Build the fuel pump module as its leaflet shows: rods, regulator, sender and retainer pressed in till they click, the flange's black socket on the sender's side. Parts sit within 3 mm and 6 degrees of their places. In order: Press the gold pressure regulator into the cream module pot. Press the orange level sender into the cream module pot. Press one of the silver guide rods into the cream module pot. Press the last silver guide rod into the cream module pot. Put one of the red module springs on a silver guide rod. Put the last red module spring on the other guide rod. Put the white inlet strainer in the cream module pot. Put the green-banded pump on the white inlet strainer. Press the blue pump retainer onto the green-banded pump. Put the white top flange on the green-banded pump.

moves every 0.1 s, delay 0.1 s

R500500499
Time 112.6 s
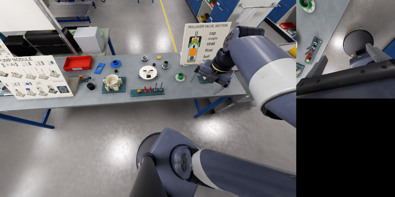C563 R567604321500600499580500441110e548521241

B501502503
B502509512
B505518524
R499500501 B507526536
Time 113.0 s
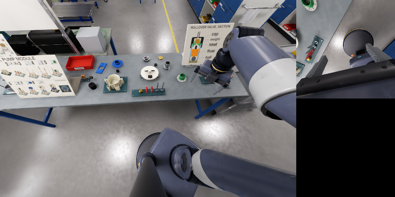C563 R567604321500600500580500441110e548521242

B508533547
B510540555
B511547564
B511550569
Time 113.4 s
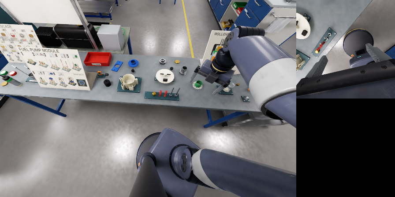C563 R567604321500600499580500441110e548521241

B512553573
B512555576
B512554575
B512553573
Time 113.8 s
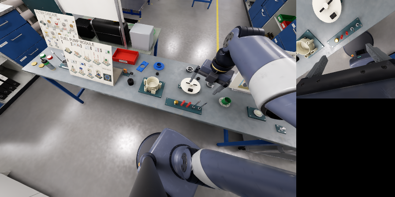C563 R567604321500600499580499441110e548521241

B512551570
B510546564
B509540556
B508534547
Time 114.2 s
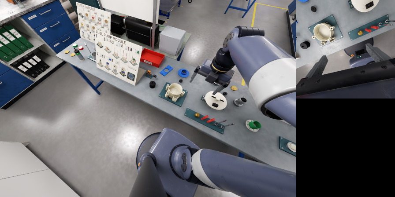C563 R567604321500600499580499441110e550521239

B507526536
B505517524
B503509513
hold
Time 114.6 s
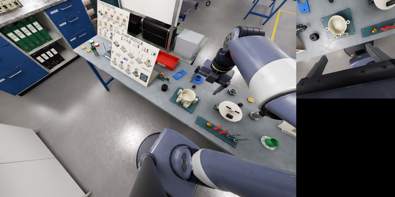C563 R567604320500600499580499441110e549521241

hold
hold
hold
R503497497500497500497
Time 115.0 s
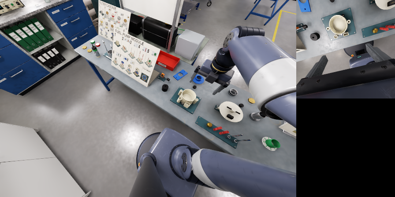C563 R567604321500600499580499441110e548521241

R506497493500493500491
R510504490500488500500
R512513488500484500494
R514518487500483500500
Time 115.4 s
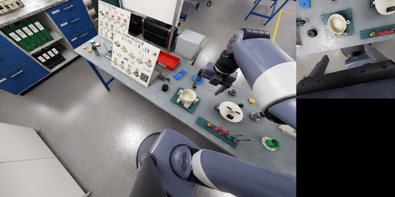C563 R571606317500600499589500455095e548521239

R514519486500482500493
R514518486500482500500
R514518487500483500494
R514518486500482499500
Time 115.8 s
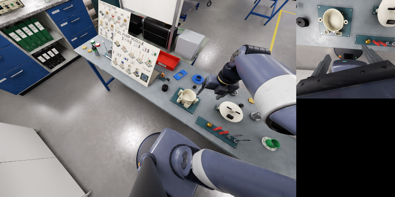C563 R577614311500600499598500481082e548521239

R514518486500482499493
R514518486500483500500
R514518487500482500494
R514518487500482500500
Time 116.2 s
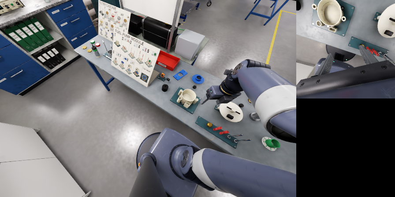C563 R583623305500600499600500509069e549521240

R514518486500482500494
R514519486500482499500
R513518486500482499493
R514518487500482500500
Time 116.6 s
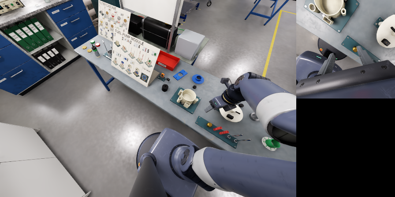C563 R588631299500600499593500536055e551521242

R514518487500483500494
R514519486500483499500
R514518486500482499494
R513517487500483500500
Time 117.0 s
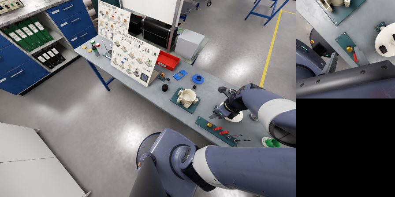C563 R595639293500600500580500560043e555522246

R512515488500484500500
R509512491500488500500
R506508494500492500500
R503504497
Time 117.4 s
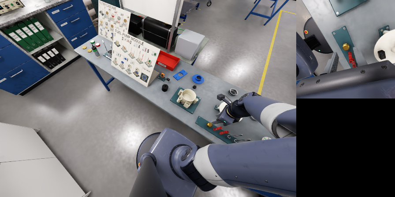C563 R599645289499600500567500574043e559523249

R501501498500499499497
hold
hold
hold
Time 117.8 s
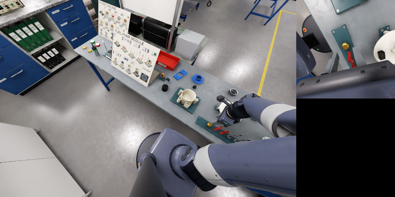C563 R599645289500600500567500574040e559523249

hold
R501509498
R502520497
R503526496
R503528495
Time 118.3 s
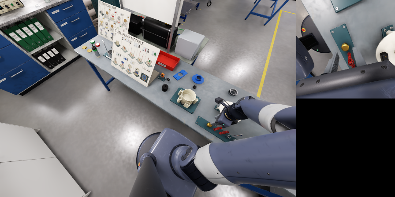C563 R599653287500600500567500574040e564524254

R502527495
R501525496
R501520497
R501514499
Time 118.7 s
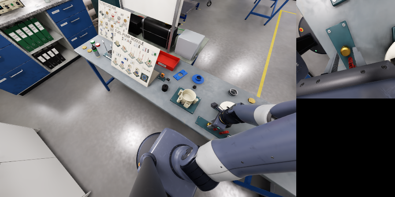C563 R600664286500600500567500574040e573528261

R500506500
R500501500
hold
R500500499500500500460
hold
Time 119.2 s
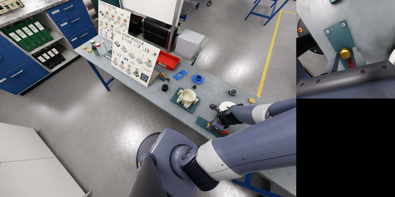C563 R600666286500600500567500574040e575529263

hold
hold
hold
hold
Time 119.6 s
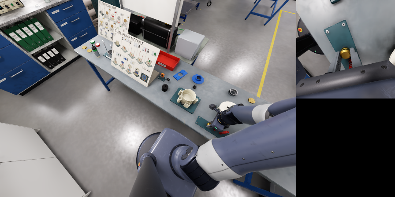C563 R600666286500600500567500574026e575529263

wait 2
R500489500
R499477501500499500500
R495466504500497500500
R490460509500494500500
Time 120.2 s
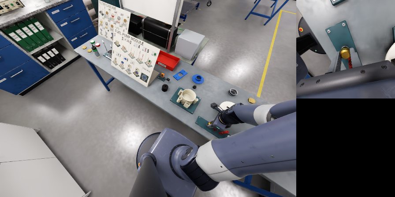C563 R599657287500600500565500576026e567525256

R483464517500489500500
R477474523500485501500
R474484527500484501500
R473492528500483501500
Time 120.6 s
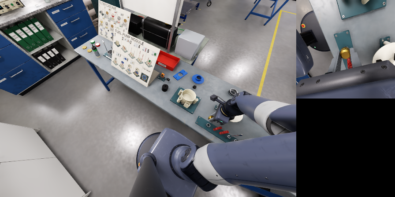C563 R590644296501600500549500587026e557522250

R473497528500483501500
R473499528501483501500
R473500528501483501500
R474500527500483500500
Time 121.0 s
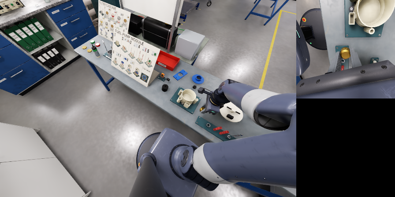C563 R580643307500600500528500596026e555523255

R474500528500483500500
R473499528501482501500
R474500527501483501500
R474500527500483500500
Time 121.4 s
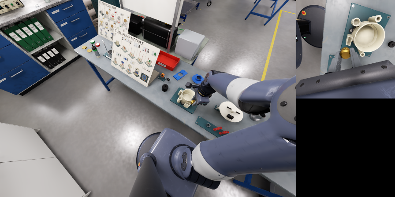C563 R568643320500600500502500600026e553525262

R475502526500484500500
R478504523500486501500
R486509514501491501500
R494513506501496500500
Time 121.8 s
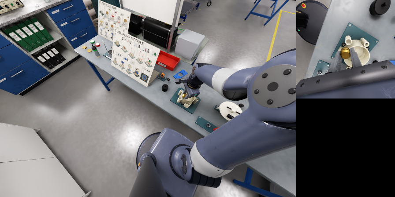C563 R558645331500600499479501598026e551527270

R499509501
hold
hold
hold
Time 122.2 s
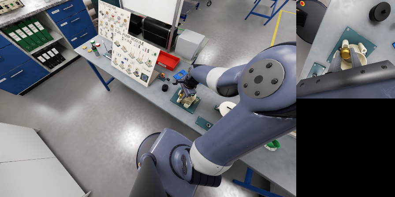C563 R557648332500600500477500597026e551528272

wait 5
R501506499
R501513499
R500513499
R500509500
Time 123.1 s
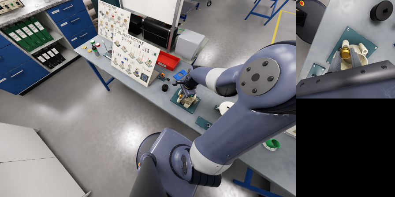C563 R557652332500600500477500597026e551530275

R500508499
R501508499
R501507499
R501507499
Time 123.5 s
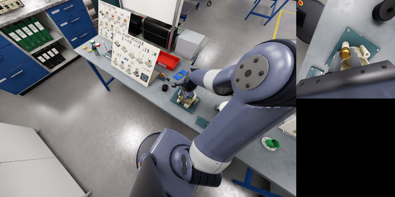C563 R557656332500600500477500597026e551531278

R500508499
R500511499
hold
hold
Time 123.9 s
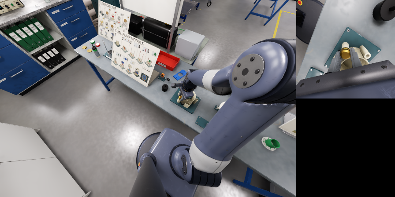C563 R557657332500600500478500597027e551531279

hold
R501504499
R501500499500500500511
R501499498
hold
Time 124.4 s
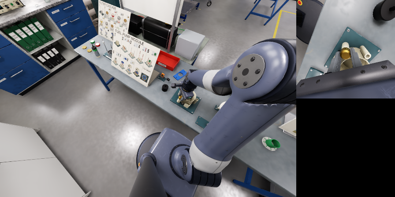C563 R557657332500600500478500597037e551531278

hold
R500497500
R500487500
R500477502500499501500
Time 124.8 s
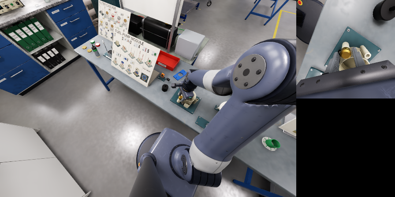C563 R557655332500600500478500597037e551530277

R497475513498494503500
R494480527497488504500
R493490536496485505500
R492499540496484506500
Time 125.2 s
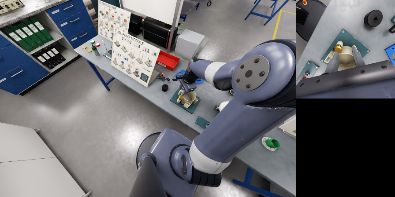C563 R555646342495600496463502593037e551532280

R491503541496483506500
R491502541496483506500
R491501540497483506500
R491502540497483507500
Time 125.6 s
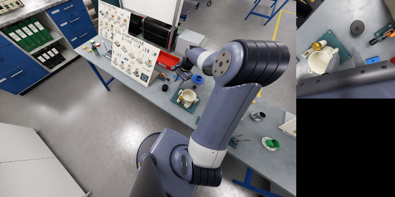C563 R551647361488598487440503580037e552544296

R491502540496484506500
R489503540497485506500
R482505537498487505500
R475507532498490504500
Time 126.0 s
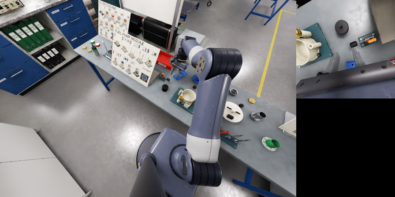C563 R546649379483596478423501564037e551561312

R470507524499494502500
R470507517
R474506512
R481505507
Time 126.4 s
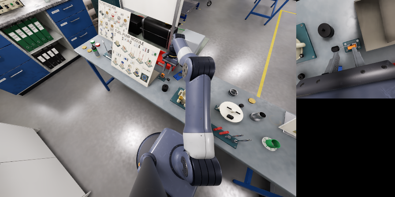C563 R533653387483596476420501559037e545574319

R490503503
hold
R500499499
hold
hold
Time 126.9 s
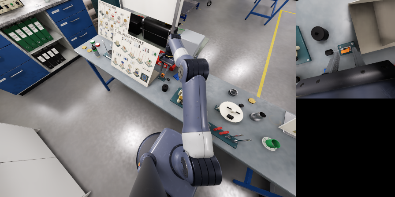C563 R530654389483596476420500560037e543576320

hold
R502507499500499501500
R503514499
R502515499
R500511499
R500506499
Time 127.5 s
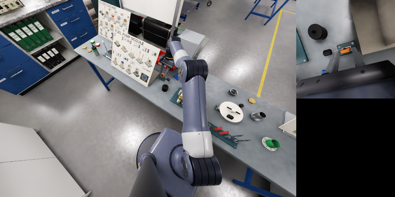C563 R531659389482595476419500559037e544579321

hold
hold
R500499499500500500463
hold
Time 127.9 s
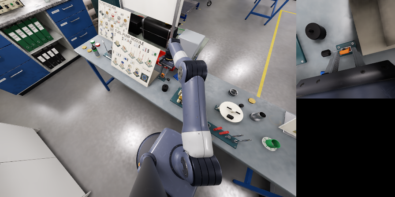C563 R531661389482595476419500559037e544579321

hold
hold
hold
hold
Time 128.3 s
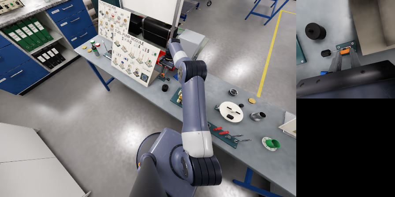C563 R531661389482595476419500559024e544579321

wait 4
R500498498
hold
hold
hold
R499488498
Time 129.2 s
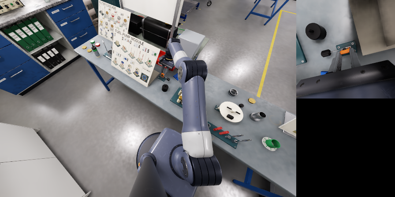C563 R531660389482595476419500559024e544579321

R502478497
R513476492
R527479485500500500500
R534480477
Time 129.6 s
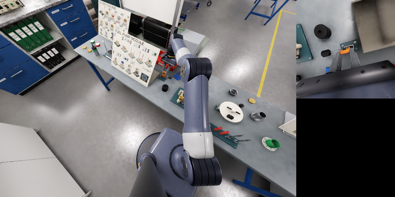C563 R537651386482596476419500559024e547571318

R534481469
R527480461
R518479456
R514478454
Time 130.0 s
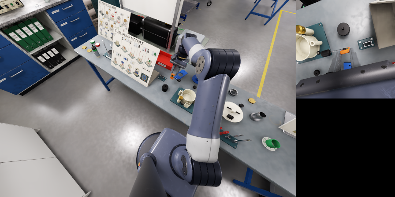C563 R549642367482596477419500559024e552553305

R515479453
R515482453
R517485452
R520490453
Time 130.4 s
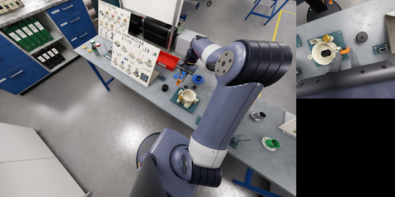C563 R555635350482596477419500559024e554538289

R523494453
R524498453
R524503455
R521512462
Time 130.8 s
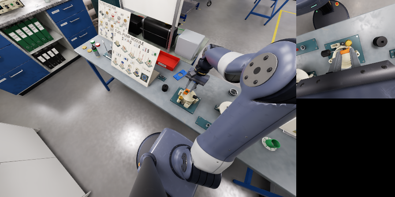C563 R565635329482596477419499559024e557530275

R517519471
R510521484500500499500
R504518494
R501510499
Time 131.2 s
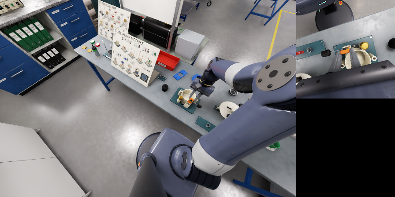C563 R570643321483596476419500559024e559530275

R500503499
hold
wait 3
R500499500
R501500500
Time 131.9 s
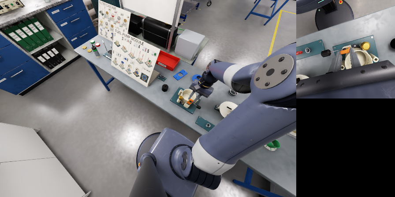C563 R569644321483596476419500559024e560530275

R501500500
hold
hold
R499506499499499499500
R499512499499499497500
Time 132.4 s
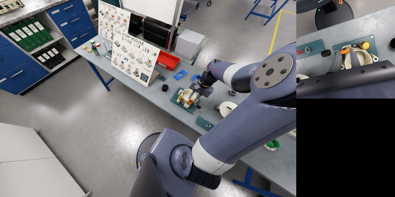C563 R570644322483596476419500559024e560531276

R500512500
R500509499
R500508499
R500509499
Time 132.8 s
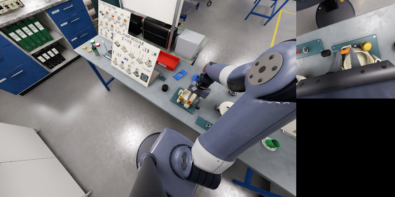C563 R569649322486596476419503558024e560532279

R500509499
R500509499
R500509499
R500511499
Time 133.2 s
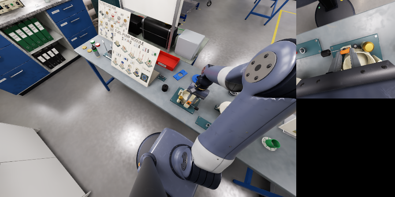C563 R569653322485596475419502558024e561534281

R499511498
hold
hold
R500505499
R501500499500499499510
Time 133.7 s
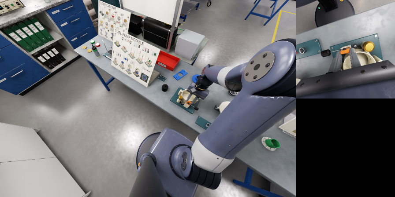C563 R570653322485596475419502558024e561534282

R501499499
hold
hold
R500497499
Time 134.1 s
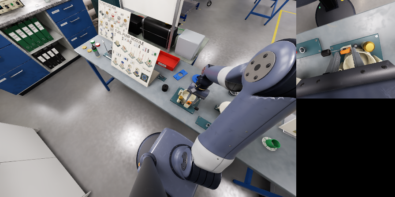C563 R570653322486596475418503557034e561534281

R501488498501501500500
R503478497500503500500
R508479492500509499500
R513485486500514497500
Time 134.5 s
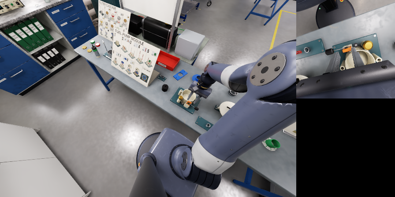C563 R571646320485596476422503563034e560531275

R515491483500517497500
R516495483500518497497
R517496484500518497500
R516496483500517497500
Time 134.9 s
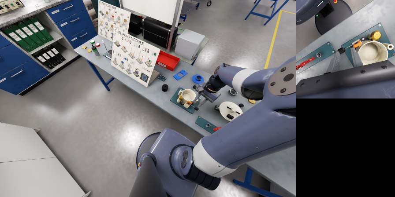C563 R578643313484597481442506581031e562528268

R516496483500517497500
R516496483500518497500
R517496484500518497500
R517496484499518497497
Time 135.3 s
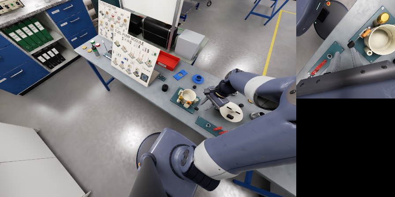C563 R585641306483597485466508594031e562526262

R517496483499518497497
R516496483500517497500
R516496483500517497500
R517496484500518496500
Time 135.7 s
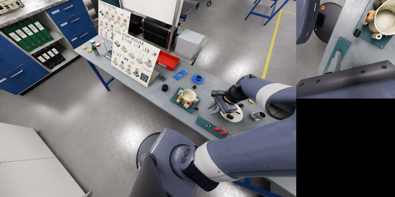C563 R593639299484598490493509599028e562524256

R517497484500518496500
R516496484500517497500
R516496484500518497500
R517496483500518497497
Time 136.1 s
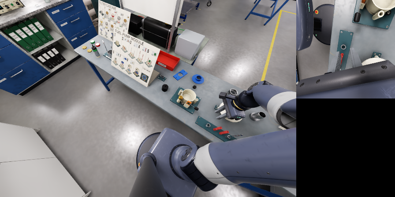C563 R600638292487599494522509597028e562523251

R517496483499517497500
R517496484499517497500
R517496484500518497500
R517496483500518497500
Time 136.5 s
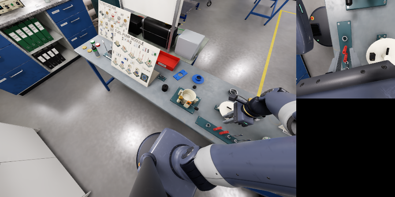C563 R607636285490599497548508588025e561523248

R516496483500517497500
R517496484500517497497
R517496484500518497500
R517496483499518497500
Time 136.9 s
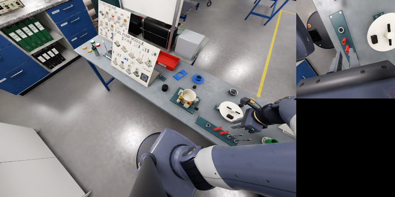C563 R615634278493600500570505571022e561522245

R517496483499518497500
R517497484500517496500
R516498484500517496500
R514501485500515497500
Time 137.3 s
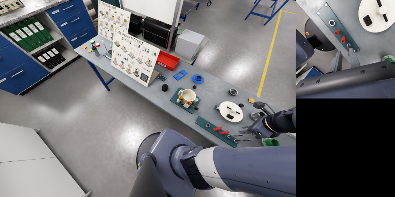C563 R622633270498600500586501550022e561522243

R511508490500511498500
R506513495499506499500
R502509498
R500503499500500500500
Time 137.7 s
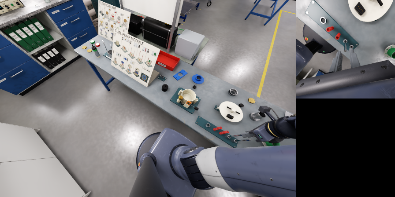C563 R625637267500600500591500540022e565523244

hold
hold
R500509499
R499518498
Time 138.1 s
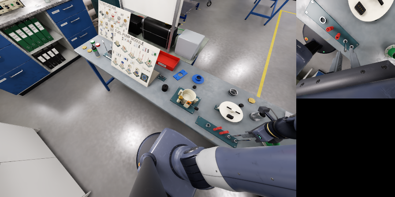C563 R625639267500600500591500541022e566523244

R499523498
R500524499
R500520500
R500513500
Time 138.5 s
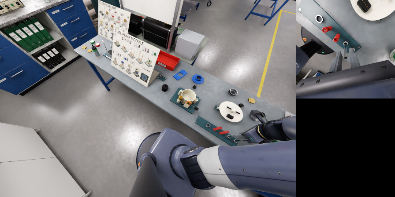C563 R625648267500600500591500541022e573525247

R500506500
hold
hold
R499500499500500500478
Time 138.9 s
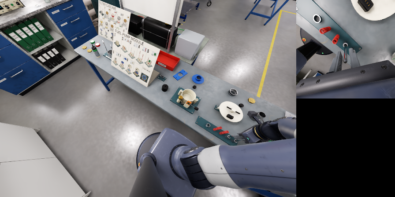C563 R625650267500600500591500541022e574526248

hold
hold
R500499500
hold
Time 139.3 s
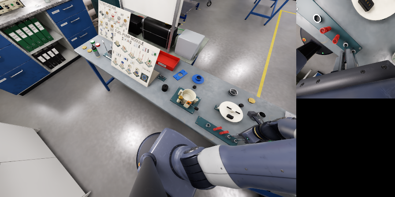C563 R625650267500600500591500541007e574526247

hold
hold
R500489500
R500476500
R498464501
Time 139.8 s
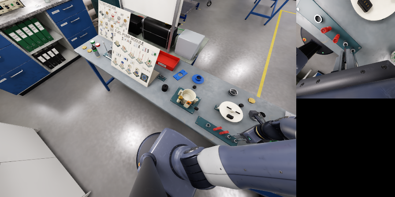C563 R625645267500600500591500541007e570524246

R497456503
R493453508
R488454514
R482460521
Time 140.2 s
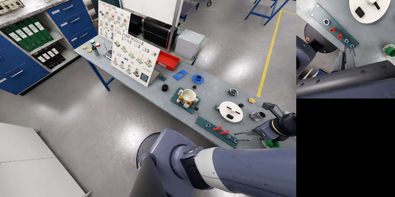C563 R622625271500600500591500541007e556521241

R476468528
R472479534
R469489537
R468498539
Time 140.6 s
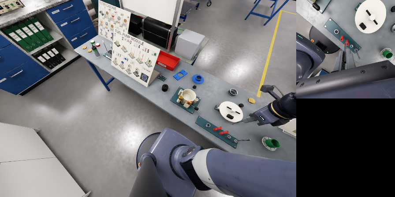C563 R610615285501600499591500541007e548521238

R469504539
R469508539501500501500
R468509539
R468509539
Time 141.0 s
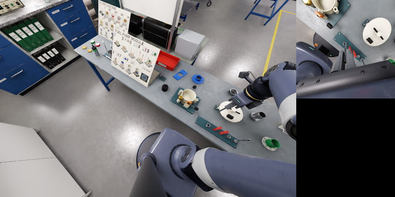C563 R596617302500600499591500541007e550521241

R467510540
R468510539
R468510539
R468510540
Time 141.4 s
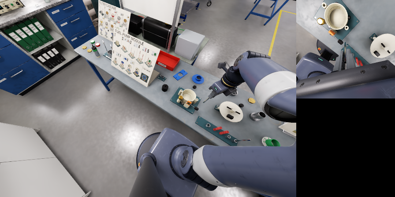C563 R582621320501600499591500541007e553522250

R468510540
R468509539
R469510538
R471511536
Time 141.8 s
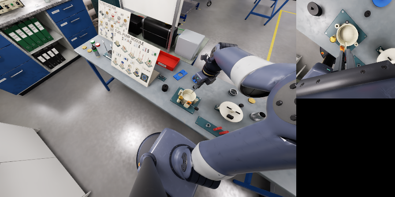C563 R568625337501600499591500541007e553525264

R474513532
R484516520
R494516508
R499510501
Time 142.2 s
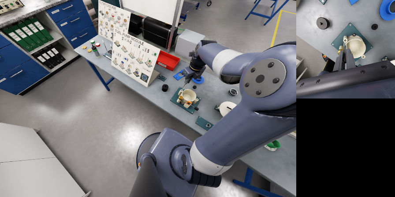C563 R561632346500600500591500541007e552529274

R500503499
R500500499
hold
R500500499
R501505499
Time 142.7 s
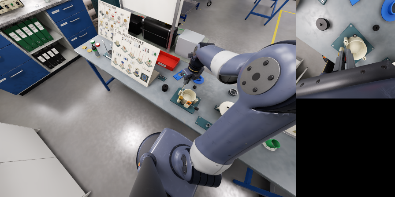C563 R561633347500600500591500541007e552529274

R502510499
R502511499
R501509499
R501508499
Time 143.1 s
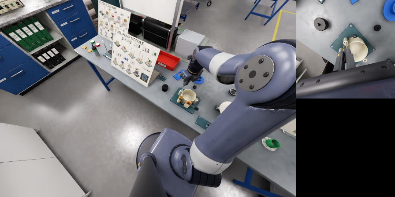C563 R561638347500600500591500541007e552530276

R500509499
R500510499
R500510499
R501509499
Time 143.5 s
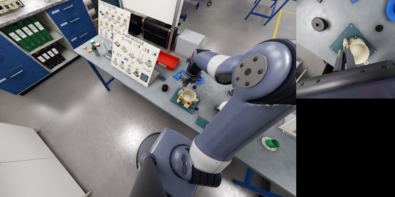C563 R561641347500600500591500541007e552531279

R501509499
R501509499
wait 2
R501504499
R501500499500500500510
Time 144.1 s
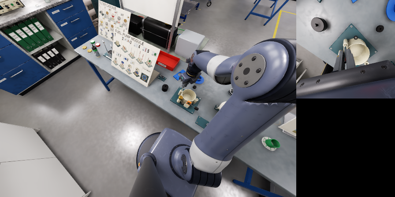C563 R561642347500600500591500541007e552531279

R501499499
hold
hold
R500497499
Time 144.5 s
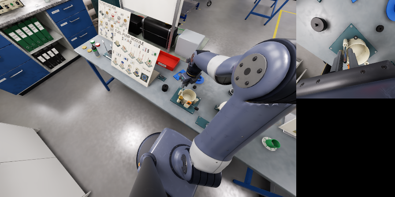C563 R561641347500600500591500541017e552531279

R500488499
R501476498
R503465495500501500500
R507459491500502500500
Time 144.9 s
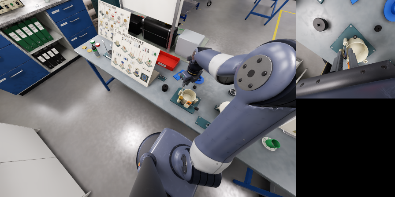C563 R561634346500600500591500540017e552529273

R517470479500504500500
R528486467499507500500
R533496461499509500500
R534500460500510500500
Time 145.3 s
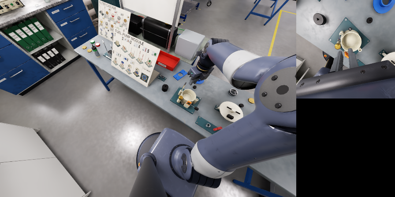C563 R570624336500600500594500533017e553524261

R534502460500510500500
R533502460500509500500
R534502460500509499500
R534502460499509499500
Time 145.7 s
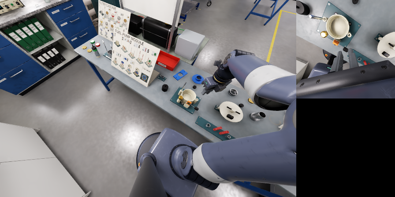C563 R584624319499600501598500519017e554522250

R534502460499509500500
R535502461500509500503
R535501461500510499500
R534502460499510499500
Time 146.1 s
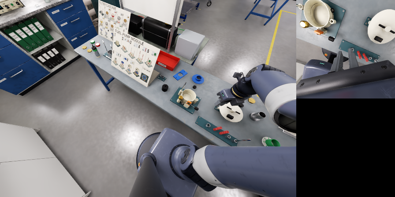C563 R599625301499600501600501505020e554521244

R534502460499509499500
R535502460499509499500
R534502460499509500500
R535502460499509500500
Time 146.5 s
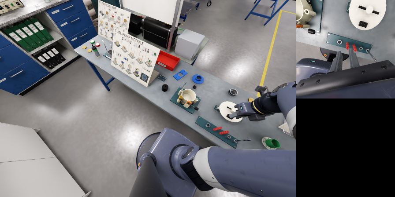C563 R616626281499600501599501489020e556521242

R535502461499509499500
R534503462499509499500
R529512467499508499500
R524522473500506499500
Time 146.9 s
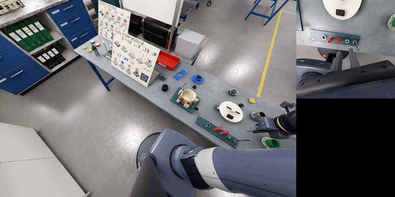C563 R628627267500600500597500477020e563522242

R514524485500504500500
R505519495
R501510499499500499500
R500504500
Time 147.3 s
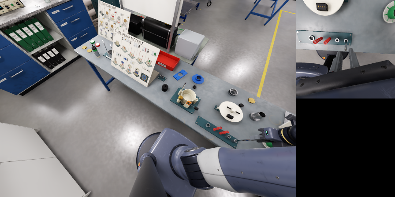C563 R633637261499600500596501472020e569524243

hold
hold
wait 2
R500508499
R500518498
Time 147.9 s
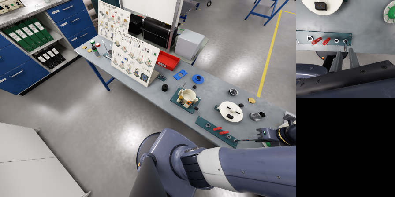C563 R633637261500600500596500472020e570524244

R500524499
R500524500
R500520500
R500513500
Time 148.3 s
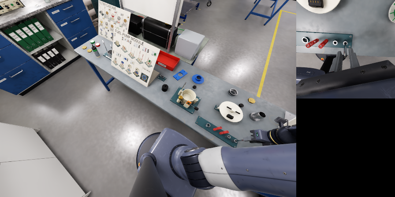C563 R633648261500600500596500472020e578527246

R500506500
hold
hold
R500500499500500500480
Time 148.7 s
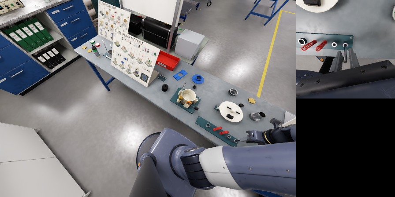C563 R633650261500600500596500472020e579527246

hold
hold
hold
hold
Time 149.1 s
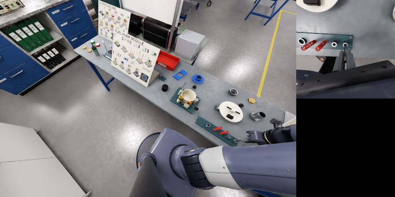C563 R633650261500600500596500472007e579527246

hold
R500487500
R499474501
R495464506
R490460514
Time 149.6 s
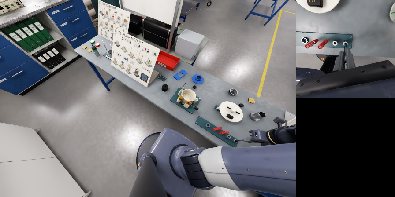C563 R632643261500600500596500472007e571525244

R481467526
R474478536
R470488541
R469493542
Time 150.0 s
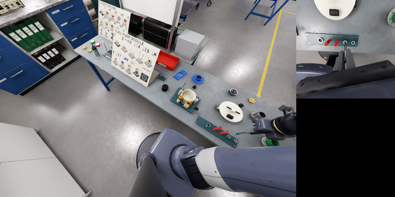C563 R624630274501600499596499472007e560522244

R469494543501500501500
R469495542
R469495543
R469494543
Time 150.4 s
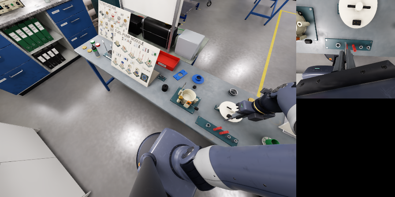C563 R610627293501600499596499472007e557522246

R469494543
R469494543
R469495544
R470497542
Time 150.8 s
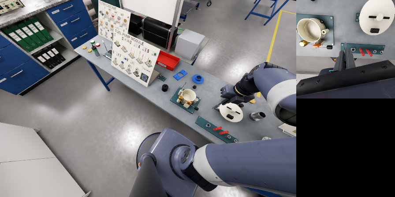C563 R597625312501600499596499472007e556523252

R473506538
R478516531
R488520518
R496519506
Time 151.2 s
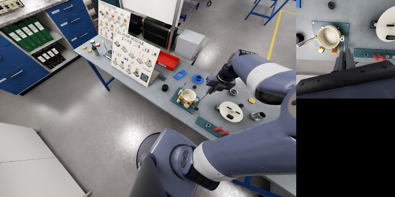C563 R586629327500600499596499472007e558525262

R499511501
hold
R500500499
hold
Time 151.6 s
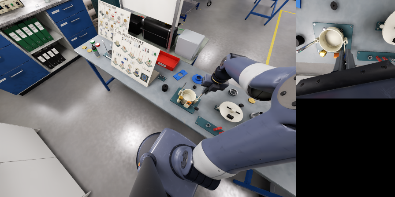C563 R586633328500600500596500472007e558526263

R501501499
R500505498
R499509498
R500510498
R500509499
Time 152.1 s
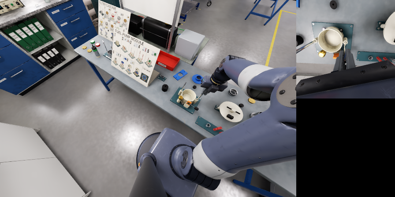C563 R585636328500600500596500472007e559526265

R500509499
R500509499
R501509499
R501509500
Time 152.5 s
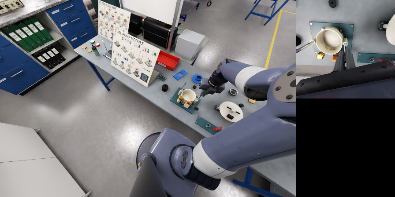C563 R585640328500600500596500472007e560527267

R500509499
R500510499
R500510499
hold
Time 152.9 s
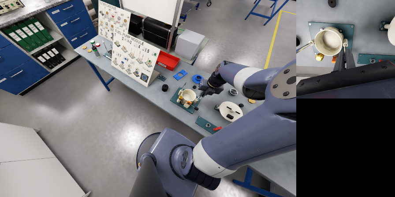C563 R586642328500600500596500472007e560527268

hold
R501504499
R501500499499500500510
R500499499
hold
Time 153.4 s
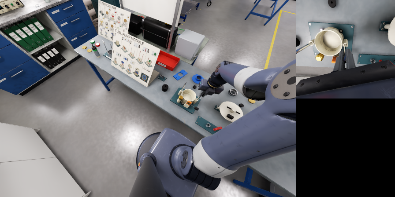C563 R586641328500600500596500472011e560527268

hold
R501497499
R501488499
R501478498
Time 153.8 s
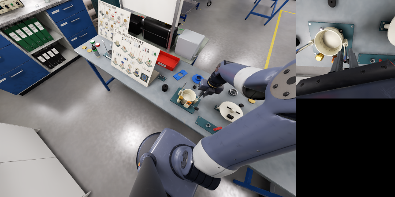C563 R586640328500600500596500472017e560527267

R501467495500499500500
R504462490500498500503
R511480477500495500500
R518505464500493500503
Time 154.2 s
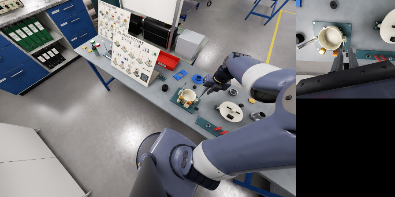C563 R588627323500600500597500476020e557524257

R520518459500492500500
R520521459500492500500
R520523459500492500500
R520523459500492500504
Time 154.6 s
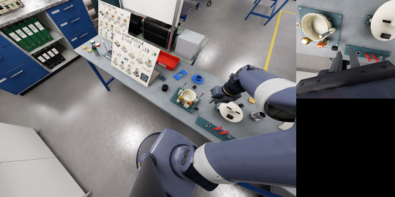C563 R596634307500600500599500487021e558523252

R520522460499492499500
R520522459499491499500
R519521462500492499500
R518519465500493499500
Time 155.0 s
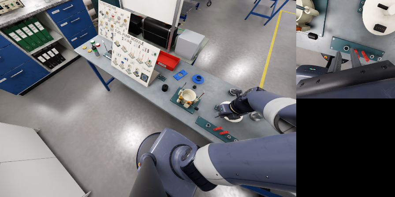C563 R604644289500600500600500500025e562523250

R514515473499495500500
R509509482499497500500
R504505491499498499500
hold
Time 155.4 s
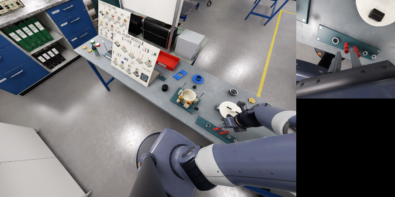C563 R609650279500600500600500506025e566524250

hold
hold
R500506500
R500514500
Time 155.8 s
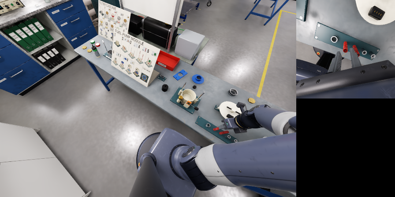C563 R609650279500600500600500507025e567524251

R500518500
R500518500
R500514500
R500510499
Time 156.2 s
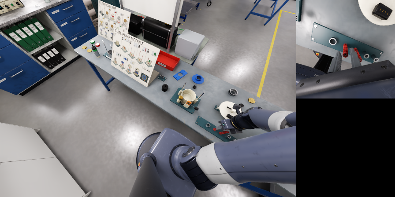C563 R609658279500600500600500507025e573527255

R500505499
hold
hold
R500500500500500500475
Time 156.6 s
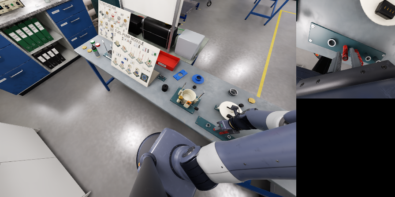C563 R609660279500600500600500507025e574527256

hold
hold
hold
hold
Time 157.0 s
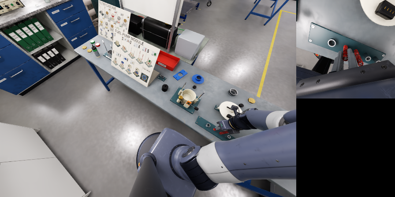C563 R609660279500600500600500507014e574527256

hold
R499488499
R498475501
R491469511501501500500
R483469523
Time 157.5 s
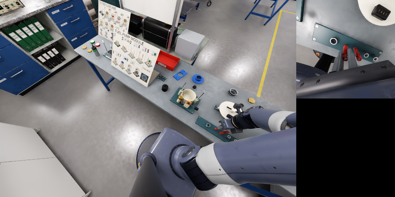C563 R607651281500600500600499506013e566524251

R476472532500502501500
R473476537500503501500
R472478538500503501500
R471478538501503501500
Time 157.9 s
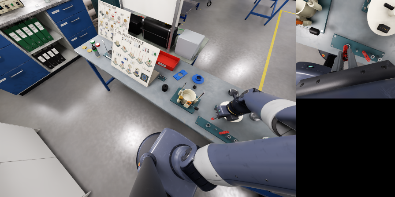C563 R595639299501600499600499502013e557522249

R471479539501503501500
R472479539501503501500
R472478539500503501500
R471478539500503501500
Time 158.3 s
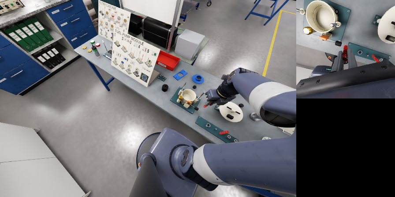C563 R584630314500600500600500498013e554522251

R471478539500503500500
R472478538501503500500
R472478538501503501500
R472479539500503501500
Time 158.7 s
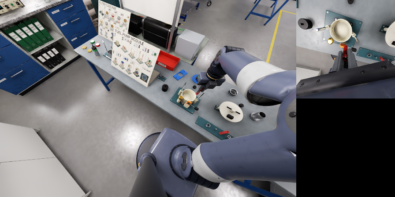C563 R571621331501600500600499493013e552523257

R474481537500503501500
R476484533
R484497521501501500500
R492509510501501500500
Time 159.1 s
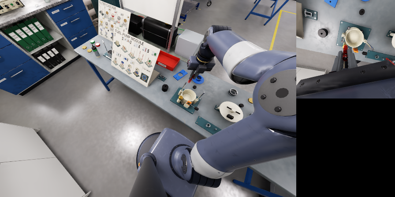C563 R561615345501600500600499490013e551526266

R498509503
hold
hold
hold
hold
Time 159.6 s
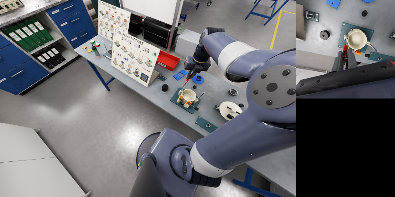C563 R561618346500600500599500490013e551526268

R501504500
R501509500
R501513500
R501514499
R501519499
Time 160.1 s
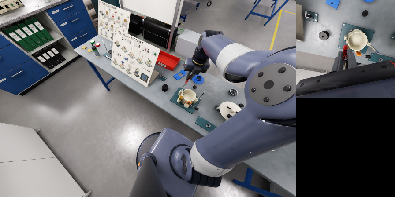C563 R561622347500600500599500490013e551527270

R500522499
R500524499
R500524499
R501524499
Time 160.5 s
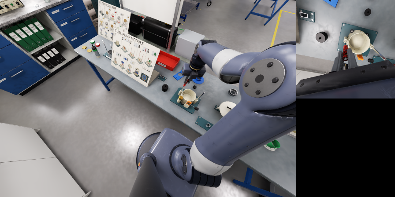C563 R561632347500600500599500490013e552529275

R501523499
R501520499
R500517499
R500512499
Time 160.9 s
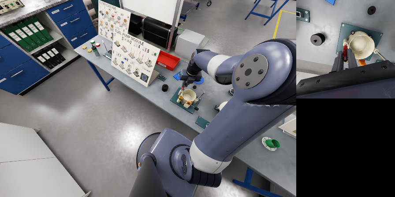C563 R561642346500600500599500490013e552532279

R500508499
R500504499
hold
hold
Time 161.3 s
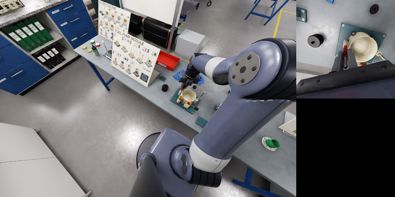C563 R561646347500600500599500490013e552532281

R501500499500500500510
hold
hold
hold
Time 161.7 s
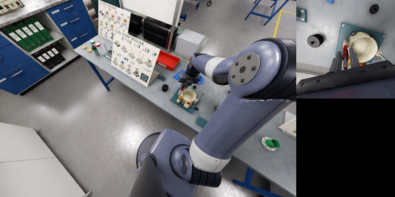C563 R561646347500600500599500490023e552533281

R500497499
R500488499
R500476499
R500464499
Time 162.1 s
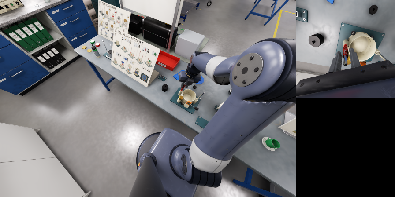C563 R561641346500600500599500490023e552531278

R502455497
R508456488500501500500
R516464479
R524483469499502500500
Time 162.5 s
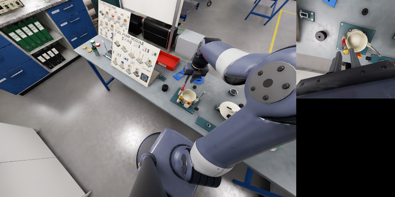C563 R564623342500600501599500489023e552526266

R529502463499503500500
R530512461500503500500
R530514460500503500500
R531514460
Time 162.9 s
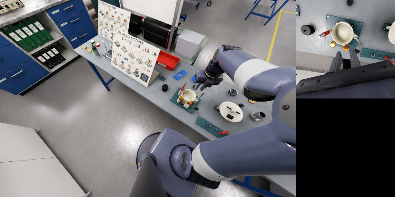C563 R577626325500600500599500484023e554523256

R531514461500502500500
R531514460500503500500
R530514461499503499500
R530514461499503499500
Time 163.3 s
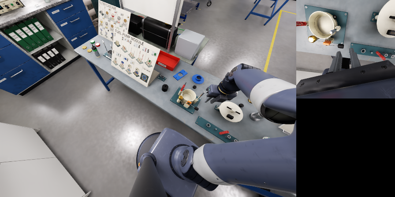C563 R590632308499600500598501480023e555522250

R531514461500503499503
R531514460
R531514461499502499500
R531515461499503499500
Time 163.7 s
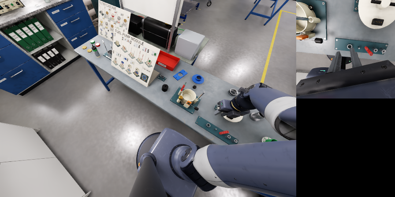C563 R603638291500600500597500477026e558522247

R531515462499503499500
R529515464499502500500
R525517469500502500500
R517518480
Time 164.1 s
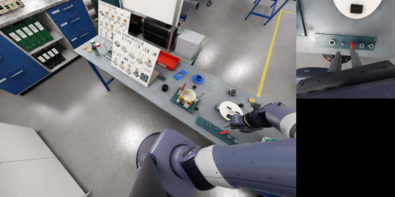C563 R616647274499600501596501473026e566523247

R507516491
R502510498499500499500
hold
R500500500
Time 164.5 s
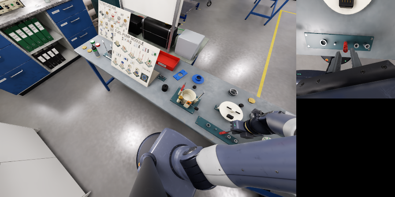C563 R617650273500600500596500473026e570525249

hold
R500501500
R500507500
R500513499
R500517499
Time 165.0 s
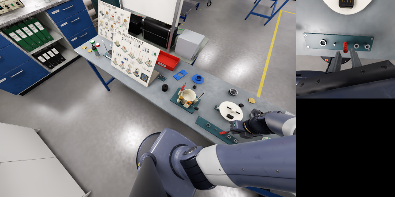C563 R617652273500600500596500473026e572526250

R500518500
R500514500
R500510500
hold
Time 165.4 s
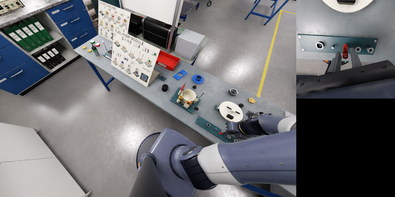C563 R617659273500600500596500473026e578528253

R500501500
R500500499500500500474
hold
hold
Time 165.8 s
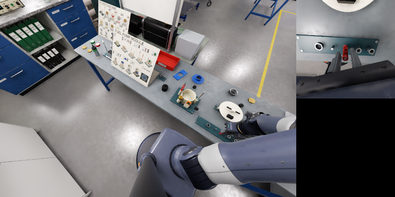C563 R617660273500600500596500473020e578528253

hold
hold
hold
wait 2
R500489500
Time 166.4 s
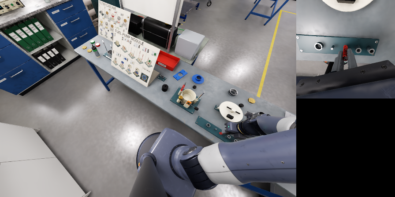C563 R617660273500600500596500473013e578528253

R499477502
R494469510
R488467519
R483469529
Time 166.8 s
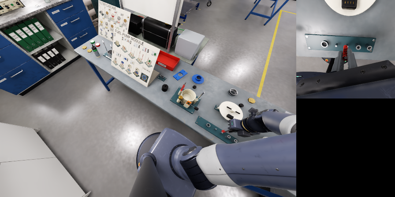C563 R614648277500600500596500473013e567524249

R480473535
R479475537
R478475537
R478474537
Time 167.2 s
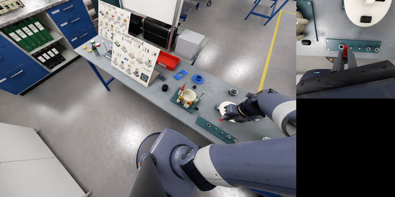C563 R606636293501600499596499473013e559522248

R478474537
R479474538
R479475538
R479475537
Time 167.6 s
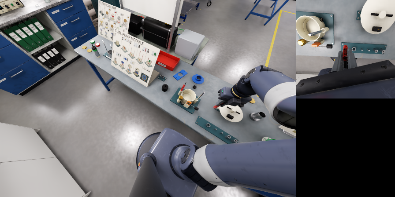C563 R596625310501600499596499473013e555522249

R479475537
R480477535
R482482532
R488496521
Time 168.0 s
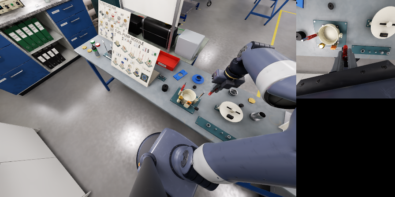C563 R588615326501600499596499473013e555523254

R494508509
R499508502
R500503500
hold
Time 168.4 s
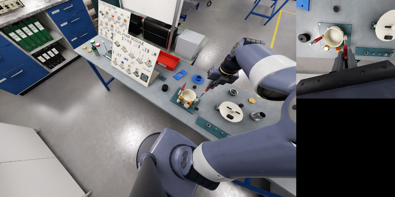C563 R586618329500600500596500473013e556524257

hold
R500504498
R499510497
R499513497
R500514499
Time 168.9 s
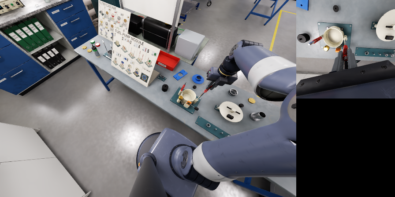C563 R586621328500600500596500473013e556524258

R500518499
R500522499
R500524499
R501524499
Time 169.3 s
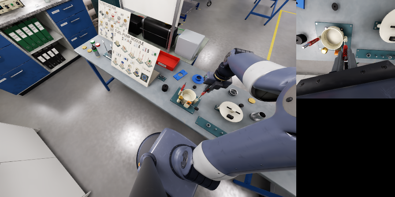C563 R585629328500600500596500473013e558525262

R501525499
R500524500
R500520500
R500516499
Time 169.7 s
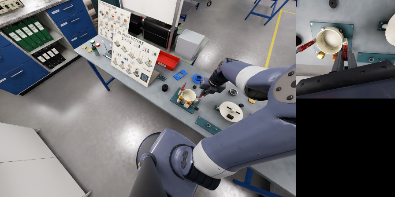C563 R585640328500600500596500473013e560527268

R500513499
R501509499
R500505499
R500501499
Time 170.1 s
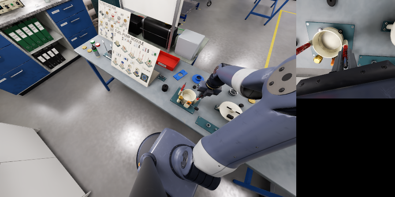C563 R586645328500600500596500473013e561528270

hold
hold
R500500499
R500500499500500500510
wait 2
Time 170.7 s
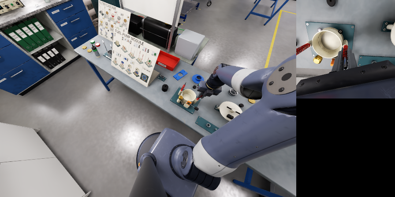C563 R586645328500600500596500473021e561529270

hold
R501497499
R501487499
R500475499
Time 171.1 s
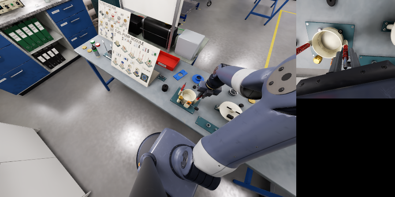C563 R586644328500600500596500473023e561528269

R500462498
R504455496500500500504
R518466487
R532485478500500500506
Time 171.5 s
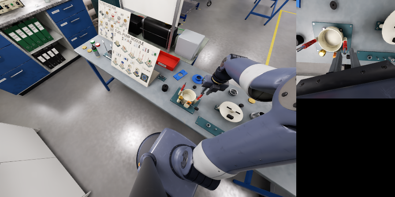C563 R587628327501600500596499473027e558524259

R541501473
R543510471500500500504
R543513471
R544513470499500500505
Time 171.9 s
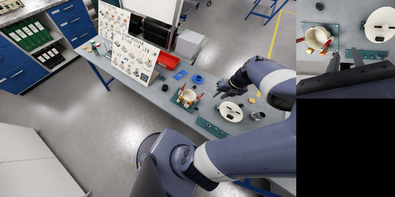C563 R605629315500600501596500473035e563524257

R544514471
R544514471500500499504
R544514470
R544513470500500499504
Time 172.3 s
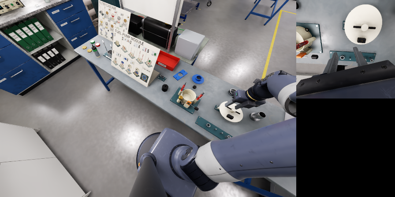C563 R624635302499600500596501472044e572527257

R544513471
R544513471499500499504
R544513471
R544514471500500499504
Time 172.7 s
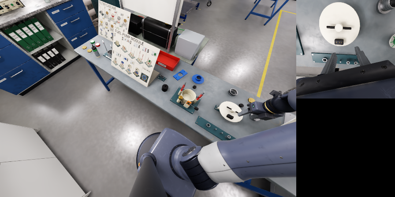C563 R643641289500600500596500472052e584531256

R544514471
R543513470500500499505
R543513470
R543513471499500500504
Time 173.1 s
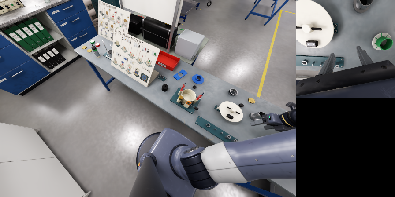C563 R662647276500600501596500472061e598539253

R543513472
R543513472500500499503
R540514473
R535515476
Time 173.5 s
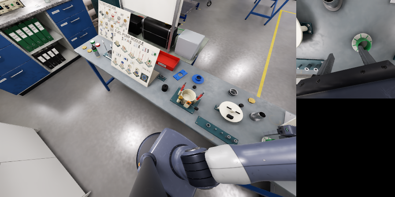C563 R681653263499600500596501472068e612549249

R523516484
R509516493
R502510498
R500503500
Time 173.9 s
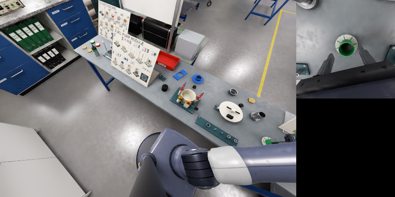C563 R689660257500600500596501472068e618556247

hold
hold
hold
hold
R498499500
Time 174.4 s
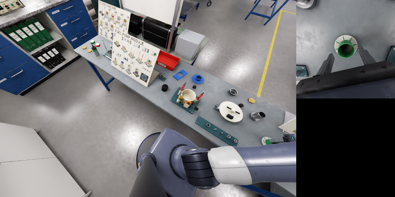C563 R689660258500600500596500472068e618556248

hold
hold
hold
R500506499
R501512498
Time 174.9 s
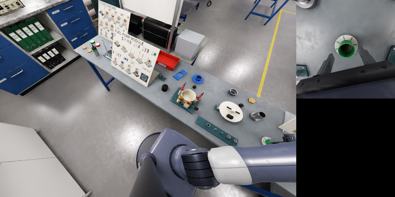C563 R689661258500600500596500472068e618556248

R501513498
R500510499
R499506500
hold
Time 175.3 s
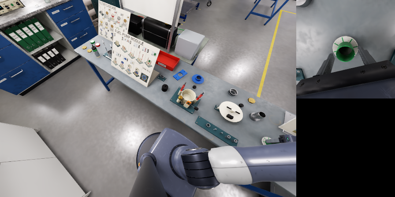C563 R689666257500600500596500472068e620558248

hold
R499499500500500500460
R499499500500500500460
R499499500500500500460
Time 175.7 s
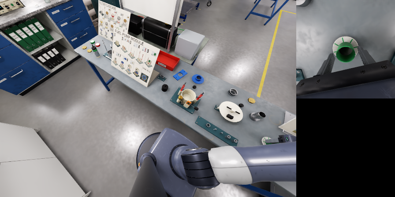C563 R689666257500600500596500472058e620559248

R499499500500500500460
R499499499500500500460
R499499499500500500490
R499499500500500500490
R500499500500500500490
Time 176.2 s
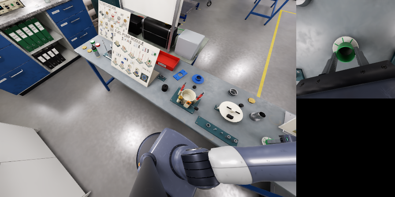C563 R689666257500600500596500472048e620558248

hold
hold
hold
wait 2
R498488500
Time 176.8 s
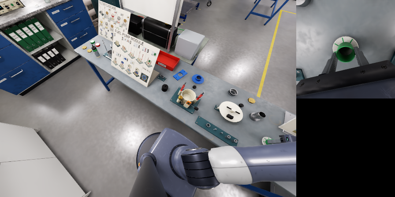C563 R689666257500600500596500472048e620559248

R496474501
R490462506500498500500
R483458511500496500500
R473463517500495500500
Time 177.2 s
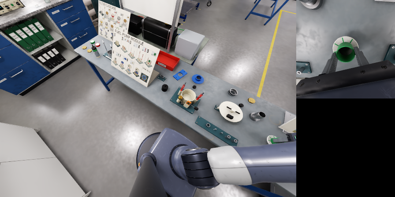C563 R685652260500600500597500475048e612550248

R464472523500493500500
R459480527500491500500
R457485528500491500500
R457487528500491501500
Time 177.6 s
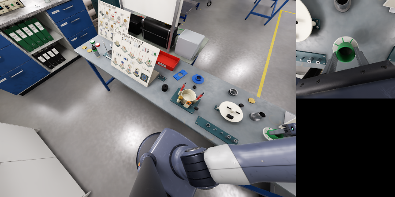C563 R669642271501600500599499487048e598538252

R457487529500491501500
R457487529500491501500
R456487529501491500500
R456487528501491500500
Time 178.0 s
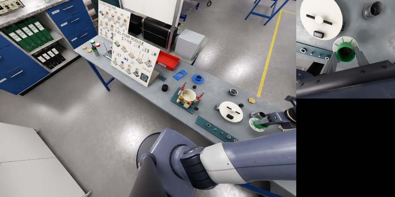C563 R650636284501600500600499501048e584531254

R457487528500491501500
R457487528500491501500
R457487528500491501500
R457487529500490501500
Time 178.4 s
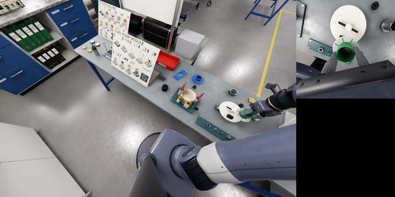C563 R631630297500600500599500515048e572526255

R457487529501490500500
R457487529501491500500
R457487528500491501500
R458488528500491501500
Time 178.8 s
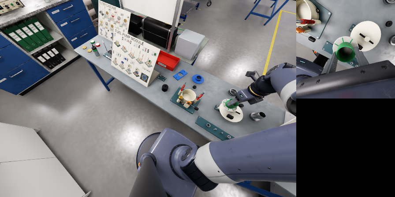C563 R612625310501600500596500529048e563524255

R457487529501491501500
R457487529500491501500
R457487529500491501500
R457487529501491501500
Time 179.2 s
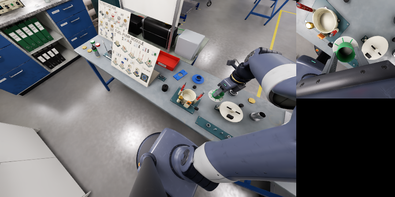C563 R593619323500600499591500542048e557523256

R458488529501491501500
R460497528500491500500
R464511525500492500500
R477530516500495501500
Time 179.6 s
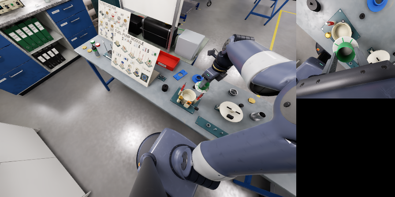C563 R576619335501600499584500554048e554524261

R491545507501498501500
R499550502
R500546500
R500535500
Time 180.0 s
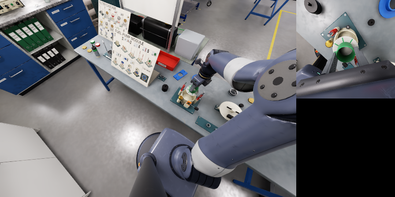C563 R573639337500600500583500556048e556528272

R501523499
R501511499
hold
hold
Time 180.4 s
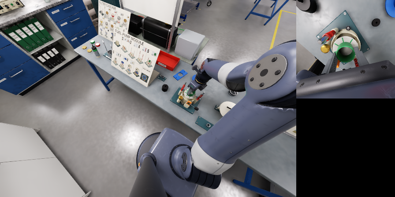C563 R573646338500600500583500555048e557530275

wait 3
R501500498
hold
hold
R501499499
hold
R500501499
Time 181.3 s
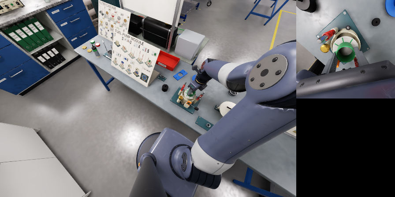C563 R573646337500600500583500555048e557530275

R500510499
R501519499
R501521500
R500518500
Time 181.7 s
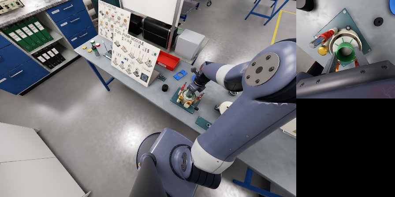C563 R573653337500600500583500555048e558532280

R500514499
R500511499
R501511499
R500512499
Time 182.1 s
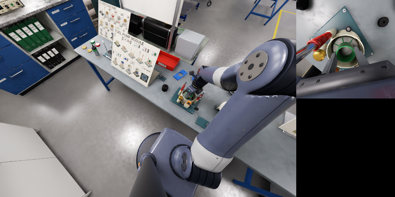C563 R573659337500600500583500555048e559535283

R500511499
R500508499
R501504499
hold
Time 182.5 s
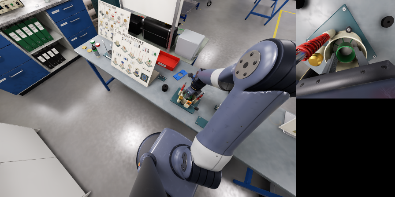C563 R573662337500600500583500555048e560536286

hold
R500500499500500500510
hold
hold
hold
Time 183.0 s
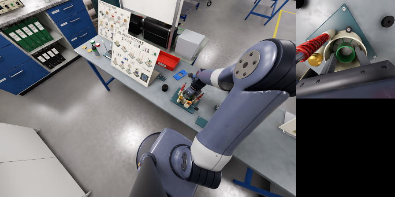C563 R573662337500600500583500555058e560537286

R500498499
R500488499
R500476498
R499463493
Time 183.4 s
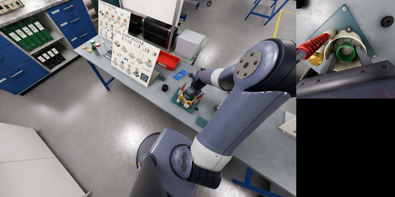C563 R573659337500600500583500555058e559534282

R497457486
R494460473
R491467462
R490471458
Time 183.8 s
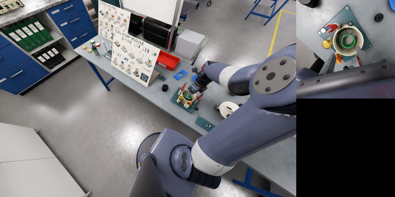C563 R571642329500600500583500555058e554525264

R491475461
R494481470
R496488481
R498494490
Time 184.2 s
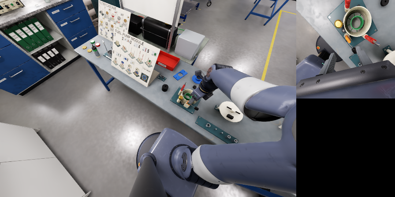C563 R568632315500600501583500555058e550522248

hold
hold
hold
hold
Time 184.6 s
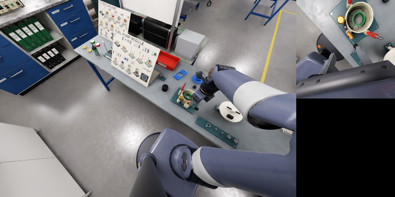C563 R567631313500600500583500555058e550521247

hold
B500505500
B500513500
B500521501
B500529501
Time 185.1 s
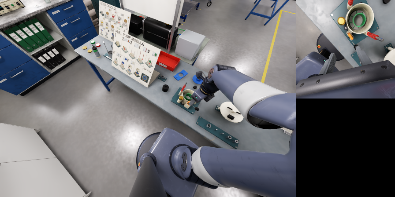C563 R567631313500600500583500555058e548522248

B499538500
B499545500
B499551501
B500556501
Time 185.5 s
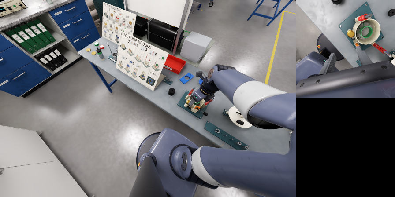C563 R567631313500600500583500555058e547522249

B500562501
B499565501
B499568501
B499568500
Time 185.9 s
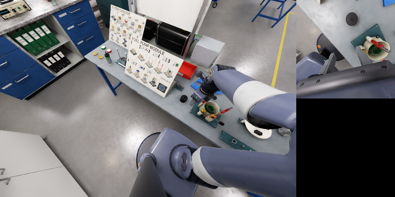C563 R567631313500600500583500555058e547521249

B499569500
B499567501
B499565501
B500562501
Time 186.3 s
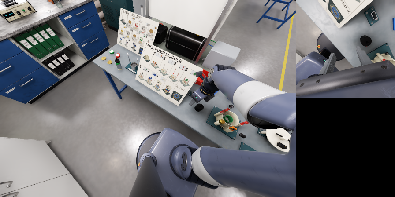C563 R567631313500600500583500555058e547521249

B500557501
B499553501
B499546500
B500539500
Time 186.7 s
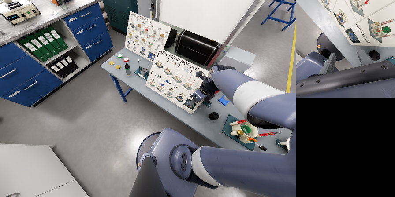C563 R567631313500600500583500555058e548521248

B500531501
B500523501
B499514500
B500506500
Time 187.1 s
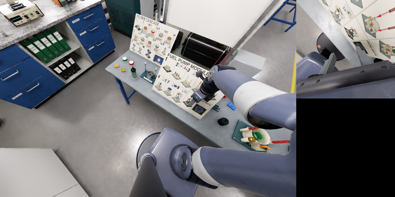C563 R567631313500600500583500555058e550521247

hold
hold
hold
hold
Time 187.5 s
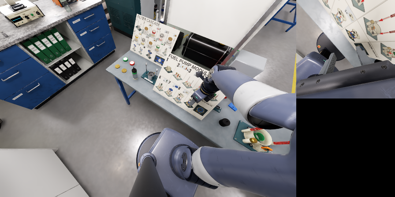C563 R567631313500600500583500555058e550521247

R494494504
R487490510
R475494520501500501500
R466501528
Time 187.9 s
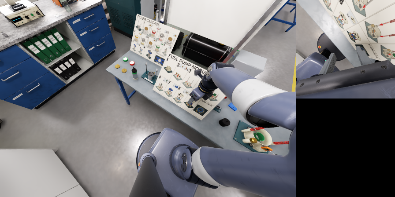C563 R563629317500600500583500555058e549522249

R461504532502500501500
R460504532
R460504532502500502500
R459504533
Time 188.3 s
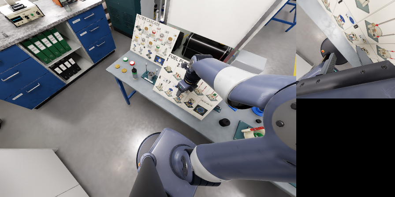C563 R546630331499600502583499555058e546524260

R459503533502500502500
R460503532
R460503532502500502500
R460504532
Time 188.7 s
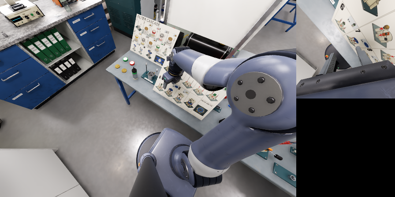C563 R528632345497600504583500555058e540529273

R459503532502500501500
R460503532502500502500
R460503532502500502500
R460503532502500501500
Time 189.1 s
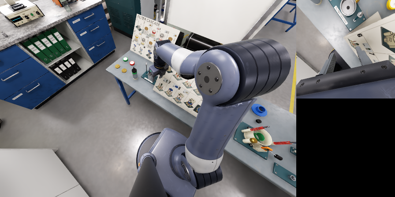C563 R510634360496600506583500555058e532536285

R460503533502500501500
R460503532502500502503
R461503532502500502500
R460503532502500502500
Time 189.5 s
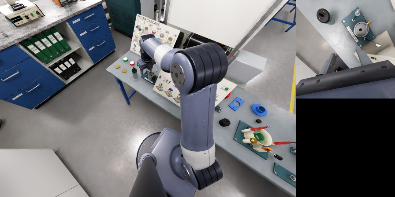C563 R492636375494599509583500555061e523548297

R462503530502500501500
R465503528502500501500
R474502521502500501500
R483501514
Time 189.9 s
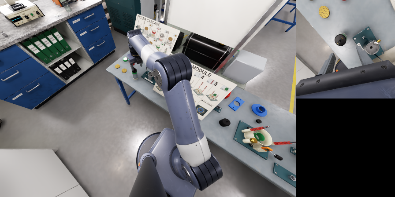C563 R476638388493599510584500555061e514563306

R492499506
hold
hold
hold
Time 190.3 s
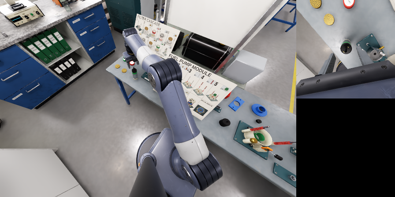C563 R473638391493599511584500555061e513566307

R500511499
R500524499
R500533499
R500533499
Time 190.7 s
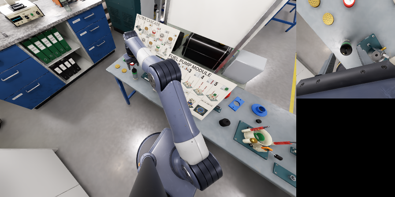C563 R473645391493599511584500555061e512569309

R500527499
R500518499
R501508499
hold
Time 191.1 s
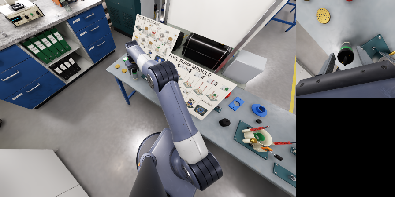C563 R472656390493599511584500555061e512572310

hold
R501499499500500500460
R500499499500500500460
R500499499500500500460
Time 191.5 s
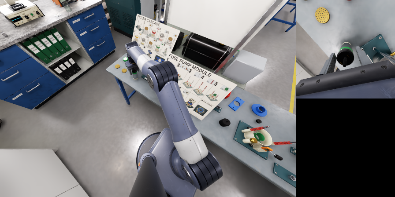C563 R473656391493599511584500555048e512572310

R500499499501500500460
R501499499501500501461
hold
R501499499500500500500
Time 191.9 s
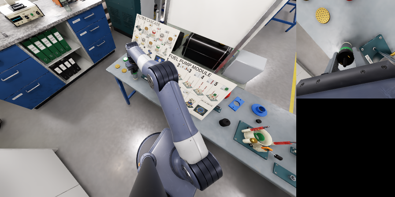C563 R473656390492599512584500555039e512571310

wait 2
R501487499
R503474498
R510461493
R519456487
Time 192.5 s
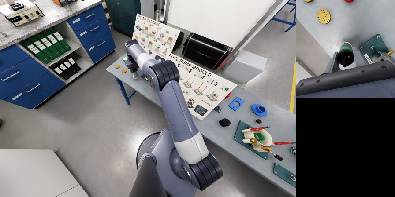C563 R474649390492599512583500555039e514566307

R530460481
R538471475
R543481472
R545486471
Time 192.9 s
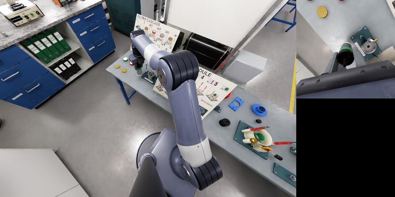C563 R487634381492599512583500555039e523548297

R546488471
R546488471
R546488471
R547488470
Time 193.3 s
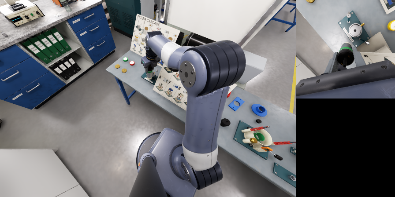C563 R509629367492599512583500555039e534536284

R546488471
R545488472
R546488471
R546488471
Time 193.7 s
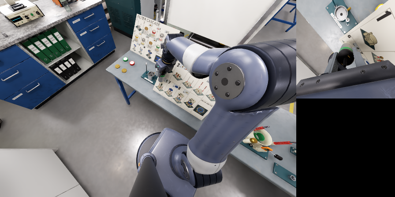C563 R527625356492599512583500555039e543528271

R546488471
R545488472
R546488472
R546488472
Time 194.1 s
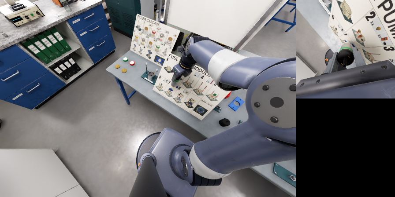C563 R547620344492599512583500555039e549524258

R546488471
R546487471
R546488472
R546488472
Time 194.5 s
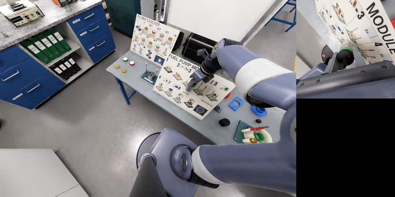C563 R567615331492599512583500555039e551522248

R546488472
R546488472
R546488472
R546488473
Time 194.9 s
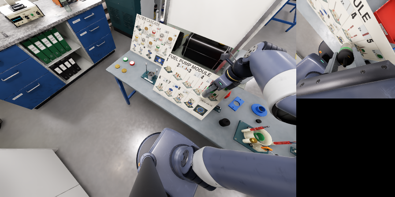C563 R587610318491599512583501555039e551521243

R547487473500500499500
R547487472
R547488472
R546488472499500499500
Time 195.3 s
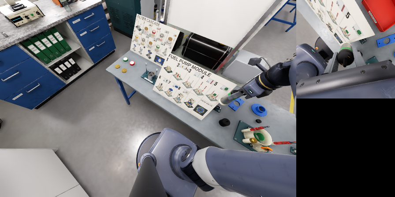C563 R606605306492599512583500555039e553521242

R547488472
R547488473
R547488473
R547488472
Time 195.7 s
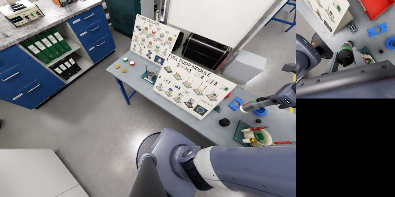C563 R626601294492599512583500555039e561522245

R547490471
R547494471
R547501472
R546509473
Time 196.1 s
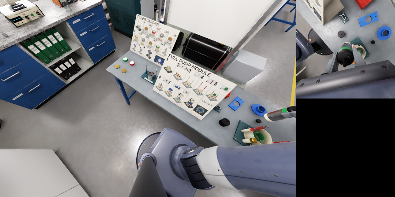C563 R649598279492599512583500555039e574525246

R540521475
R535532478
R527541484
R519547489
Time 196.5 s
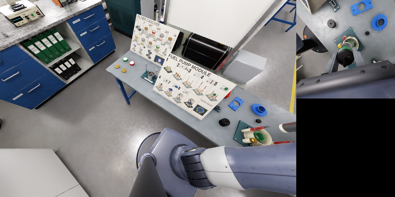C563 R663609270492599512583500555039e588531246

R511549493
R505547497
R501536499
R500523500
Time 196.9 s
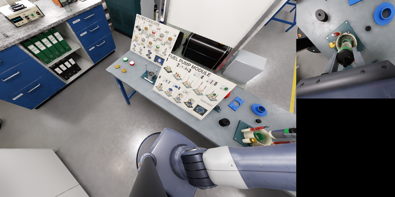C563 R667630268492599512583500555039e596536247

R499510500
hold
R499499500
hold
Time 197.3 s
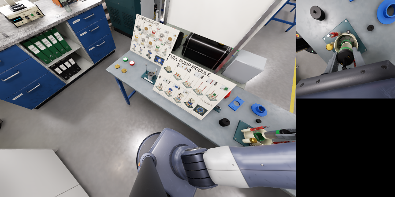C563 R668635268492599512583500555039e597537247

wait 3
R498498500
hold
R499499500
hold
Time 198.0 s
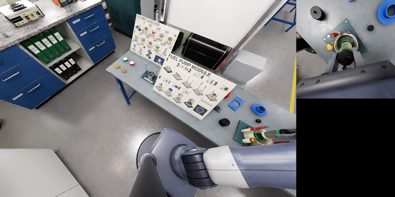C563 R667634268492599512583500555039e597537247

hold
R499506499
R498515498
R498517498
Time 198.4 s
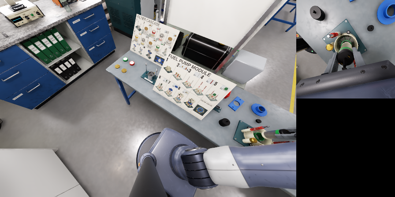C563 R667637268492599512583500555039e599538247

R499513498
R499510499
R499508500
R499508500
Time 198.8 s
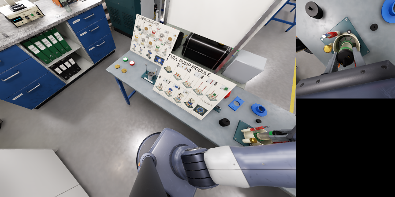C563 R667643267492599512583500555039e601539247

R499510500
R499511499
R499510499
R500507500
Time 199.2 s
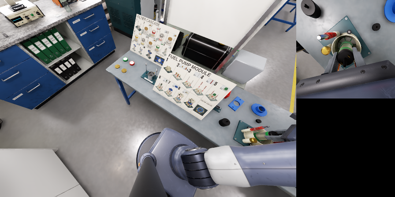C563 R667648267492599512583500555039e603541248

R500505500
R499503500
hold
hold
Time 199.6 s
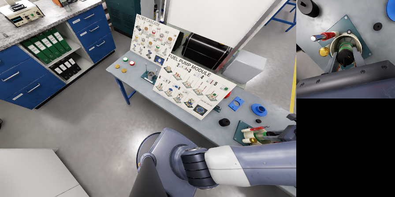C563 R667650267492599512583500555039e604542248

R499500500
R500500500500500500510
hold
hold
hold
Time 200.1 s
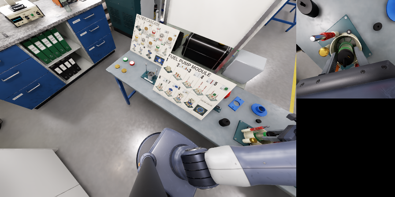C563 R667650267492599512583500555049e604542248

R499497499
R499487499
R499475500
R498462500
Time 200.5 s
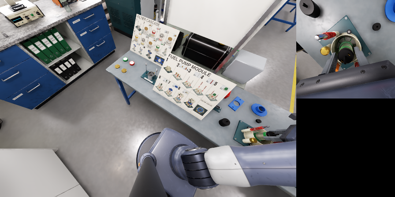C563 R667645267492599512583500555049e601540247

R495455499
R480463495
R464479490
R456494488
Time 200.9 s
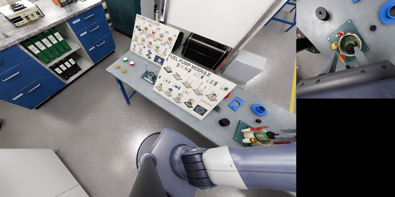C563 R659630265493599512583500555049e589532245

R455503488
R465505491
R477504494
R488502497
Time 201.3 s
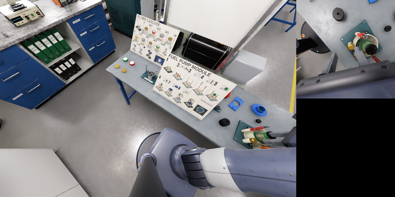C563 R644631262493599512583500555049e578526242

hold
hold
hold
hold
B500499500
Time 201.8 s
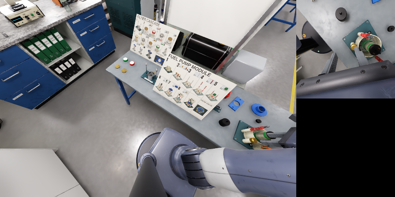C563 R643631261492599512583500555049e577526242

B500492500
R500500499 B499478499
B499462499
B499451499
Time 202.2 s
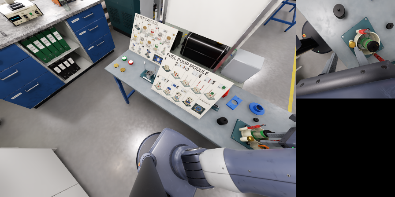C563 R643631261493599511583500555049e578526242

B499446498
B499446498
B499451499
B499460499
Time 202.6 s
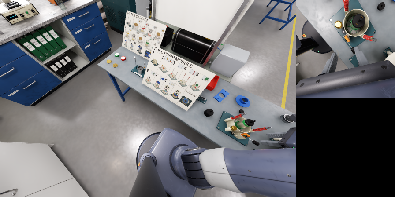C563 R643632261492599512583500555049e577526243

B499473499
hold
hold
hold
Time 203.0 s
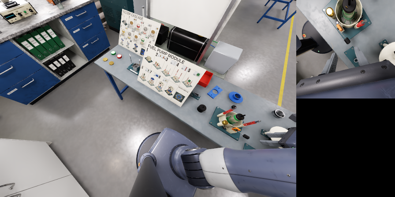C563 R643631262492599512583500555049e577526242

hold
hold
hold
hold
R500488501
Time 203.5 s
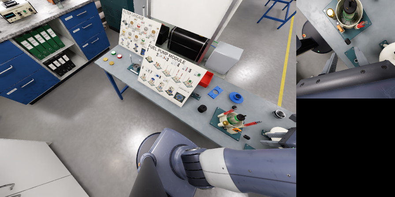C563 R643632261492599512583500555049e577526242

R501477505500500500503
R506476519499500499500
R512482534
R515493544498500499500
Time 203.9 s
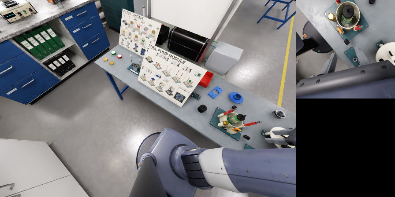C563 R645623267493599511583500555052e576526245

R516502547498500499505
R516506549498500499500
R517507549499500498503
R517507549499500498500
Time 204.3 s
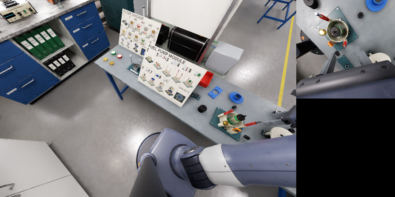C563 R652624288495600507583501555060e585531255

R517506548499500498503
R517507548498500498500
R516507548498500499503
R516510547499500499500
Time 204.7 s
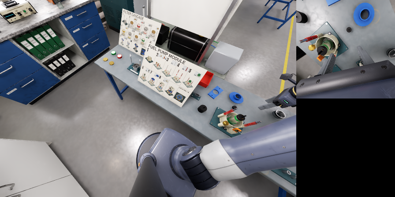C563 R660627310497600504583500555066e595541267

R516515546499500498500
R515523542499500498500
R513530538499499498504
R511538530
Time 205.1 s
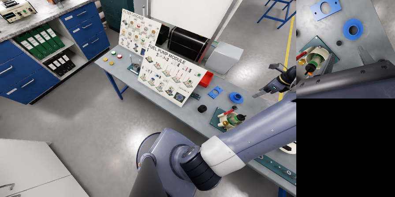C563 R667636330499600501583501555070e603556281

R508544522500500499500
R505546514
R503544507
R501534502
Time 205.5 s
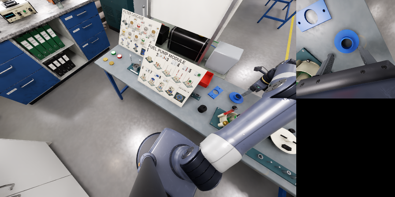C563 R670655339500600500583500556070e609569288

R500522500
R500510499
R500503499
hold
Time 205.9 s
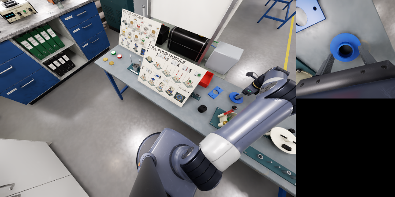C563 R670664339500600500583500556070e610572289

hold
R500506499
R500513498
R500514498
R499510499
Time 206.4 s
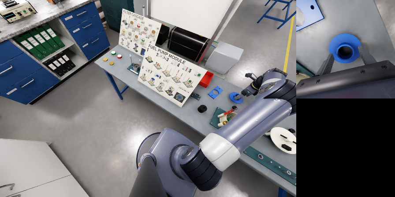C563 R671668339500600500583500556070e611574289

R499505499
hold
R500499499
R500499499500500500460
R500499499499500500460
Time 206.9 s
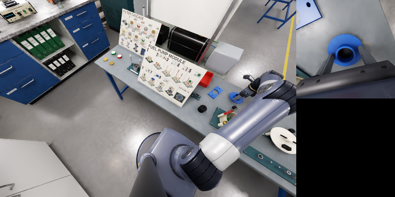C563 R671670339500600501583500556070e611575290

R499499500500500500460
R499500500500500500460
R500499499500500500460
R500499499500500500490
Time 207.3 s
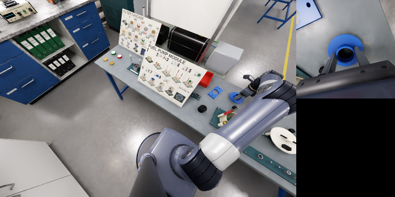C563 R671670339500600500583500556049e611575290

R499499499500500500490
R499499499500500500490
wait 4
R499488499
R499476499
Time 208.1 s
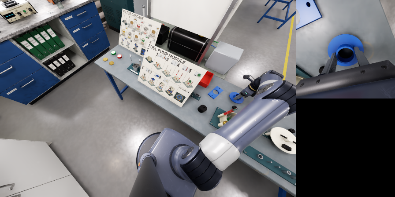C563 R670670338500600500583500556049e610574289

R497464496
R494457492
R489454485
R485456479500500500500
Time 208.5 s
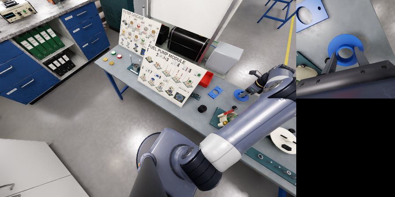C563 R669653336500600500583500556049e606562285

R481462473
R477467468
R474473464
R473478463
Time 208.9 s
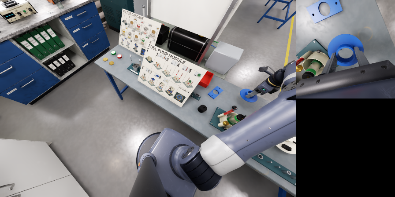C563 R660637324500600501583499556049e595545274

R473480462
R472480461
R472481461
R472481461
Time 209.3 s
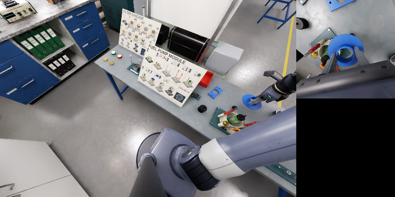C563 R648628308500600501583499556049e583532262

R473483463
R477488467
R485500478
R493509490
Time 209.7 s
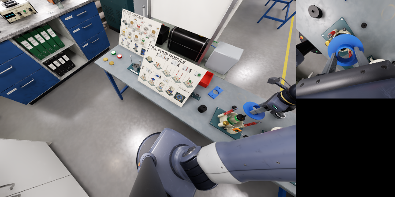C563 R637622293500600501583499556049e572526253

R498509497
hold
hold
R500499499
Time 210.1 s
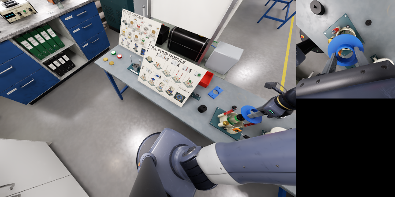C563 R636625292500600500583500556049e572526253

hold
hold
hold
R501500499
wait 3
R500510500
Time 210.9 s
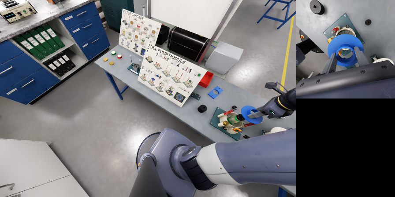C563 R637625292500600500583500556049e572526253

R501520501
R501526501
R500525500
R499520499
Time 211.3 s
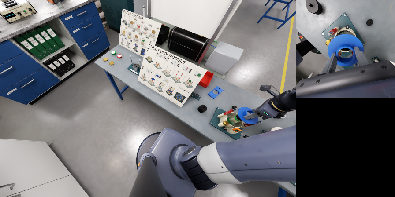C563 R637635292500600500583500556049e577528256

R500513499
R500514499
R500516500
R500520500
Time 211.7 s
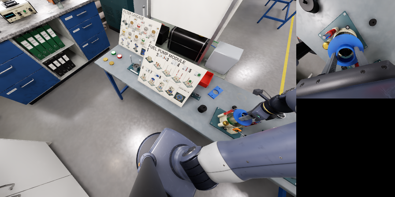C563 R637642292500600500583500556049e581530258

R500523499
R500521499
R500516500501500499500
R500513500
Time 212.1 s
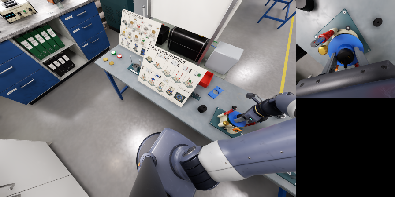C563 R637651292500600500583500556049e585533260

R499510499
R500509499
R501511499
R501511499
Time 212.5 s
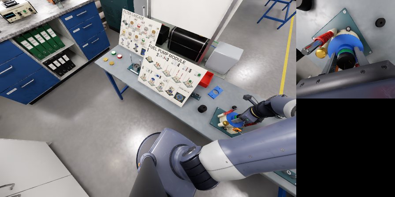C563 R637654292500600501583499556049e587534261

hold
R501509499
hold
R501508499
R501505499
R500501499500500500510
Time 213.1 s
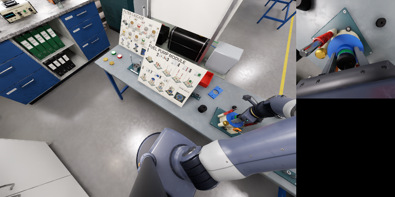C563 R637655292500600501583499556049e587534261

R500500499
hold
hold
R500497500
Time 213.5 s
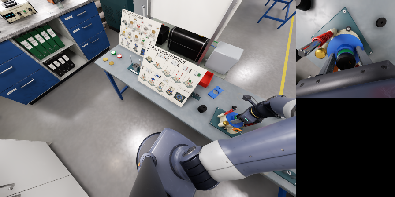C563 R637655292500600501583500556059e586534261

R500487500
R499475499
R499462499
R502456498500499500497
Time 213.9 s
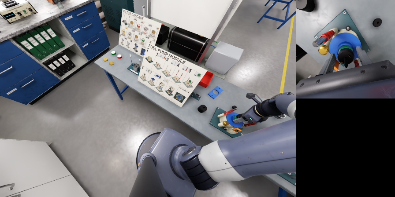C563 R636645292500600501583499556059e581530258

R512463491500497500500
R523478483499496500497
R534495476499494500500
R540509473500492500496
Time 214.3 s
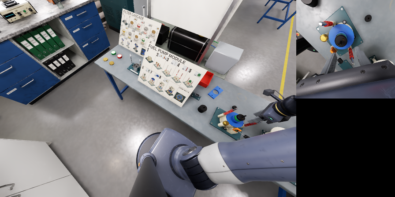C563 R646634285500600500579499561053e581529254

R542514471500492500500
R543514470500492500497
R544513472500492500500
R545513474499493499497
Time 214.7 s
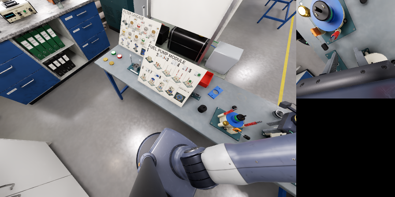C563 R665640273499600501571500570046e596536252

R547511479499493499500
R549510483500494499500
R550508488500495499500
R551507491500495499496
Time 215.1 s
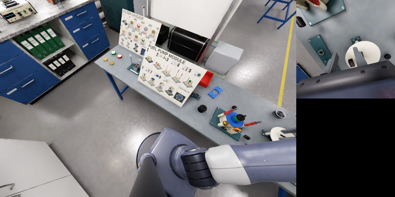C563 R686645265500600500564500577043e611549250

R548508493500496499500
R543510494500497499500
R528514497
R512516499
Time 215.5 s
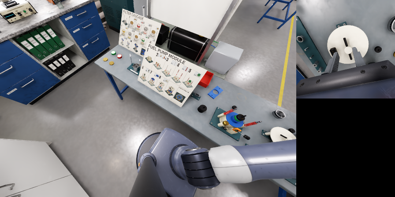C563 R704650262500600500560500580039e624565250

R503509500
hold
hold
hold
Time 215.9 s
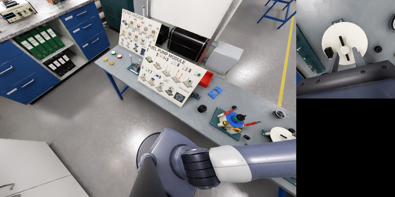C563 R705653262500600500560499580039e625567250

hold
hold
R498499500
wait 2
R499499500
hold
R499504500500499500500
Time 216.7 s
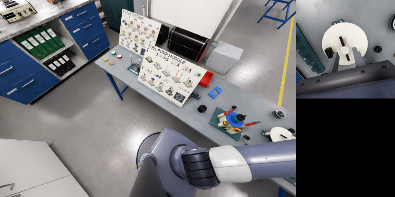C563 R705653262500600500561499580039e625566250

R498513500500498500500
R497519500
R498517500
R499510499
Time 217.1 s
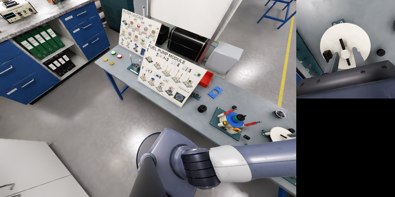C563 R704659262500600500559500581039e626569250

R499504499
hold
hold
R499499500500500500461
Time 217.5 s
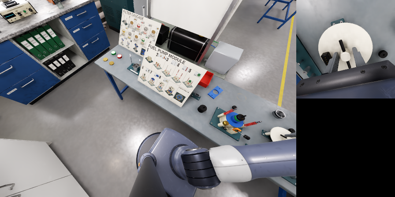C563 R704661262500600500559500581039e626569250

hold
hold
hold
hold
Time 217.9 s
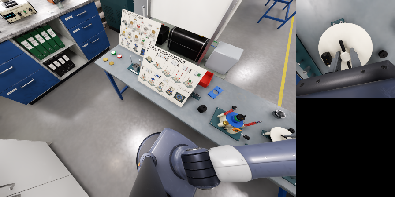C563 R704661262500600500559500581025e626569250

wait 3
R499487500
R498475501
R494464506
R488458512
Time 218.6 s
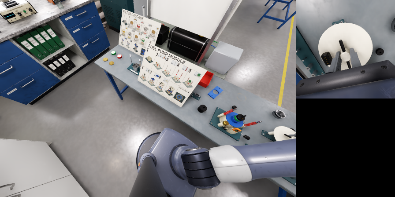C563 R703652263500600500559500581025e623565250

R480460522
R473467528
R468471530
R465472528
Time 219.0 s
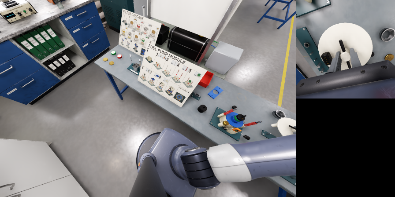C563 R693636275501600500559500581025e613553254

R462474525
R459476520
R455478516
R452481512
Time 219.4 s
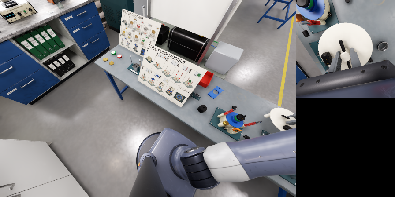C563 R676626284501600500559499581025e599540256

R451482509
R451483507
R451483507
R452483508
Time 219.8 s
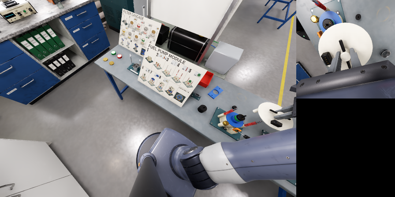C563 R654619289501600500559499581025e582530254

R454485508
R459490506
R473500504
R487510502
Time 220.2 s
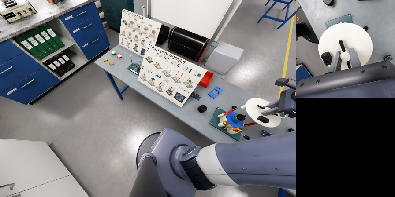C563 R638615292501600500559499581025e570525251

R496509501
hold
R500499499
hold
hold
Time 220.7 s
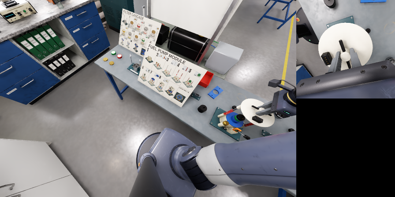C563 R637617292500600500559500581025e569525251

hold
R501500499
hold
hold
R500499499
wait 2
R500504500
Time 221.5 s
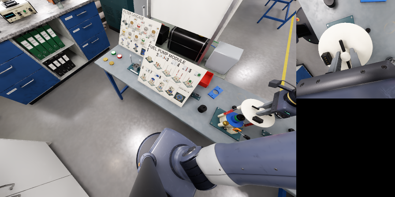C563 R637618292500600500559500581025e570525251

R500509500
R500511499
R499511499
R500512499
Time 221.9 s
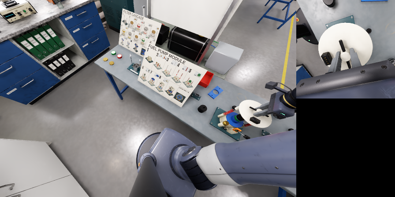C563 R637622292500600500559500581025e571526252

R500511499
R500510499
R500508499
R500505499
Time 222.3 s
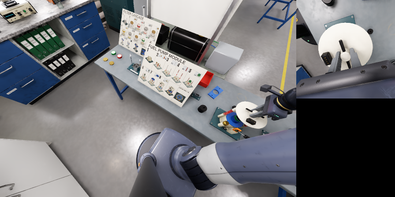C563 R637627292500600500559500581025e573526253

hold
hold
R500501499
R500500500500500500510
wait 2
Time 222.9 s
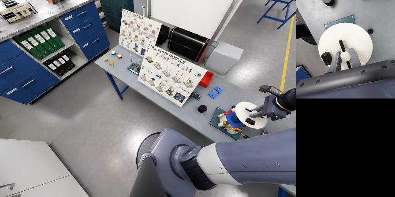C563 R637627292500600500559500581032e573526253

hold
R500498499
R500488499
R498476498500500500509
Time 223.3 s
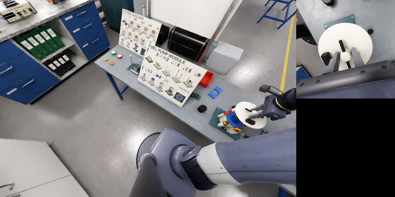C563 R637626292500600500559500581035e572526252

R489469493
R478467486500500500521
R467476478
R459487474500500500521
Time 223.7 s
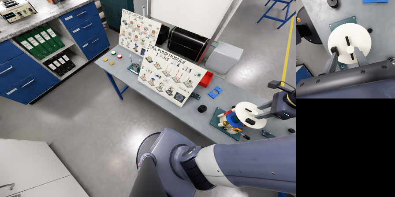C563 R630613288501600500559499581057e560522245

R458492473
R461493475500500501512
R471495481
R481497487
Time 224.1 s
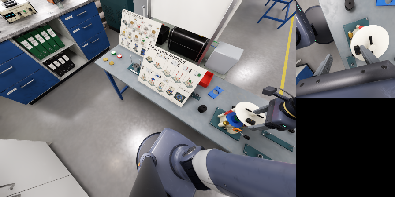C563 R613610277501600501559499581080e543521235

R491499493
R497500498
R500500500
hold
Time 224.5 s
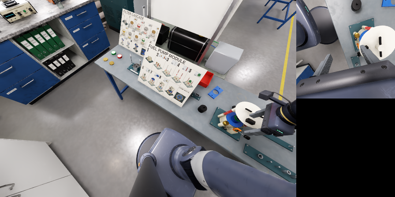C563 R609609275500600501559499581080e541521233

hold
hold
hold
hold
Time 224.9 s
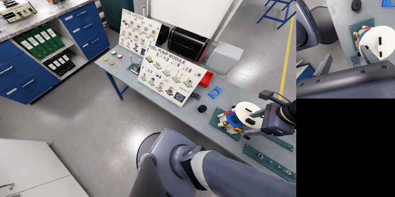C563 R609609275500600501559499581080e541521233

hold
hold
hold
hold
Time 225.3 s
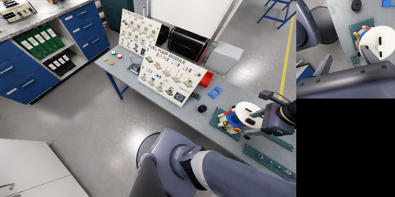C563 R609609275500600501559499581080e541521233

done
